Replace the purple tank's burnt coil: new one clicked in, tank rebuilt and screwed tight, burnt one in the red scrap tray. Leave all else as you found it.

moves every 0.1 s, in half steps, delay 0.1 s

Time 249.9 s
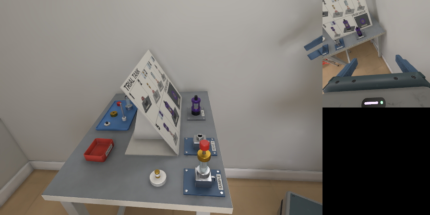C531 R628550414434566535547500588110e675463321

hold
B501500503
B503500511
B506500523
B509500535
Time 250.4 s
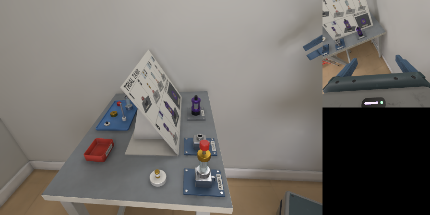C531 R626550413433566534545500589110e675463321

R498500499 B512501546
B515501555
B518501564
B519501570
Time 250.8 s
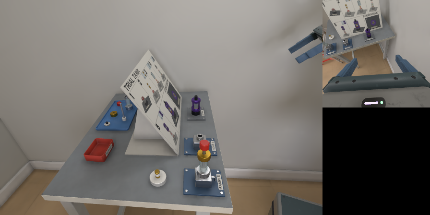C531 R610550408429566525533500594110e672463323

B521501577
R498500499 B522502581
B523502585
B523502586
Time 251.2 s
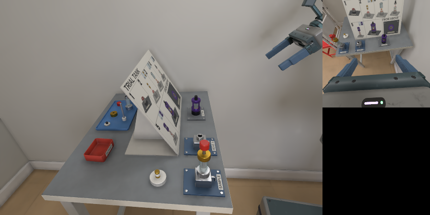C531 R587550394425566509512500599110e666463325

B523502584
B523502582
B522502579
B520502574
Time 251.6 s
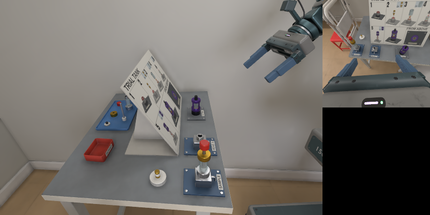C531 R565550374426566491488500599110e658463326

B518502567
B516501558
B514501548
B511501539
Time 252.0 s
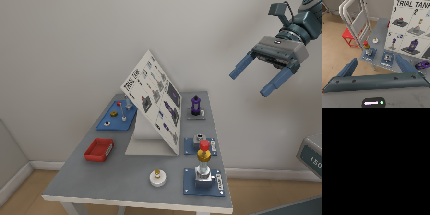C531 R552550356429566477470500595110e653463325

R500500503 B508501529
B504501518
hold
R502498501
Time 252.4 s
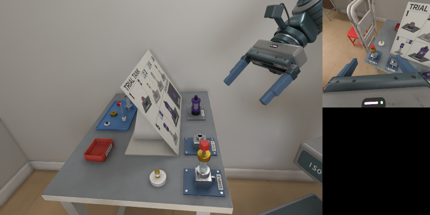C531 R548550348430566472463500593110e650463324

hold
hold
R492504514504504501500 B500500500
R484508531509510502500
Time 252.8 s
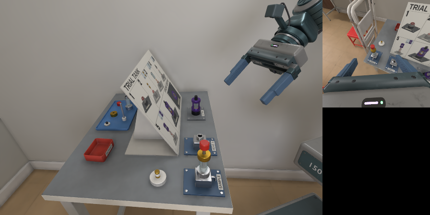C531 R548550348430566472463500593110e650463324

R468514558516518502500
R456518580523526503500
R449522597529532502500
R447524603530534500500
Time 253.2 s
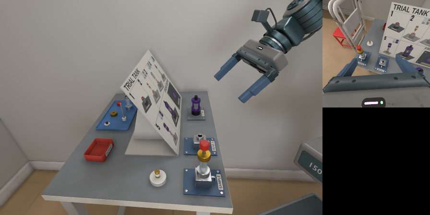C531 R541553361427567491477488596110e644462327

R448526607528532499500
R453528610526530495500
R459528610523528490500
R467528603518526486500
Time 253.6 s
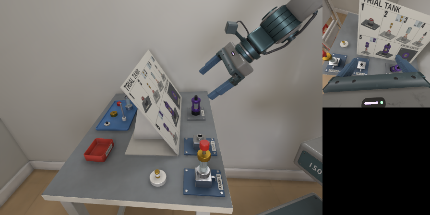C531 R531558383429568519497470595110e629461332

R479524580509520484500
R490518556503512487500
R496514542500508487500
R497516540498506486500
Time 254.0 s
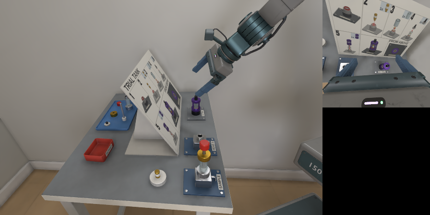C531 R527563398439573531505465593110e615463338

R495516539498506486500
R502522544490504477500
R511532554481502463500
R518542562475502451500
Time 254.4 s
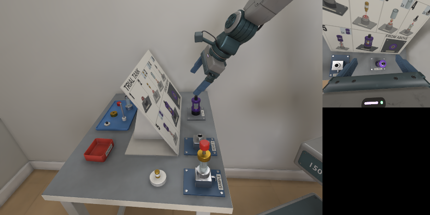C531 R527567406451582528503469595110e605466338

R522546560472502448500
R520548553471502450500
R515550547471502452500
R507544533476500462500
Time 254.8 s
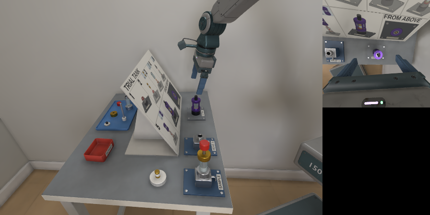C531 R530576418483598511496488599110e582477343

R504532521482500474500
R503518510490500487500
R500508503496500495500
hold
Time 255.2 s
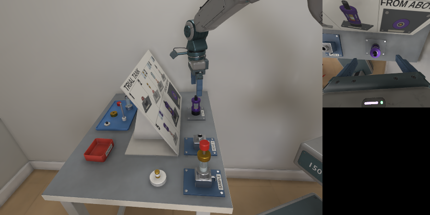C531 R531582422500600500495500600110e569489351

hold
R500500500500502500460
R500508500500514500460
R500518500500530500460
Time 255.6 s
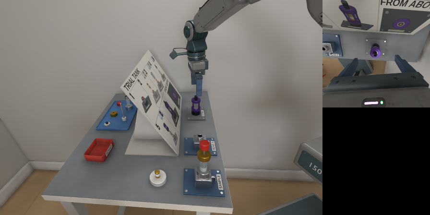C531 R531582422500600500496500600089e569489351

R500536497500556500484
R500552497502580501500
R499562494503598500500
R501564498501604498500
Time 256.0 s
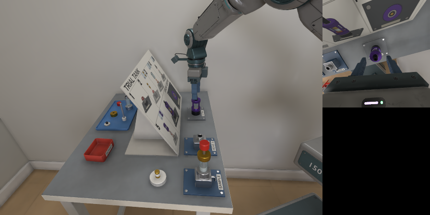C531 R531591422500600500540500592058e564493350

R501558498500594500500
R501550498502580501500
R500536497503560500500
R500528500501540498500
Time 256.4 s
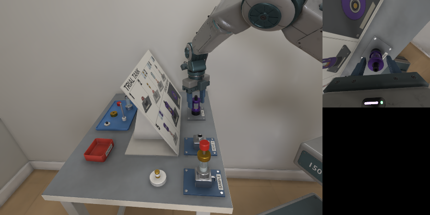C531 R531602421500600500586500551058e557502348

R499514502500520500500
R502504501
hold
R500500500500500500500
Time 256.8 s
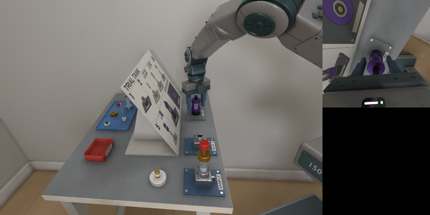C531 R531604421500600500592500539058e554505348

hold
R500500500500500500460
R500500500500500500460
R500500500500500500460
R503500500500500500490
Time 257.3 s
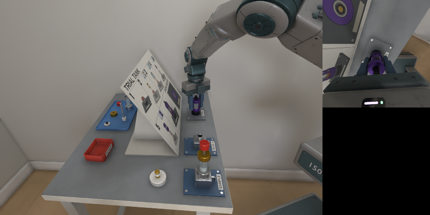C531 R531605421500600500592500539039e554505348

R503500500500492500490
R501500498500454500490
R501500498500412500500
R501500498498386499500
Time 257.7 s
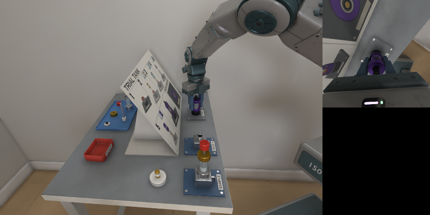C531 R531604421500600500583500556039e555504348

R501500498497380500500
R501500498497380500500
R501500498497382500500
R501500498497382500500
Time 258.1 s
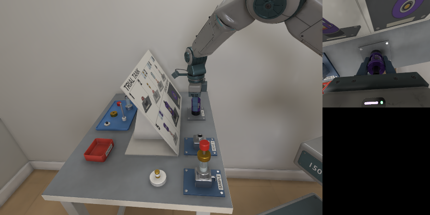C531 R531604421500600501515499599039e560499353

R501500498497384500500
R501500498496384499500
R501500498496382499500
R501500498496382499500
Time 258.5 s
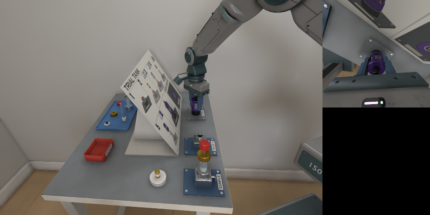C531 R531604421500600501446499584039e566495359

R501502498496384499500
R501502498497384498500
R500502497497382498500
R500502497497382498500
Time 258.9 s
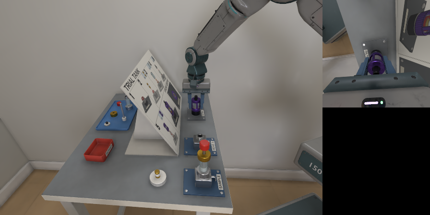C531 R531604421499600502400499507039e572493364

R500502497497384498500
R500502497497384498500
R500502497497382498500
R500502497497382498500
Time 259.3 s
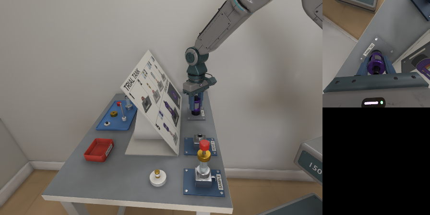C531 R531604421499600501427500432039e577491370

R500502497497384498500
R500502497497384498500
R500502497497382498500
R500502497498382499500
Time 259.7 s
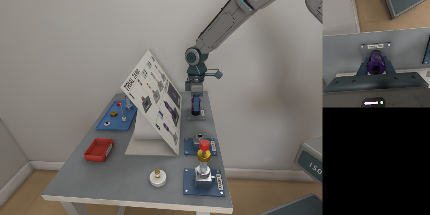C531 R531604421499600501501501400039e583491376

R500500497498384499500
R498500496498384499500
R498500496498384499500
R498500496498382499500
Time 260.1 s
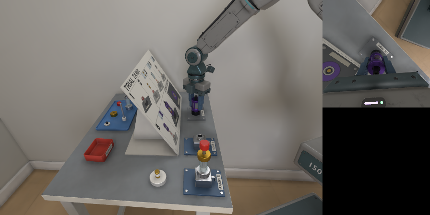C531 R531604421499600501574501433039e588492382

R498500496498382499500
R498500496498382499500
R498500496498384499500
R498500496498384499500
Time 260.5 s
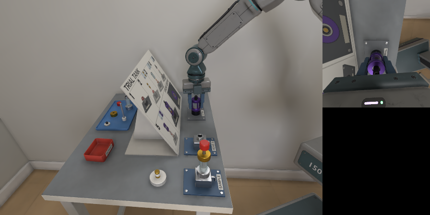C531 R531604421499600501600500509039e593493388

R498500496498384499500
R498500496498382499500
R496500495497390500500e531526539
R496500495497428500500
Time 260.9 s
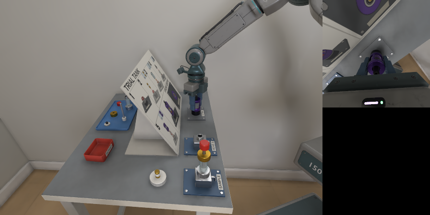C531 R531604422500600501561499579039e598497394

hold
hold
hold
R496500495498500499513
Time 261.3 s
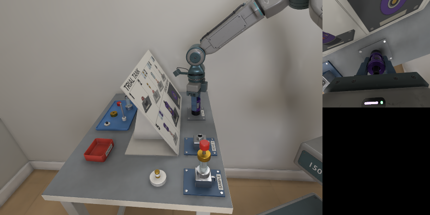C531 R531604422500600501542499591039e601499398

hold
R498500496
hold
R502500501500526500500
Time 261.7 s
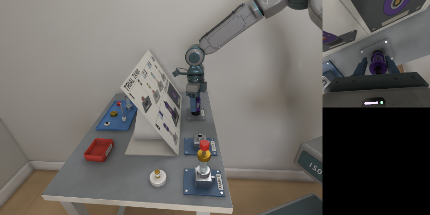C531 R530604421500600500542500591052e601499397

R501500498500570500500
R501500498500604500500
R500500500500616500500
R500500500501618498500e477486475
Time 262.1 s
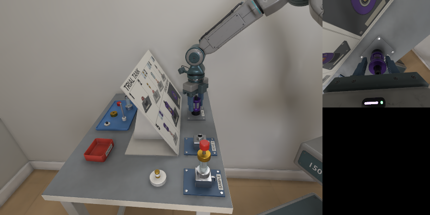C531 R531604421500600500581500558052e599497395

R500500500501618498500
R500500500501616498500
R500500500501616498500
R500500500501616498500
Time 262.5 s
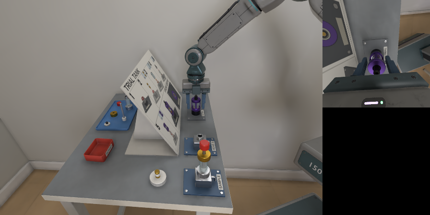C531 R531604421500600500598500480052e594494389

R500500500501618498500
R500498500501618498500
R501500498501618498500
R500500500500616500500
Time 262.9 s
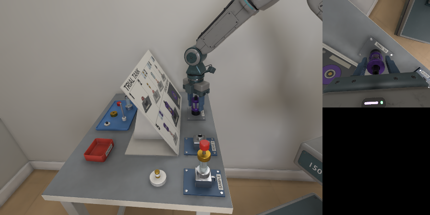C531 R530604421500600500551500414052e588492383

R500500500500616500500
R502500501501616498500
R500500500501616498500
R500500500501616498500
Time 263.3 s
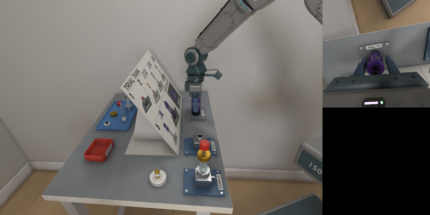C531 R531604421500600500472500404052e583491377

R500500500501618498500
R501500498501618498500
R500500500501616498500
R502500501501616498500
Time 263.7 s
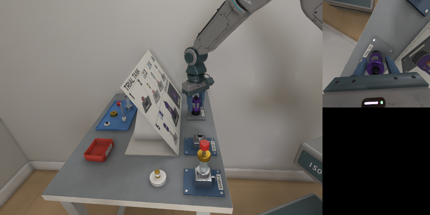C531 R531604421500600500410500456052e577491370

R500500500501618498500e478506476
R501500498503618500500
R500500500503616500500
R500500500501616498500
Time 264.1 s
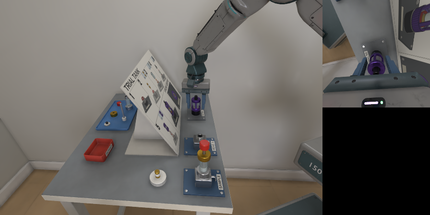C531 R531604421500600500407500537052e572493365

R500500500500616500500
R502500501502618501500
R500500500503618500500
R500500500501616498500
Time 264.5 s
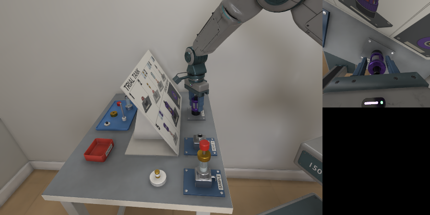C531 R531604421500600500464500593052e566495359

R500500500501616498500
R502498501501592498500
R498500499500548500500
R500500500500514500500
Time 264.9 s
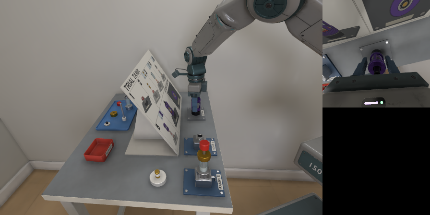C531 R531604421500600500533500594052e560499353

hold
hold
R500500500500498500460
R500500500500500500460
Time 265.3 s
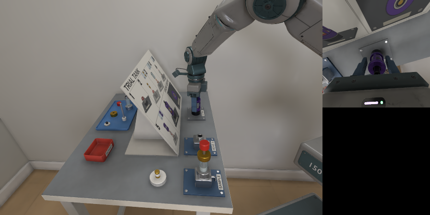C531 R531604421500600500536500593052e560500353

R498500499500500500460
hold
R500500497500474500500
R500500497499430502500
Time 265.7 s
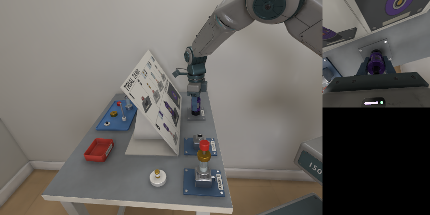C531 R531604421500600500535500594039e560500353

R500500497499396502500
R500500497497384500500
R500500497497382500500
R500500497497380500500
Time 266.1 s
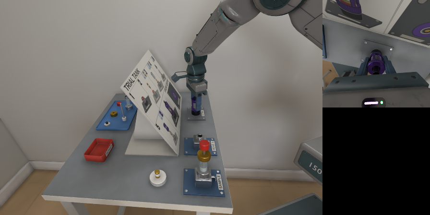C531 R531604421500600501466499594039e564497357

R500500497497380500500
R501500496496380499500
R501500496496382499500
R501500496496382499500
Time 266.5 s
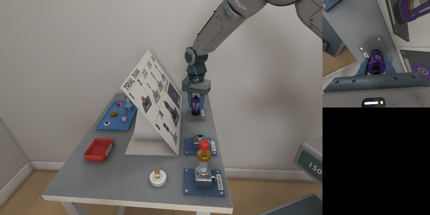C531 R531604422500600502408499538039e570493362

R501500496496382499500
R501500496494380498500
R501500496494380498500
R502500494495380496500
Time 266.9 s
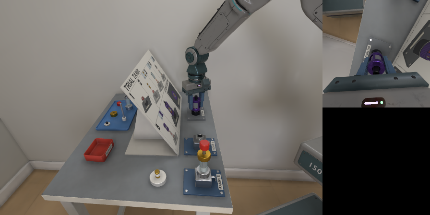C531 R531604422499600502409500458039e576491368

R504500495495382496500
R504500495495382496500
R502500497497382498500e529504538
R502500497497380498500
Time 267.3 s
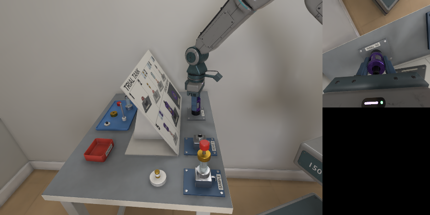C531 R531604421498600501470501405039e581490374

R502500497498380496500
R502500497498382496500
R502500497497382498500
R504500498498382499500
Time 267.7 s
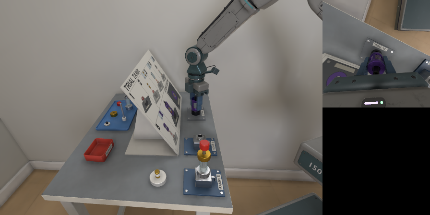C531 R531604421499600501541501409039e587491381

R504500498498382499500
R504500498498382499500
R504500498498382499500
R504500498498382499500
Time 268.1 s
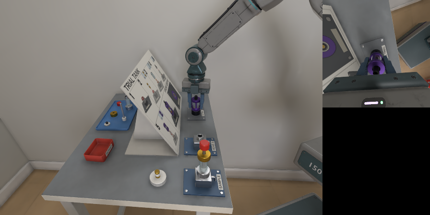C531 R531604421499600500598501479039e592493387

R503500500498382499500
R503500500498382499500
R503500500500382500500
R501500498500382500500e532524537
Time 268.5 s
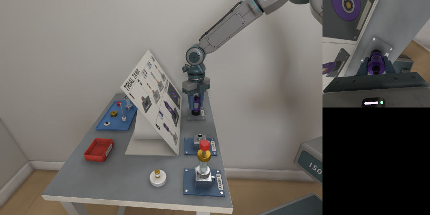C531 R531604421500600500582500558039e598496393

R501498498498408499500
R501498498500452500500
hold
hold
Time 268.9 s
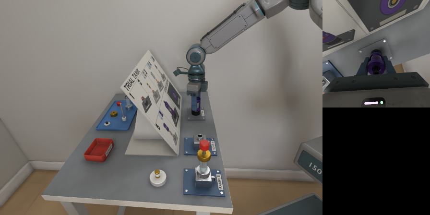C531 R531604421500600501542500591039e602499398

R501500498500500500513
hold
hold
hold
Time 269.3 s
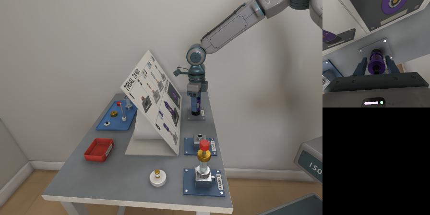C531 R531604421500600500541500591052e602499398

R502498501500508500500e505504504
R502498501500546500500
R500500500498588499500
R498500499500612500500
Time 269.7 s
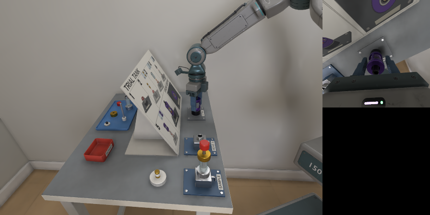C531 R532604421500600500552500585052e603499398

R498500499501616498500
R503500500501616498500
R500500500501614498500
R500500500501614498500
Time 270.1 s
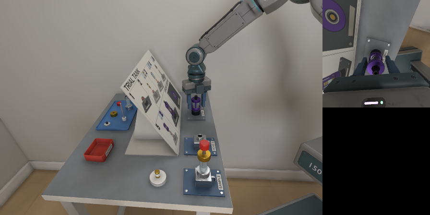C531 R531604421500600500599500512052e597495392

R500500500501616498500
R500500500501616498500
R500500500501616498500
R500498500500616500500
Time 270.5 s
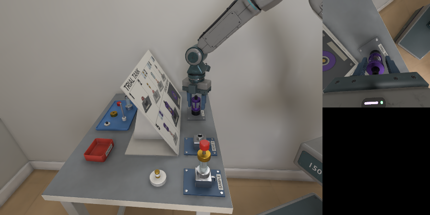C531 R531604421500600500577500436052e591493386

R501500498500616500500
R503500500501614498500
R500500500501614498500e475496476
R499500502501616498500
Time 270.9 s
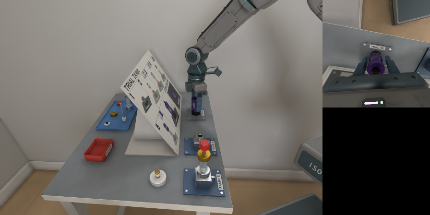C531 R531604421500600500506500400052e586491380

R500500500501616498500
R498500499501614498500
R500500500501614498500
R502500501501616498500
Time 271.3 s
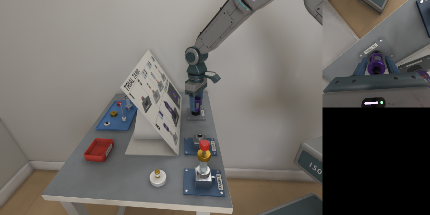C531 R531604421500600500432500427052e581491374

R500500500501616498500
R500500500501616498500
R500500500503616500500
R501500498503616500500
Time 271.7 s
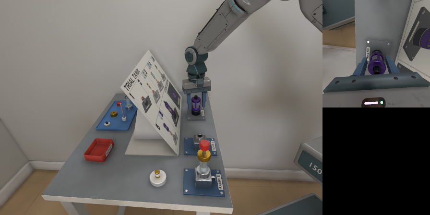C531 R531604421500600500400500500052e575492368

R501500498500614500500e478508476
R502500501500614500500
R500500503501616498500
R498498499501616498500
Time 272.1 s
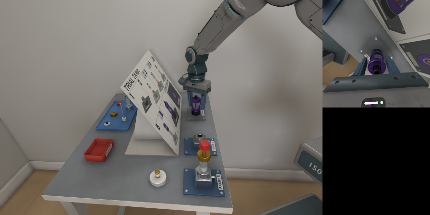C531 R531604421500600500424500566052e570493363

R500500500503616500500
R502500501503614500500
R501500498501608498500
R498500499500570500500
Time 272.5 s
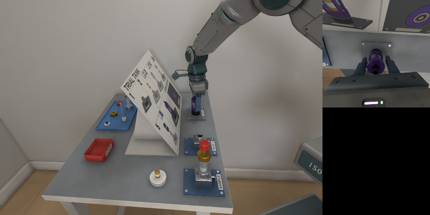C531 R531604421500600500506500600052e564497356

R500500500500528500500
hold
hold
R500500500500500500460
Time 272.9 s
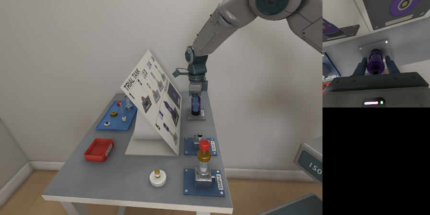C531 R531604421500600500527500596052e562498354

R500500500500500500460
R502500501500500500461
hold
R502500501500492500500
R502500501500454500500
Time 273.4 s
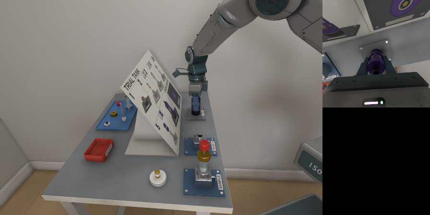C531 R531604421500600500527500596039e562498354

R502500501500414500500
R500500500499392502500
R500500500499386502500
R501500498497384500500e533482533
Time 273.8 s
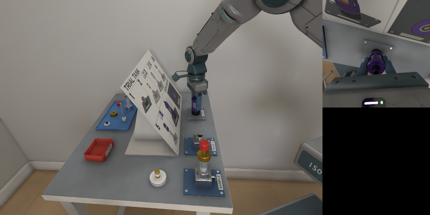C531 R531604421500600500469500595039e565496358

R501500498497384500500
R502500497497386500500
R502500497497386500500
R504500495496386499500
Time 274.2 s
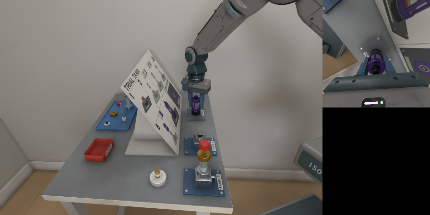C531 R531604422500600501410499543039e571493363

R504500495496386499500
R505500494496386499500
R506500495496384499500
R506500495494384498500
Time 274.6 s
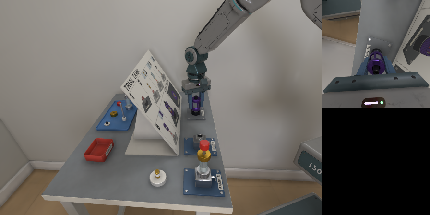C531 R530604422499600502407500464039e576491369

R506500495495386496500
R508500496497386498500
R508500496497386498500
R510500497497386498500
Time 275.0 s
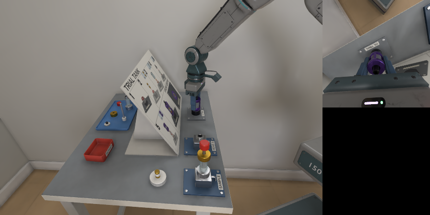C531 R530603422498600501462501408039e582491375

R510500497497386498500
R510500497497386498500
R510500500497386498500e530508536
R510500500498386496500e530510536
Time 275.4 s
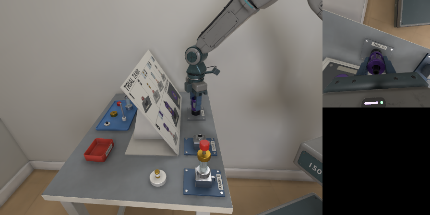C531 R530603421498600501540501408039e587491380

R509500502500386497500
R509500502498386499500
R508500503498386499500
R506500505500386497500
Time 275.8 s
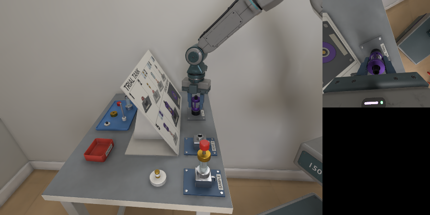C531 R531603421499600500594501466039e593493387

R506500505498386499500
R505498504498386499500
R504498505500386500500
R504498505500386500500
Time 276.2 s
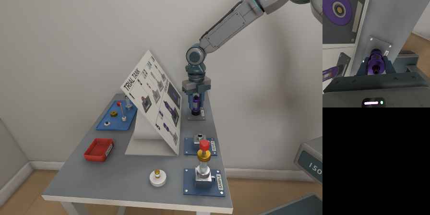C531 R531603421500600500590500544039e598495393

R502498504500394500500
R502494504500430500500
R500490503
R500490503
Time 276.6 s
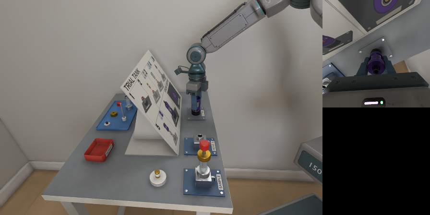C531 R531603421500600500548500588039e602499398

R500494503500500500500
hold
hold
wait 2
R500488497
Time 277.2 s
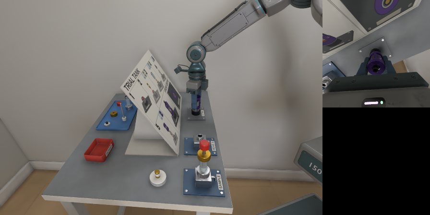C531 R532602422500600500548500588039e603498398

R500474497
R500458500
R500446500500504500500
R500434500500520500500
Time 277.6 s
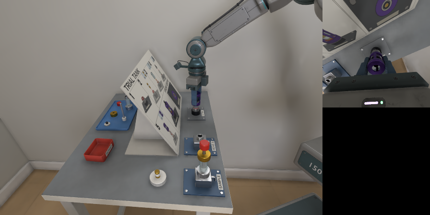C531 R531597421500600500548500588039e604496396

R500432497500542500500
R501446486501572498500e501466466
R503466467500594497500e494462458
R505488451500606497500e488462450
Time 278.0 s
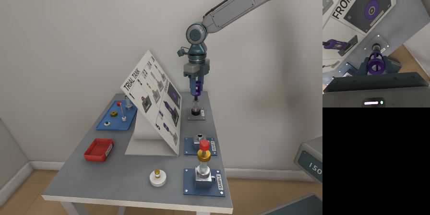C531 R532584419500600500577500564039e606489390

R507502445501610498500
R508512440501610498500
R508512440501610498500
R507516445501612498500
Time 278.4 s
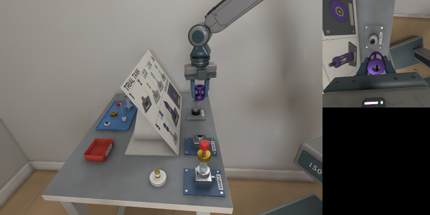C531 R533585408500600500600500493039e603482380

R506522449500612500500
R506532456500612500500
R504542465501610498500
R503554477501610498500
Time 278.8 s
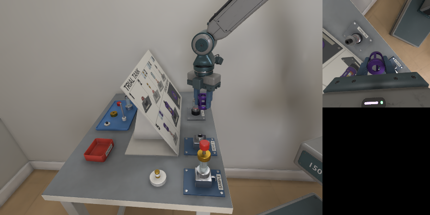C531 R534590398500600500565500424039e598478370

R503564487501610498500
R502570494500606500500
R501568498500596500500e456526502
R501554498501570498500e466524504
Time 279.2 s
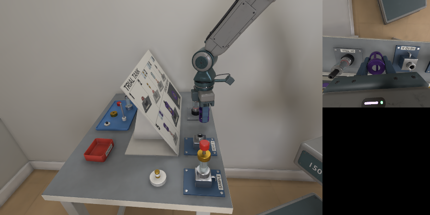C531 R534603396500600500495500400039e589481367

R501538498501544498500e476518505
R500526500500520500500e485512503
R500520500
R500512500
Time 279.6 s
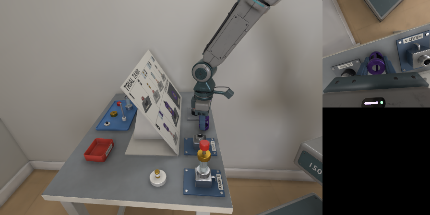C531 R535611396500600500468500405039e583485368

hold
hold
R500508500500500500519
hold
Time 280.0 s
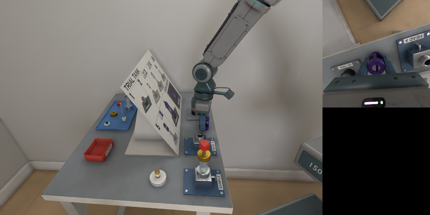C531 R535611396500600500468500405039e583485368

hold
hold
R500494500500506500500
R500486500500520500500
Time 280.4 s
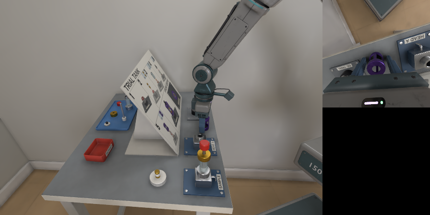C531 R535612396500600500468500405058e583486368

R500470500500546500500
R502450501501576498500
R500438500501598498500
R500434500502608501500
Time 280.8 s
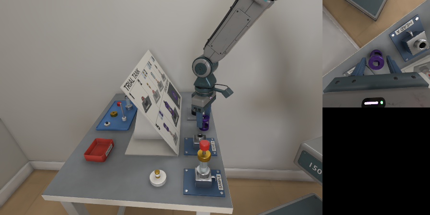C531 R535606396500600500441500420058e583483364

R502442504505608504500
R504456511510606510500
R505474514515604517500
R504486518519600522500
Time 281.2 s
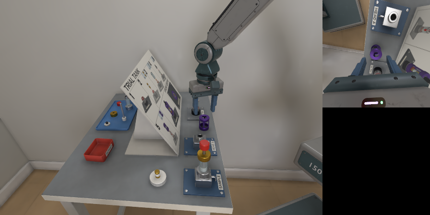C531 R535594397496600506400496491058e586477353

R504494521518594529500
R503496522517590533500
R506498525514588538500
R501500526510586546500
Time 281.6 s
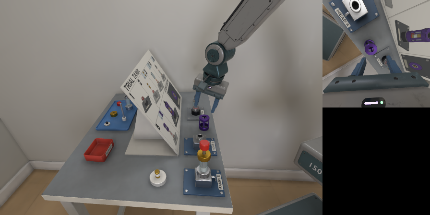C531 R536593401484596523419474553058e587474344

R502502527507584550500
R502502527501582554500
R501502526496574555500
R503502525494564554500e545492570
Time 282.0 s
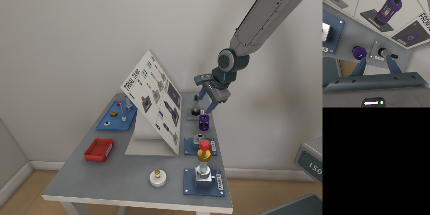C531 R536593407469587539475453585058e588473342

R502500524493556552500e544498571
R497500520487552556500e541504574
R497502520483552558500
R497502523481550561500
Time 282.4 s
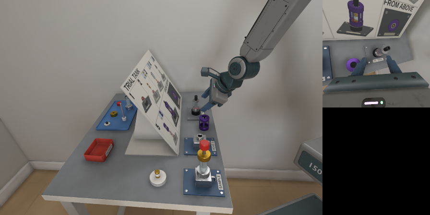C531 R536593412456576548528460587058e596473356

R496500522479546564500
R497500520479538557500
R499500517482528544500e530524566
R498500509488516529500e525518549
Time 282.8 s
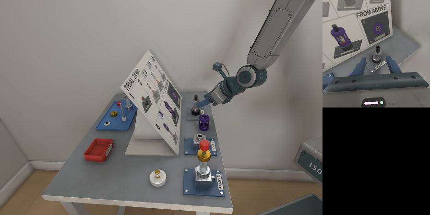C531 R536593416443562554563492577058e603476371

Re515512527
hold
hold
R500500500500500500500
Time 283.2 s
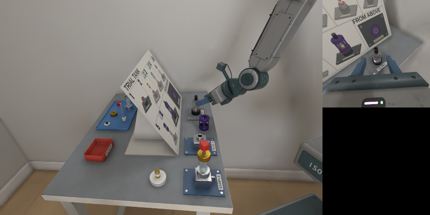C531 R536593417440559554567500574058e606479377

R496504505500500500492
R490512510e502516524
R481522518e503530542
R475532526e499540554
R472530527e493540548
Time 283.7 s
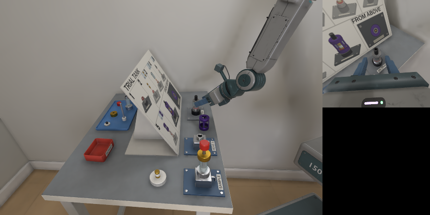C531 R534596419440559554567500574050e606482381

R477526523e490532536
R485516513e491520518
Re494510508
hold
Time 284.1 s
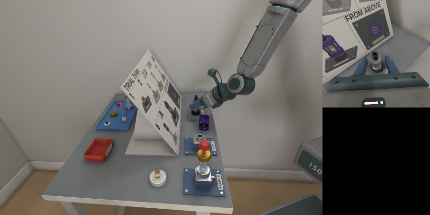C531 R529601423440559554567500574050e604488389

hold
R500500500
R500500500500500500473
hold
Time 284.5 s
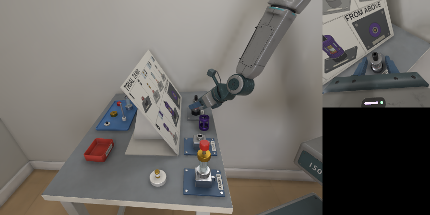C531 R529601424440559554567500574050e604489389

R500500500
hold
R500494500
R500480500
R503464510
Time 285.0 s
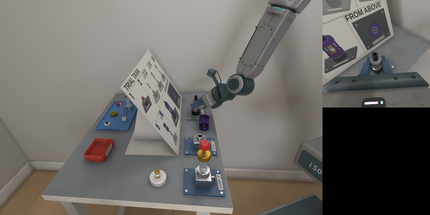C531 R529601424440559554567500574028e604488389

R507448523500498500500
R517460551500496500500
R528490582502494501500e564518541
R530534589500492500500e565554580
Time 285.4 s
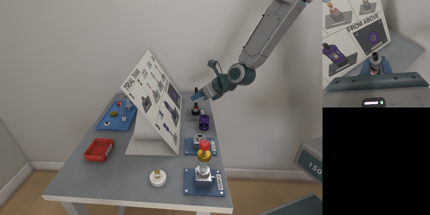C531 R530592428440559553566500575028e610483385

R528564579500492500500e550572586
R517572551e525570572
R509564524e507558550
R502546507e497540530
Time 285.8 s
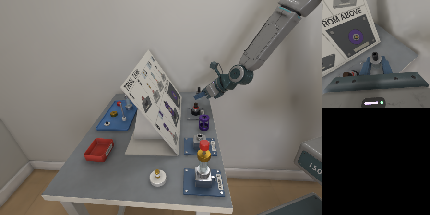C531 R536603444437559550563500578028e620495400

R501532498e495526519
R501520498500498500500e497516510
hold
R500504500
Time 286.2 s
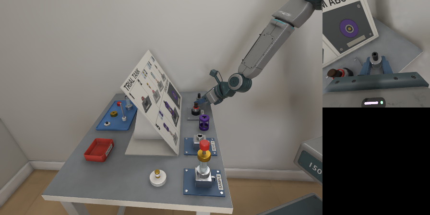C531 R536610445437559550562500578028e619502405

hold
hold
R500504500500502500520
hold
hold
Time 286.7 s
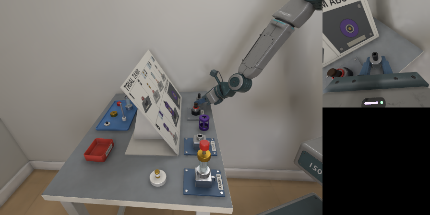C531 R536610445437559550562500578033e619502405

hold
R502492497
R509484492
R522466481
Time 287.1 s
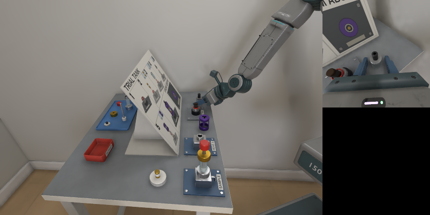C531 R536610445437559551562500578048e619502405

R538444471
R532436452
R509446429500504503500
R480466414502508504500
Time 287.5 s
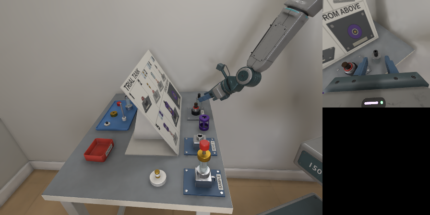C531 R542601439437559551562500578048e624492398

R462482408505510504500
R456498429505508504500
R454516468
R462524504
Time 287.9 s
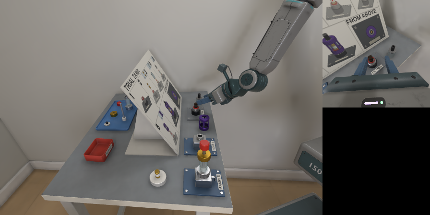C531 R536596421438556555567500575048e614486390

R471522518500502500500
R482514514
hold
R499502502
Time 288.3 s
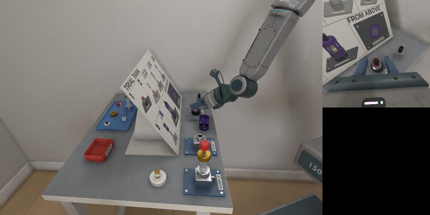C531 R530600423439555556568500574048e608491394

hold
hold
R500500500500500500460
R500500500500500500460
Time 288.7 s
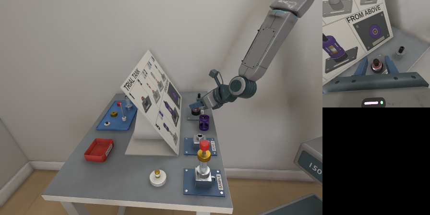C531 R530600423439555556568500574045e608492394

R500500500500500500470
hold
R500496500
R500486500
R500470500
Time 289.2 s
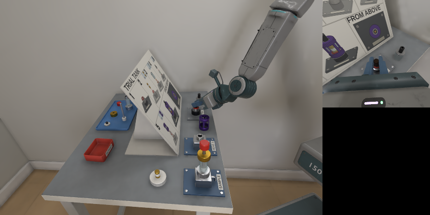C531 R529600423439555556568500574013e608492394

R500456497
R493448480
R485444448500502500500
R476448419500504500500
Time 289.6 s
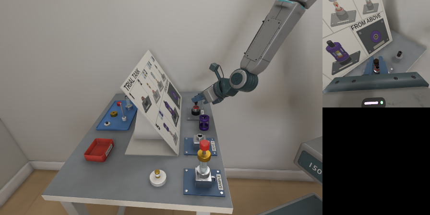C531 R529593422439555556568500574013e610485387

R473458401500504500500
R469464396501504498500
R469466393501506498500
R469466393
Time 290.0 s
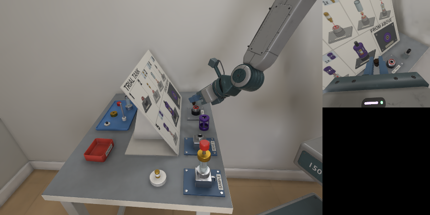C531 R524583403440555558570500572013e605477372

R467466394500504500500
R463468396500504500500
R455472398500506500500
R444478402500506500500
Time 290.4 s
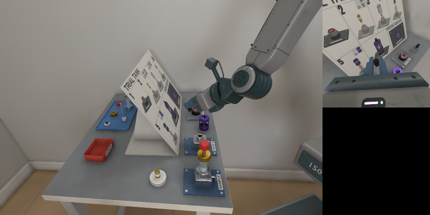C531 R517576381442555560572500569013e600472359

R435484407500506500500
R426492413e433530492
R417496421500504500500e425540496
R409502428500504500500e418548492
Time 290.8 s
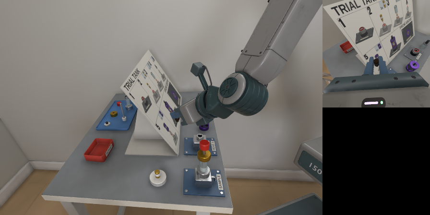C531 R505573362445555562575500567013e589475353

R407504431500504500500e417554484
R404508434500504500500e417558480
R405508437500504500500e421562472
R400510446502504501500e423566469
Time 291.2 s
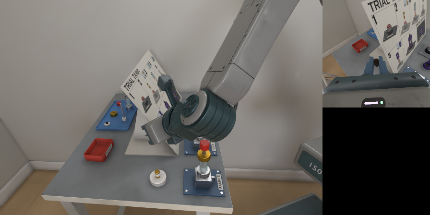C531 R486574348447556564577500564013e572486351

R395514460500506503500e426574468
R393522488500506503500
R397530519499504502500
R408534551502504501500
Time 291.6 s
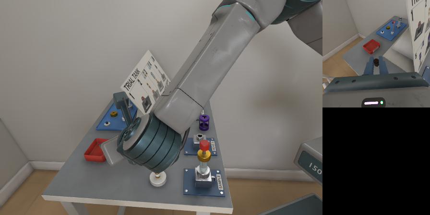C531 R465577339450556566580500560013e557501344

R420536575502504501500
R429536586500504503500
R435534594499504502500
R441540593
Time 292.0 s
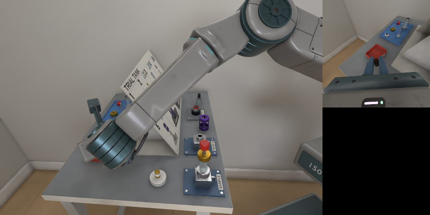C531 R448584352452556568582500557013e548515345

R446546587502502501500
R459548567502502501500
R476542537
R492530514
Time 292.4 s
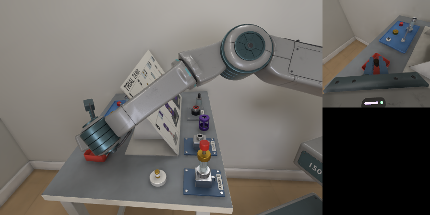C531 R437593368454556569583499555013e543529348

hold
hold
hold
R500500503
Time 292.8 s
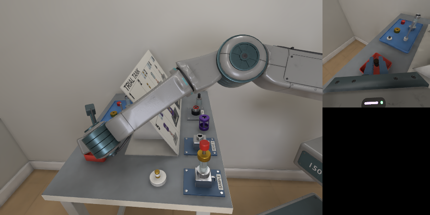C531 R436597370454555569583500555013e542533348

hold
hold
hold
R500500503
hold
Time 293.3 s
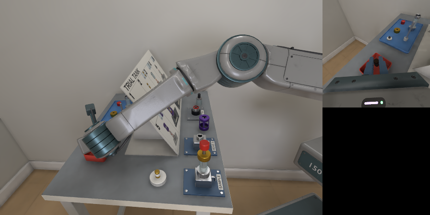C531 R436597370454555569583500555013e542533348

hold
hold
R497512498
R495526496
R496538495
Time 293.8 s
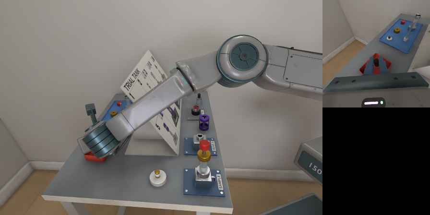C531 R436597370454555569583500555013e542533348

R496538495
R498532496
R498524499
R500510500
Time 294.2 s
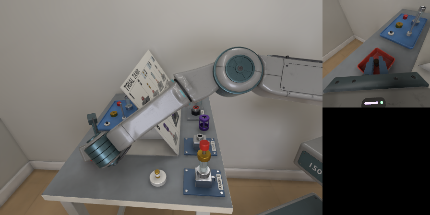C531 R435605369454555569583500555013e541539347

hold
hold
R500508500498500499522
hold
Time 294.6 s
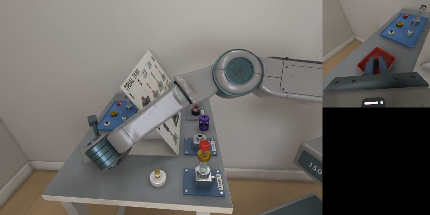C531 R435605369454555570583500555013e541539346

hold
hold
R500490500
R500476500
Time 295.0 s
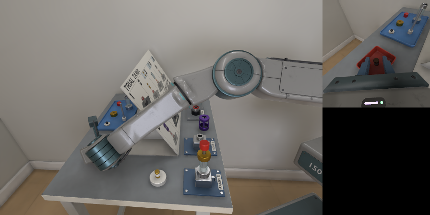C531 R435607369454555569583500555035e541540346

R501450498
R505424494
R524424475500502500500e518438509
R553454447498504499500
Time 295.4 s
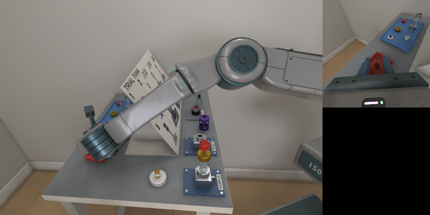C531 R435598369454556569583500555035e542534347

R576486430498504499500
R589500427498504499500
R597502433498504499500
R600504438497506498500
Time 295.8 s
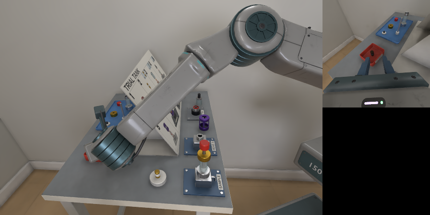C531 R451592355456556570584500554035e547520347

R602504442497506498500
R602504442497506498500
R604504443
R604504443498506499500e520466487
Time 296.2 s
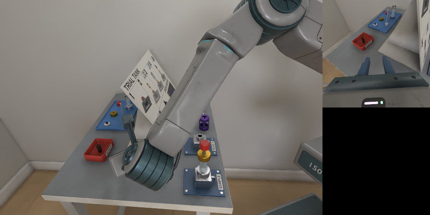C531 R472592343458558570586501551035e552508345

R600508448497506498500
R595516455498506496500
R572522469
R536532490
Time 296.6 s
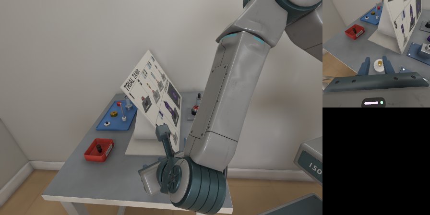C531 R491595333461559570587500549035e556502343

R508528506498502499500
hold
hold
hold
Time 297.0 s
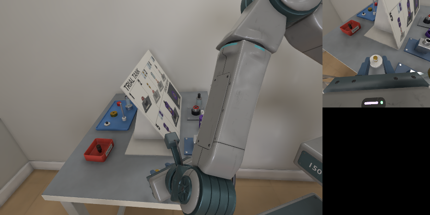C531 R494599333462560571588500548035e555503342

hold
hold
hold
R500500497
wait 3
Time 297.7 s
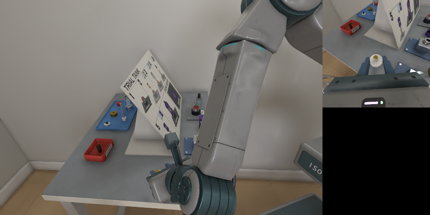C531 R494599333462560570588500548035e555503342

R497508508500500500512
R493516512
R487526520
R484528521
R485526519
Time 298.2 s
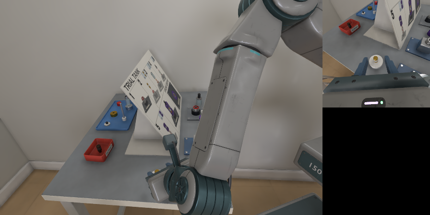C531 R492602335462560570588500548047e554505343

R491520516
hold
R498504503
hold
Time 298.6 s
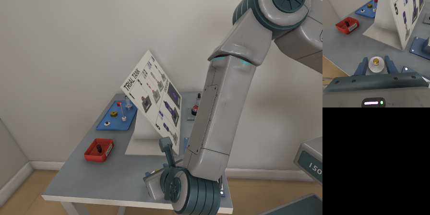C531 R490606338462560571588500548047e552508344

hold
R500500500500500500460
R500500500500500500460e498504506
R500500500500500500460
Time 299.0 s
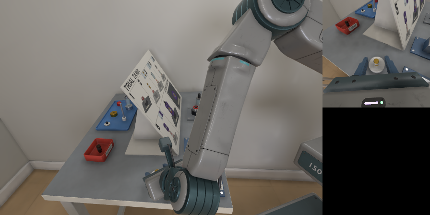C531 R490606338462560570588500548046e552508344

R500500500500500500485
R500498500
R500488500
R500476500
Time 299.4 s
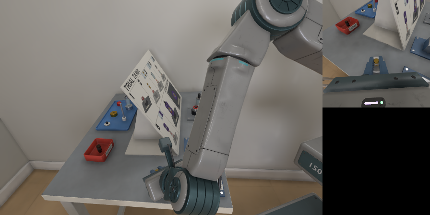C531 R490606338462560571588500548014e552509345

R500456500
R499440502
R498418506
R497404510500496500500e549442512
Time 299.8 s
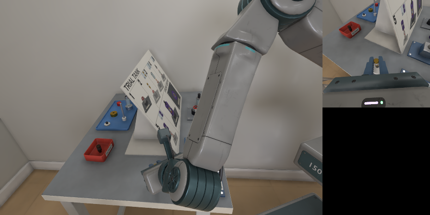C531 R490598338462560570588500548014e555503345

R501398526500492500500e561434522
R512404544500490500500e574430529
R531428564500490500500
R550458579500490500500
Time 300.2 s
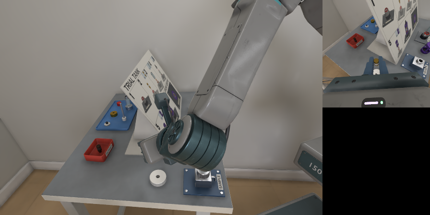C531 R490578343459560569586500552014e567490349

R559486591500490500500
R559504593500490500500
R557516597500490500500
R551520597500492500500e556480535
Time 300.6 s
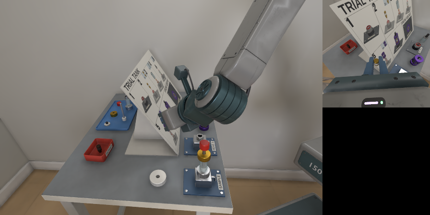C531 R500573358454560566582500557014e584479355

R547524599500492500500e548488539
R546528598500490500500e544494541
R546530598500490500500
R545530600499490502500
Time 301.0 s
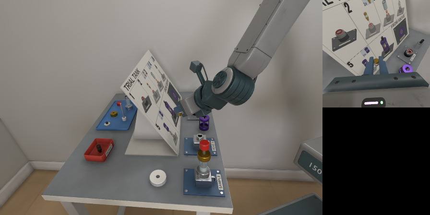C531 R511578381449559562577500563014e594476362

R543530598499490502500
R545530600500490500500
R544530597500490500500
R543532598500492500500
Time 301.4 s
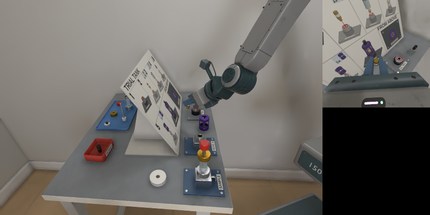C531 R520584401445559558573500569014e602477372

R541534592500492500500
R536536581500492500500
R523536553
R510534523
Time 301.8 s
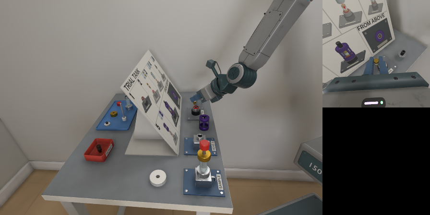C531 R528592420442560555569500573014e610483385

R500522503
hold
hold
R500500500500498500500
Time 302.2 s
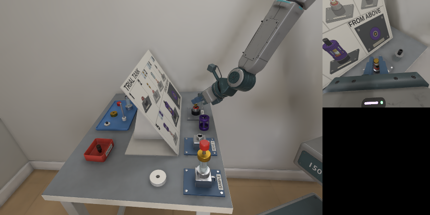C531 R529596423441560555568500573014e610487390

hold
hold
R501504498
R501508498
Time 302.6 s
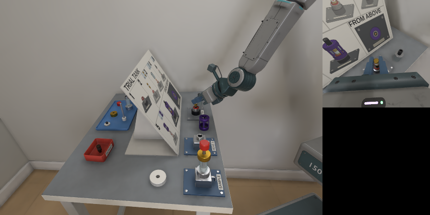C531 R529596423441560554567500574014e611487390

R501512498
R501512498
R500512500
R500510500
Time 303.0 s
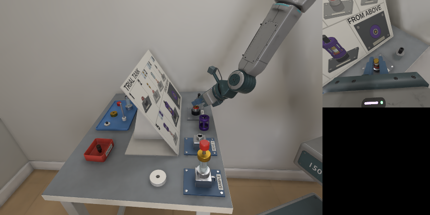C531 R530598423441560554567500574014e610489392

R500508500
hold
hold
hold
R500502500
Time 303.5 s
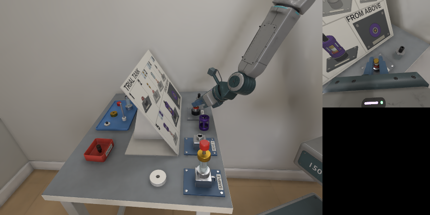C531 R530600423441560554567500574014e610490393

R500506500
R500510500
R501514498
R501518498
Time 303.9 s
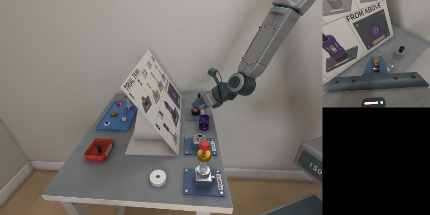C531 R530600423440559555567500574014e610491393

R501522498
hold
hold
R501514498
R501508498
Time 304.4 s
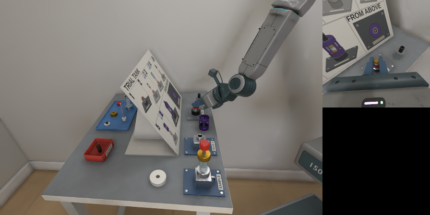C531 R530600423440558555567500574014e610491394

R501500498
R501494498
hold
hold
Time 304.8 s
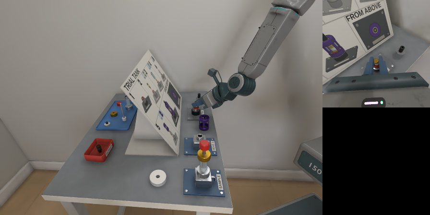C531 R530601423441559554567500574014e610491393

R501492498500500500536
hold
hold
hold
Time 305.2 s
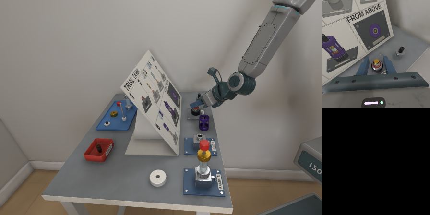C531 R530599423441559555567500574050e610490392

hold
R504492498
R507480498
R513462500
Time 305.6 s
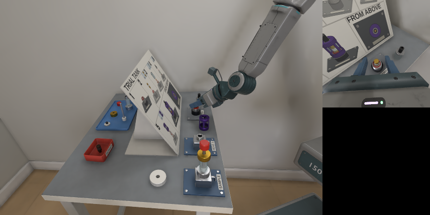C531 R530599423441559554567500574050e610489392

R520452510500498500500
R525470539500494500500
R529496570499492502500
R527516583499492502500
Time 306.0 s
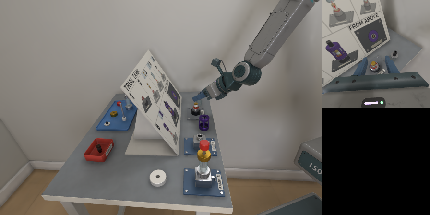C531 R534591425440559553566500575050e617483387

R524516574502494501500
R515512552502494501500
R510510533
R506506515
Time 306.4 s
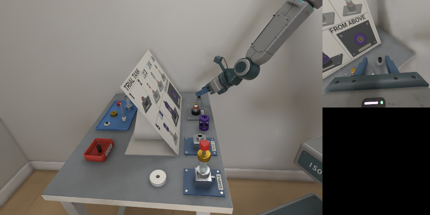C531 R538594440437559551563500578050e626489396

hold
hold
R497510500
R493520502
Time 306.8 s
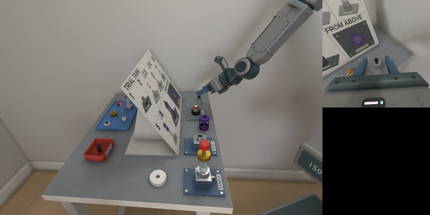C531 R539595442437559550562500578050e627491397

R491538506
R490550507
R490554507
R490546507
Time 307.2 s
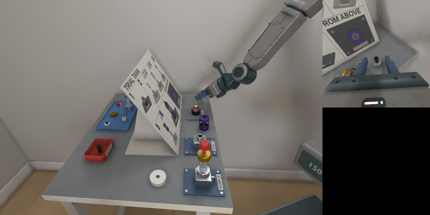C531 R538602443437559550562500578050e625496402

R494532505
R495522504
R497512500
hold
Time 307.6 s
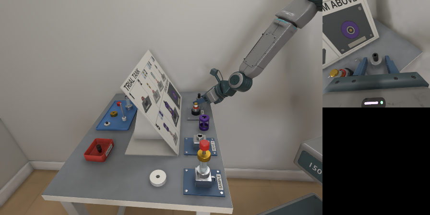C531 R536609444437559550562500578050e623503407

hold
hold
R500500500500500500473
hold
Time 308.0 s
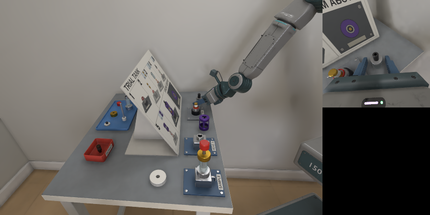C531 R536610444437559550562500578047e623504407

hold
hold
R500492500
R500478500
R500454497
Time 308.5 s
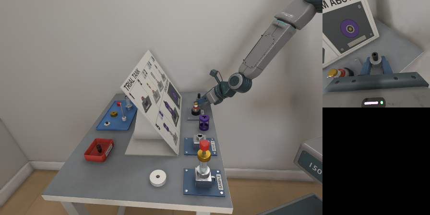C531 R536610444437559550562500578028e623503407

R499426494
R493416477500502500500
R483428447500506500500
R472456418500508500500
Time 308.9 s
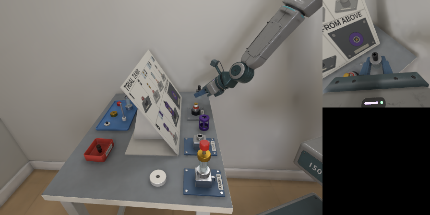C531 R536597443437559550562500578028e624493399

R468480407501510498500
R476502423501508498500
R485518453
R493522482498502499500
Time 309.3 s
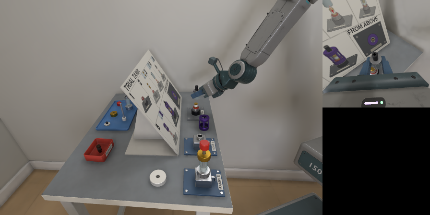C531 R530591426440559554567500574028e614484388

R498512496
hold
hold
hold
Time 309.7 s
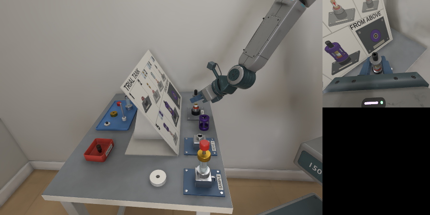C531 R529594423441559554568500574028e612486389

R500512500
R500522500
R500530500
R500528500
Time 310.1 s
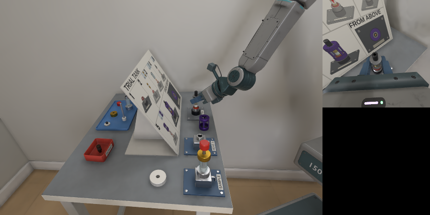C531 R529596424441559554568500574028e611487391

R500522500
R500516500
hold
hold
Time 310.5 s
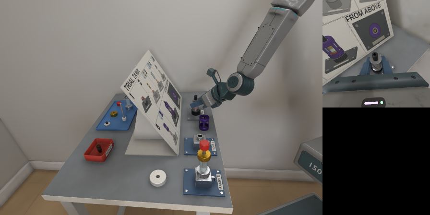C531 R529601424441559554567500574028e610491394

R502502501500500500500
hold
R502502501500500500530
hold
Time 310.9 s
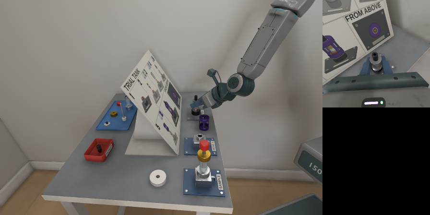C531 R529601424440559555567500574028e610492395

R500502500
hold
R504494495
R510484490
R521464479
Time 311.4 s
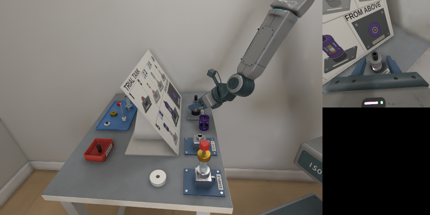C531 R529601423440559555567500574058e610492394

R534444466500498497500
R534442458505484484500
R524464458513460460500
R509486462518442443500
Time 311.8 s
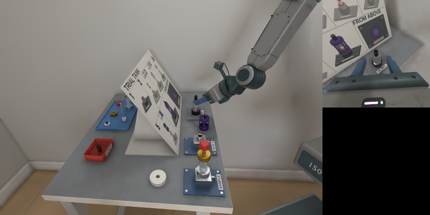C531 R535592417441561553564496576058e615481384

R501498466517432438500
R498502466516428439500
R499506469517426442500
R498508470516424447500
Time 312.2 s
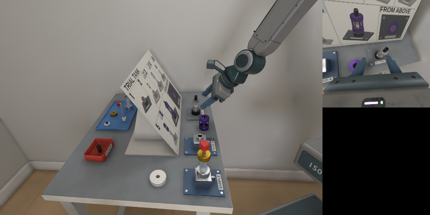C531 R536590410449578537518467593058e610472367

R499508472512422449500
R499508474509422449500
R498510473507420452500
R498512473504418455500e475514513
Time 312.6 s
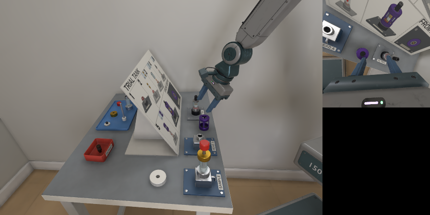C531 R536592404465591521455464582058e601471357

R498512476499416459500
R499510479496418462500
R497510478493424467500
R497508480492438474500
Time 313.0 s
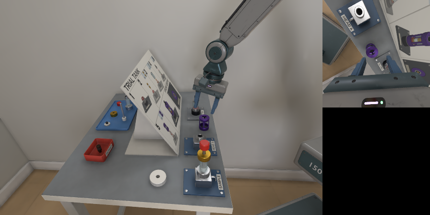C531 R535594399485599508410484540058e596475361

R498508486493454480500
R499504492494470488500
hold
hold
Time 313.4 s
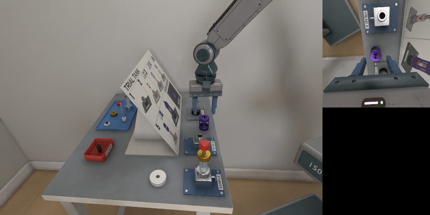C531 R535595396499600501400499508058e592478365

hold
R498502499
hold
hold
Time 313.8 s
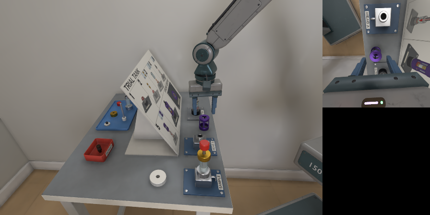C531 R535596396500600500400500505058e592478365

hold
R498500499
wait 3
R502510501
R503522500
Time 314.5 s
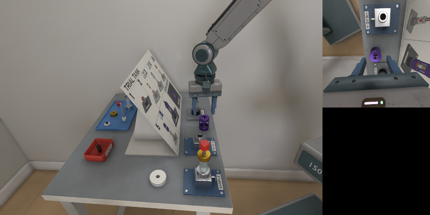C531 R535596396500600500400500505058e592478365

R503540500
R501552498
R503554500
R502546501
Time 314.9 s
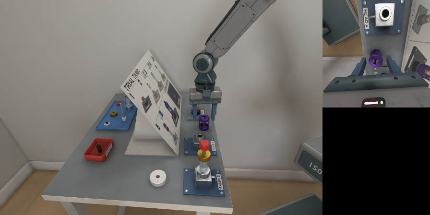C531 R535604395500600500400500505058e588481367

R502532501
R501522498
R501512498
hold
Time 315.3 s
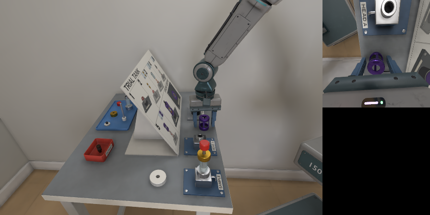C531 R535611396500600500400500505058e585485370

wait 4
R502498501
hold
hold
hold
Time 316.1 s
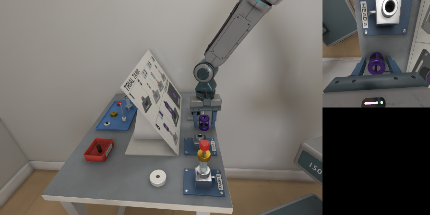C531 R535611396500600500400500505058e585485370

R500500500501500498460
R500500500501500498460
R498500499500500500460
R500500500500500500490
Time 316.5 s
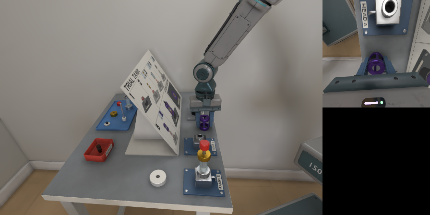C531 R535611396500600500400500505039e585485369

R500492500500500500490
R500478500500500500490
R500464500500480500500e527484501
R500452500499448502500
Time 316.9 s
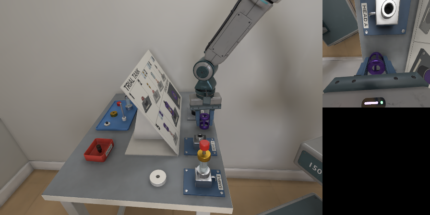C531 R535608396500600500400500504039e585484369

R499444502499418502500
R499436502499400502500
R499434502500390500500
R499436504498388499500
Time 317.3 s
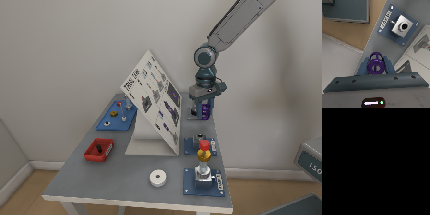C531 R535596396499600500415500447039e594480370

R498444509498386499500
R497454518499386502500e536498525
R496464525499388502500e533506533
R496474532499388502500e525514539
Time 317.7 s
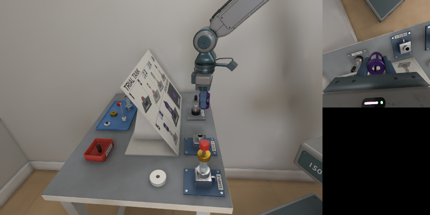C531 R535585398500600500479500402039e602477372

R492482537500386500500e520520543
R493488542500386500500
R492496547499388502500
R492500550499388502500
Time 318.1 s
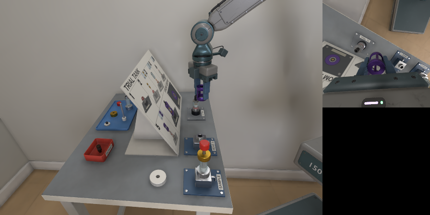C531 R534582405500600500547500412039e607481381

R491502551499386502500
R491502551499386502500e515546557
R491504548499390502500e516548555
R493506545502394501500e513546548
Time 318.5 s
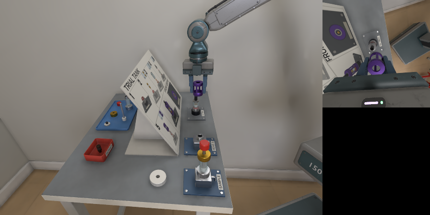C531 R532582415500600499596500472039e609489392

R494510531502410501500
R496512515502436501500
R499510504500464500500
R500506500500484500500
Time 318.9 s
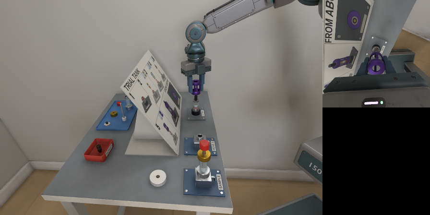C531 R531584422500600500594500533039e611497400

hold
hold
hold
R501502498500488500500
R501504498499470502500
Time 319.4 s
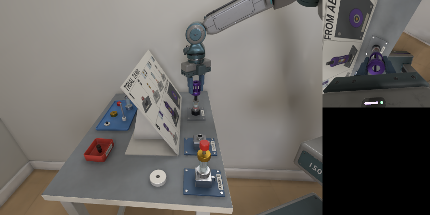C531 R531585422500600500592500540039e611498400

R501510498499442502500
R501516498499420502500e513528525
R502520497500408500500e514534528
R502522497500412500500e512534527
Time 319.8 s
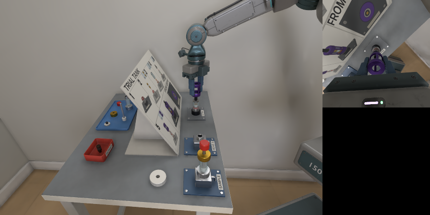C531 R531587422500600500571500570039e613501403

R500522497500434500500
R498522499499460502500
R500524500
R500528500500496500500
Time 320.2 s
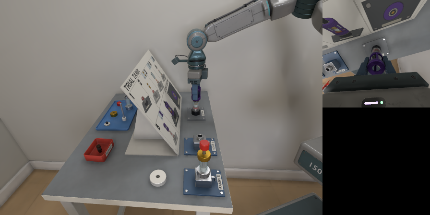C531 R531591421500600500531500595039e614507408

R500538500
R500542500
R501536498
R501528498
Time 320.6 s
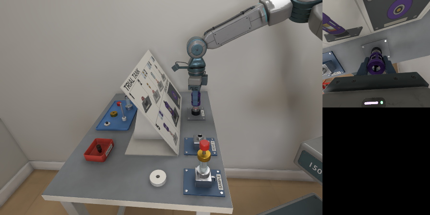C531 R531597421501600500529500596039e613510409

R500520500
R500516500
R501512498
hold
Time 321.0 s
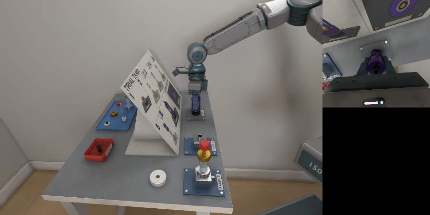C531 R531603421500600500529500596039e612512410

R501502498500498500500
hold
R501502498500500500500
hold
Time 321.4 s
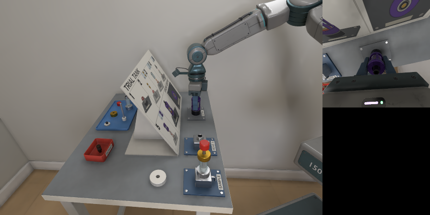C531 R531603421500600500528500596039e612512410

hold
R501504498500544500500e496494495
R501504498500590500500
R501504498500614500500
R501504498501616498500e481472478
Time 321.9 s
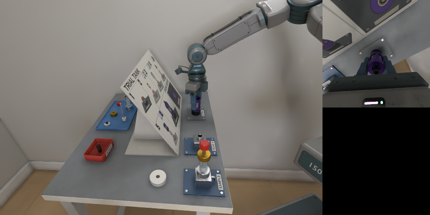C531 R531603421500600500563500578039e611510409

R501504498500616497500
R503504500500616497500
R503504500500616497500
R503504500500616497500
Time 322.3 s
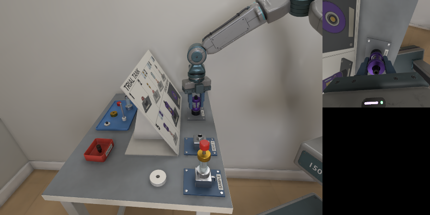C531 R531603421499600500598501519039e607504404

R503504500500616497500e477480475
R503504500500616497500
R504504498500616497500
R504506498498616496500
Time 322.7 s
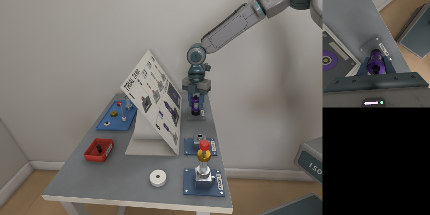C531 R531603421499600501575501434039e603499398

R506506499498616496500
R506506499498614496500e475488476
R506506499498616496500
R507506498497616498500
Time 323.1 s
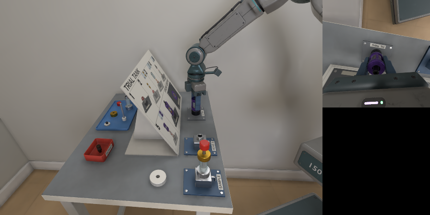C531 R531603422499600501505501400039e597495392

R505506496497616498500
R505506496497616498500e473492477
R505506496497616498500
R505506496497616498500
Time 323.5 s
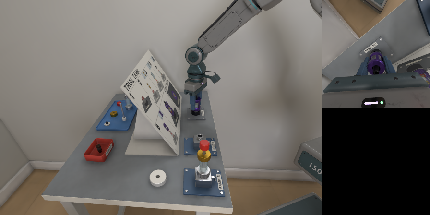C531 R531603422499600501432500427039e592492386

R505506496497616498500e475498476
R505506496497616498500
R505506496498616499500
R505506496498616499500
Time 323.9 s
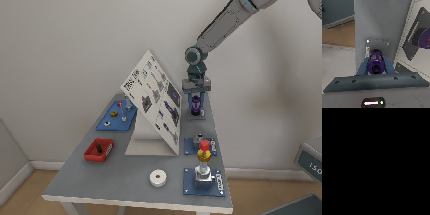C531 R531603422499600501401499489039e587491380

R505506496498616499500e474502478
R505506496498616499500
R505506496498616499500
R504506498498616499500
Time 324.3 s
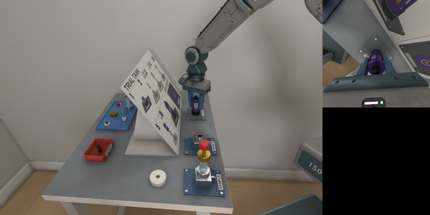C531 R531603422499600501423499564039e582491375

R504506498498616499500
R504506498500616497500e474508478
R504506498500616497500
R504506498500616497500
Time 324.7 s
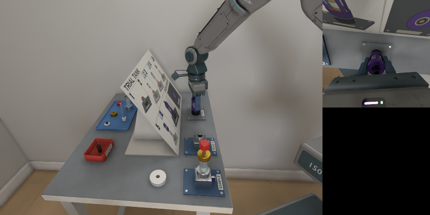C531 R531603421499600500503500600039e576491369

R504506498500616497500
R503506500500608497500e461516465
R504506501500572497500
hold
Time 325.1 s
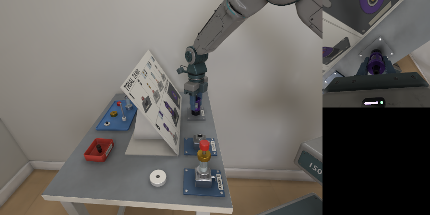C531 R531604421499600500571500571039e570493363

hold
hold
R504506501500502497513
hold
hold
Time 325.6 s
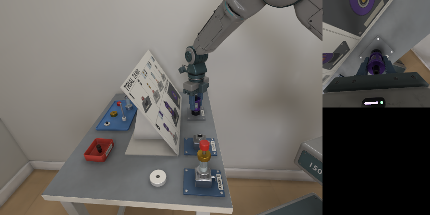C531 R531604421499600500575500566047e569494361

hold
R498498499500476500500
R500500500499434502500
R500500500499402502500
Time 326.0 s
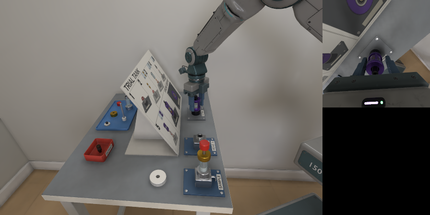C531 R531604421500600500572500570052e569494362

R502500501499390502500
R498498499499390502500
R501498498499390502500
R500500500500390500500
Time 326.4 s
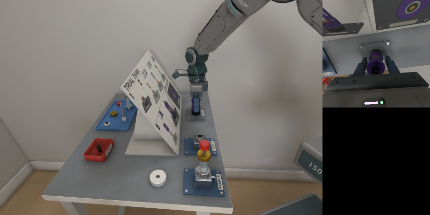C531 R531604421500600500507500600052e573492367

R500500500500388500500
R498500499497388500500
R500500500497390500500e530498533
R500500500499390502500
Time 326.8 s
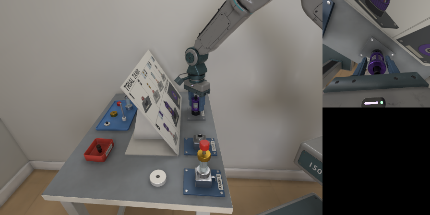C531 R531604421500600500434500575052e578491372

R500498500499390502500
R500498500499390502500
R500500500499390502500
R500500500499390502500
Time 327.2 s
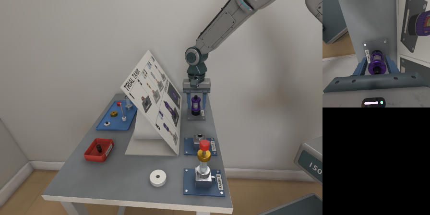C531 R531604421500600500400500508052e584491377

R500500500500388500500e528506532
R500500500500388500500
R500500500499390502500
R498500499499390502500
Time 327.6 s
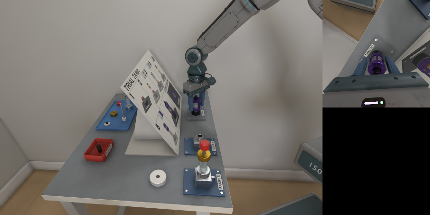C531 R531604421500600500418500442052e589492384

R500500500500390500500
R500500500500390500500
R500498500499390502500e528514532
R500500500499388502500
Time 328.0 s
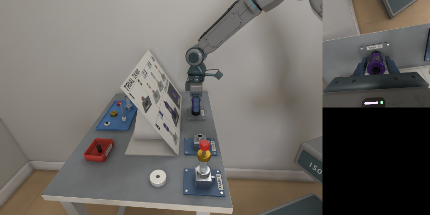C531 R531604421500600500492500400052e594494389

R500500500500388500500
R498500499500390500500
R498500499499390502500e527522531
R502500501499390502500
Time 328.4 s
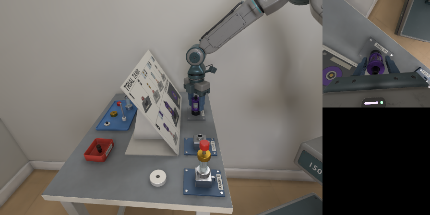C531 R531604421500600500565500424052e599497395

R500498500499390502500
R498498499500390500500
R500500500500390500500e524526528
R500500500499388502500
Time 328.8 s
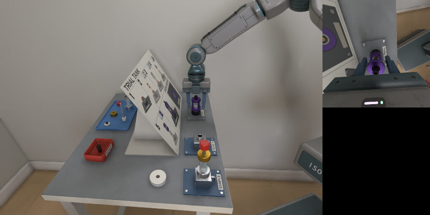C531 R531604421500600500598500482052e604501400

R503500500499388502500
R500500500499412502500
R498500499500454500500
hold
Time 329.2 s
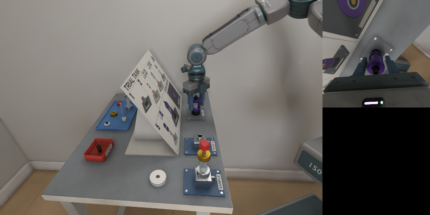C531 R531604421500600500583500556052e608506405

hold
hold
R500500500500502500460
R500500500500500500460
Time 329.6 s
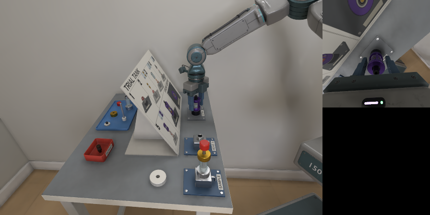C531 R531604421500600500576500565052e608506406

R500500500500500500460
R500500500499500502490
R500500500500524500490
R501500498500566500490e493486490
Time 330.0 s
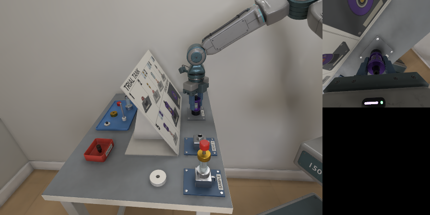C531 R531604421500600500576500565039e608507406

R501500498500598500500
R501500498500610500500
R503502500501612498500
R503502500501614498500
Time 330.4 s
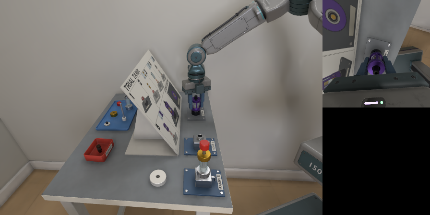C531 R531604421500600500599500513039e605503402

R503502500501614498500e478480476
R503502500500612497500
R503502500500612497500
R503502500501612496500
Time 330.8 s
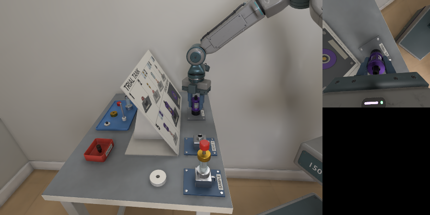C531 R531604421499600500579501438039e601498397

R504502498501612496500
R504502498500612497500
R504502498498612496500e474490475
R504502498498612496500
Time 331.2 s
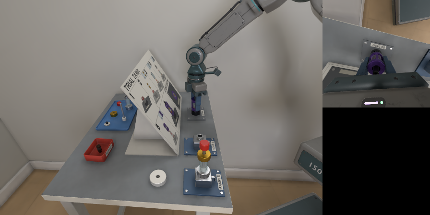C531 R531604421498600501512501401039e596494390

R504502498498612496500
R505502496498612496500
R505502496498612496500e474498475
R504502495498612496500
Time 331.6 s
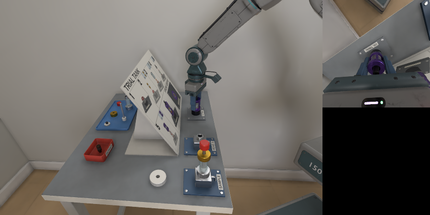C531 R531604422498600501438500422039e590492384

R504502495497612498500
R504502495497612498500
R504502495497612498500
R504502495497612498500
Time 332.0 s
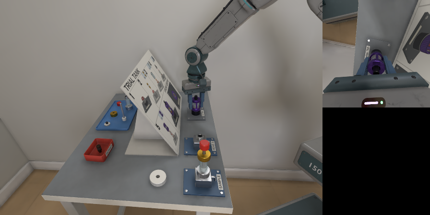C531 R531604422499600502401499490039e585491378

R502504497497612498500e475504481
R501504496497612498500
R501504496498612499500
R501504496498612499500
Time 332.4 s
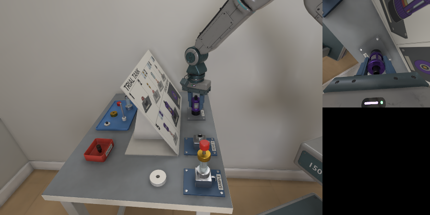C531 R531604422500600501423499563039e580491373

R500504497498612499500
R500502497498612499500e476508479
R500502497498612499500
R500502497500612500500
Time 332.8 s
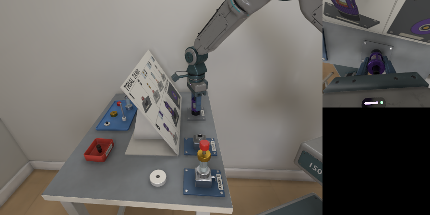C531 R531604421500600501491499600039e574492367

R500502497500612500500
R500504500500612500500
R500502500501588498500e466518469
R500502500501546498500
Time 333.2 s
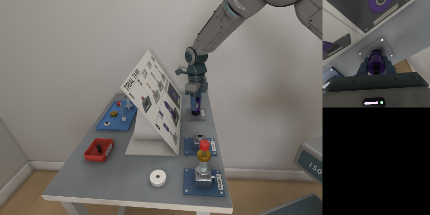C531 R531604421500600500564500577039e569494362

hold
hold
R500502500500500500513
hold
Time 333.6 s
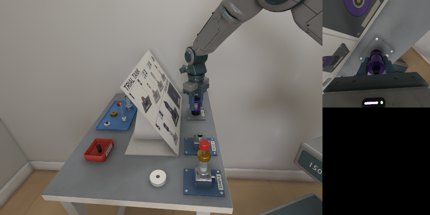C531 R531604421500600500579500562039e566495359

hold
R500500500501498498500
R500500500501492498500
R500500500500454500500
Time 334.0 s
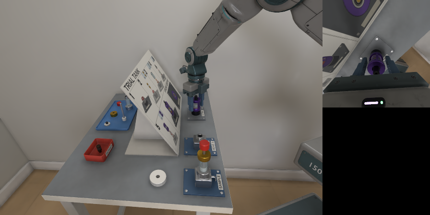C531 R531604421500600500579500562052e566495359

R500500500499412502500
R502500501497388500500
R501500498497384500500
R500500500499382502500
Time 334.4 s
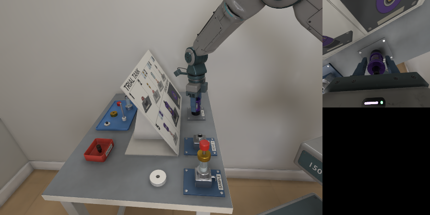C531 R531604421500600500538500592052e569494363

R500498500499382502500
R500498500499384502500
R500500500499384502500e531494532
R501500498499384502500
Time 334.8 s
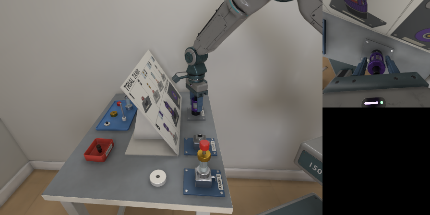C531 R531604421500600500458500591052e574492368

R500500500500384500500
R498500499500384500500
R500500500497382500500
R502500501497382500500e533500536
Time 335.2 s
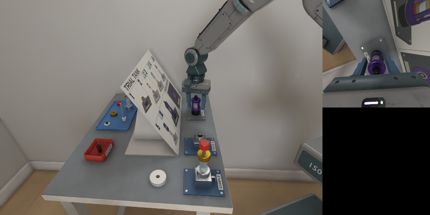C531 R531604421500600501405500531052e580491374

R500500500499384502500
R500500500499384502500
R500500500499384502500
R500500500499384502500
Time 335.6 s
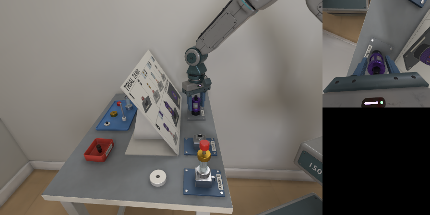C531 R531604421500600500413500451052e586492380

R501500498499384502500
R501500498500384500500e530510533
R500500500500384500500
R500500500499384502500
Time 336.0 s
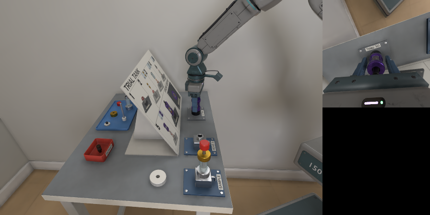C531 R531604421500600500477500403052e592493386

R500498500499382502500
R500500500499382502500
R500500500499384502500
R500500500499384502500
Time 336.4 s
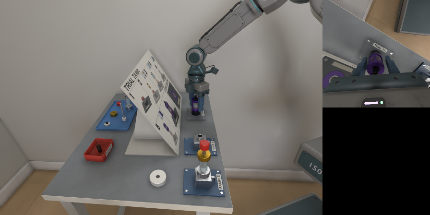C531 R531604421500600500556500417052e597496392

R500500500500384500500e528522532
R500500500502384501500
R500500500499384502500
R501498498499384502500
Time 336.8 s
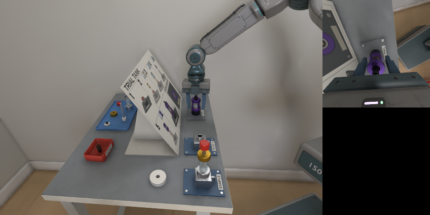C531 R531604421500600500599500484052e602500399

R500500500499384502500
R500500500499382502500e524528528
R499500502499390502500
R500500500500430500500
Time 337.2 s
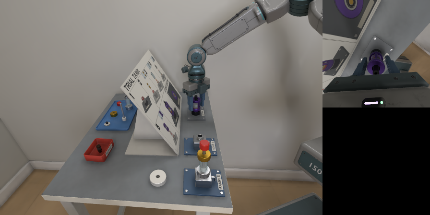C531 R531604421500600500585500553052e607505404

R501500498500472500500
hold
hold
R500500500500500500460
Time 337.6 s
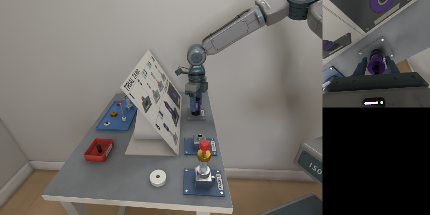C531 R531604421500600500555500583052e609507406

R500500500502500501460
R500500500502500501460
hold
R500500500500508500500
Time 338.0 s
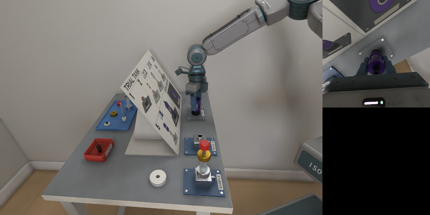C531 R531604421500600500555500583039e609507406

R500500500500546500500e495492494
R500500500500586500500
R500500500501610498500
R500500500501614498500
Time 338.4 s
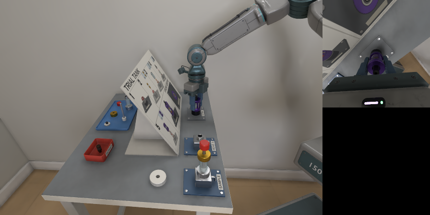C531 R531604421500600500577500563039e607505404

R502502501501614498500e478478476
R502502501500614497500
R503502500500616497500
R503502500500616497500
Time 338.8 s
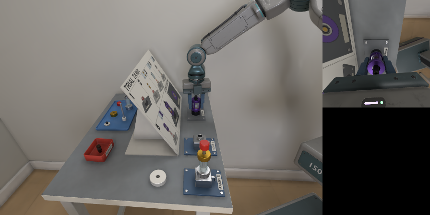C531 R531604421499600500599501488039e603500399

R503502500500614497500
R506502499500614497500
R506502499498616496500e475488473
R506502499498616496500
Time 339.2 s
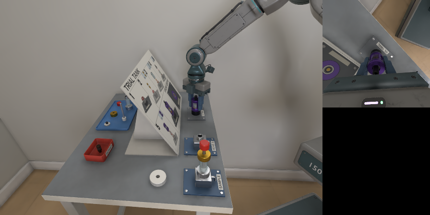C531 R530604421498600501560501420039e597495392

R507502498498614496500
R507502498498614496500
R508502496498616496500e474492475
R506502495498616496500
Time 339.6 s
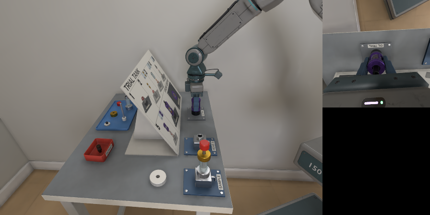C531 R530604422498600501493501400039e592493386

R506502495498614496500
R506502495497614498500
R506502495497614498500
R506502495497614498500
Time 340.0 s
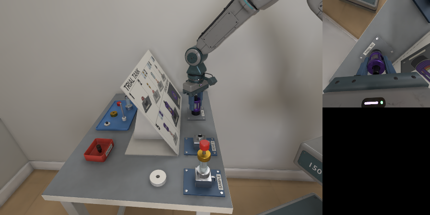C531 R531604422499600501417500444039e587491381

R505502494497614498500e475500476
R505502494497616498500e477502477
R505502494498616499500e475502476
R505502494498614499500
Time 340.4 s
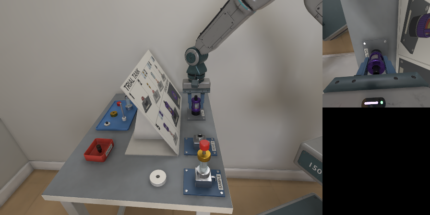C531 R531604422499600501402499522039e581491375

R502502494498614499500
R502502494498614499500
R502502494498614499500
R501502496498614499500
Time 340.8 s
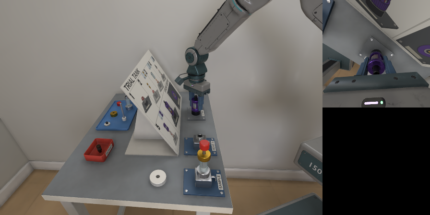C531 R531604422499600501449499586039e576492369

R501502496500614497500e474510475
R501502496500608497500
R502502497498572499500
R502502497500534500500
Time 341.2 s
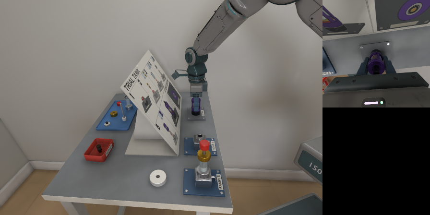C531 R531604421500600500523500597039e570493364

hold
hold
R500502497500502500540
R500502497500502500540
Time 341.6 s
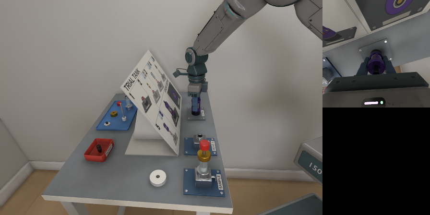C531 R531604421500600500536500593039e570493363

R501502498500502500536
hold
R500498500
R500488500500498500500
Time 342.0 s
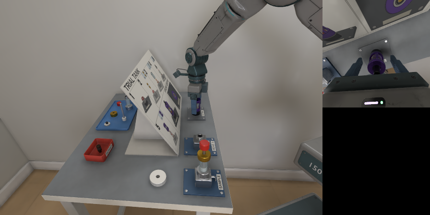C531 R531605421500600500536500593080e570494363

R499472502500492500500
R499446502500482500500
R499422502500474500500
R500408500506468505500
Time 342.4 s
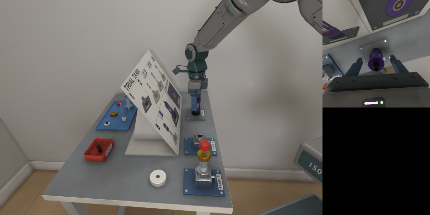C531 R531599421500600500531500595080e572491362

R500406500515466514500
R502420497525468524500
R505438496534472531500
R506450495540476533500
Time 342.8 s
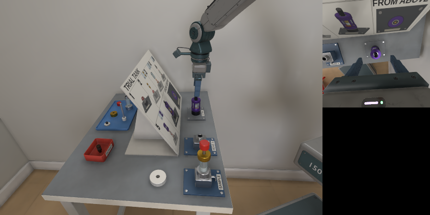C531 R531581421490599509509492599080e583480355

R505452494542478534500
R505452494543480533500
R506454495541482532500
R505462494535486524500
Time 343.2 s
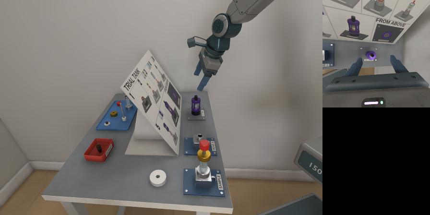C531 R532571420464587533499464593080e600469347

R505470496527490518500
R502476497522492514500
R506476499520494513500
R504480498519494512500
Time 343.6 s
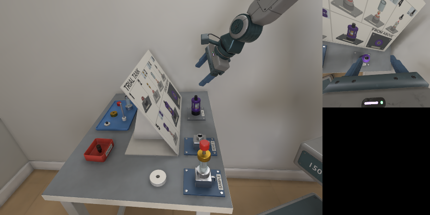C531 R534565419449573546498445583080e612465347

R498484496514494508500
R497492498506496505500
hold
hold
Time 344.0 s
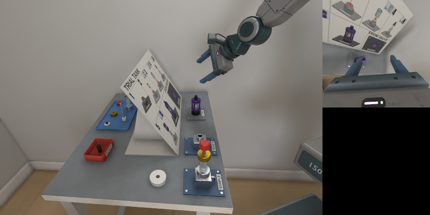C531 R534561418444565552498437577080e618464348

hold
hold
hold
hold
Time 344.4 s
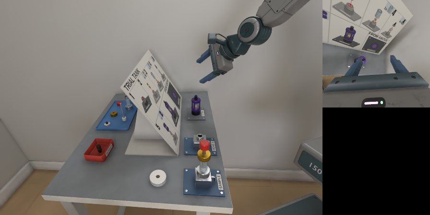C531 R534561418443564551498437577080e618464349

hold
hold
hold
hold
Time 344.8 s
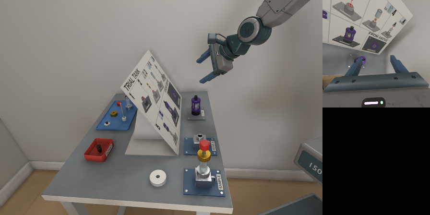C531 R534561418443565551498437577080e618464349

done
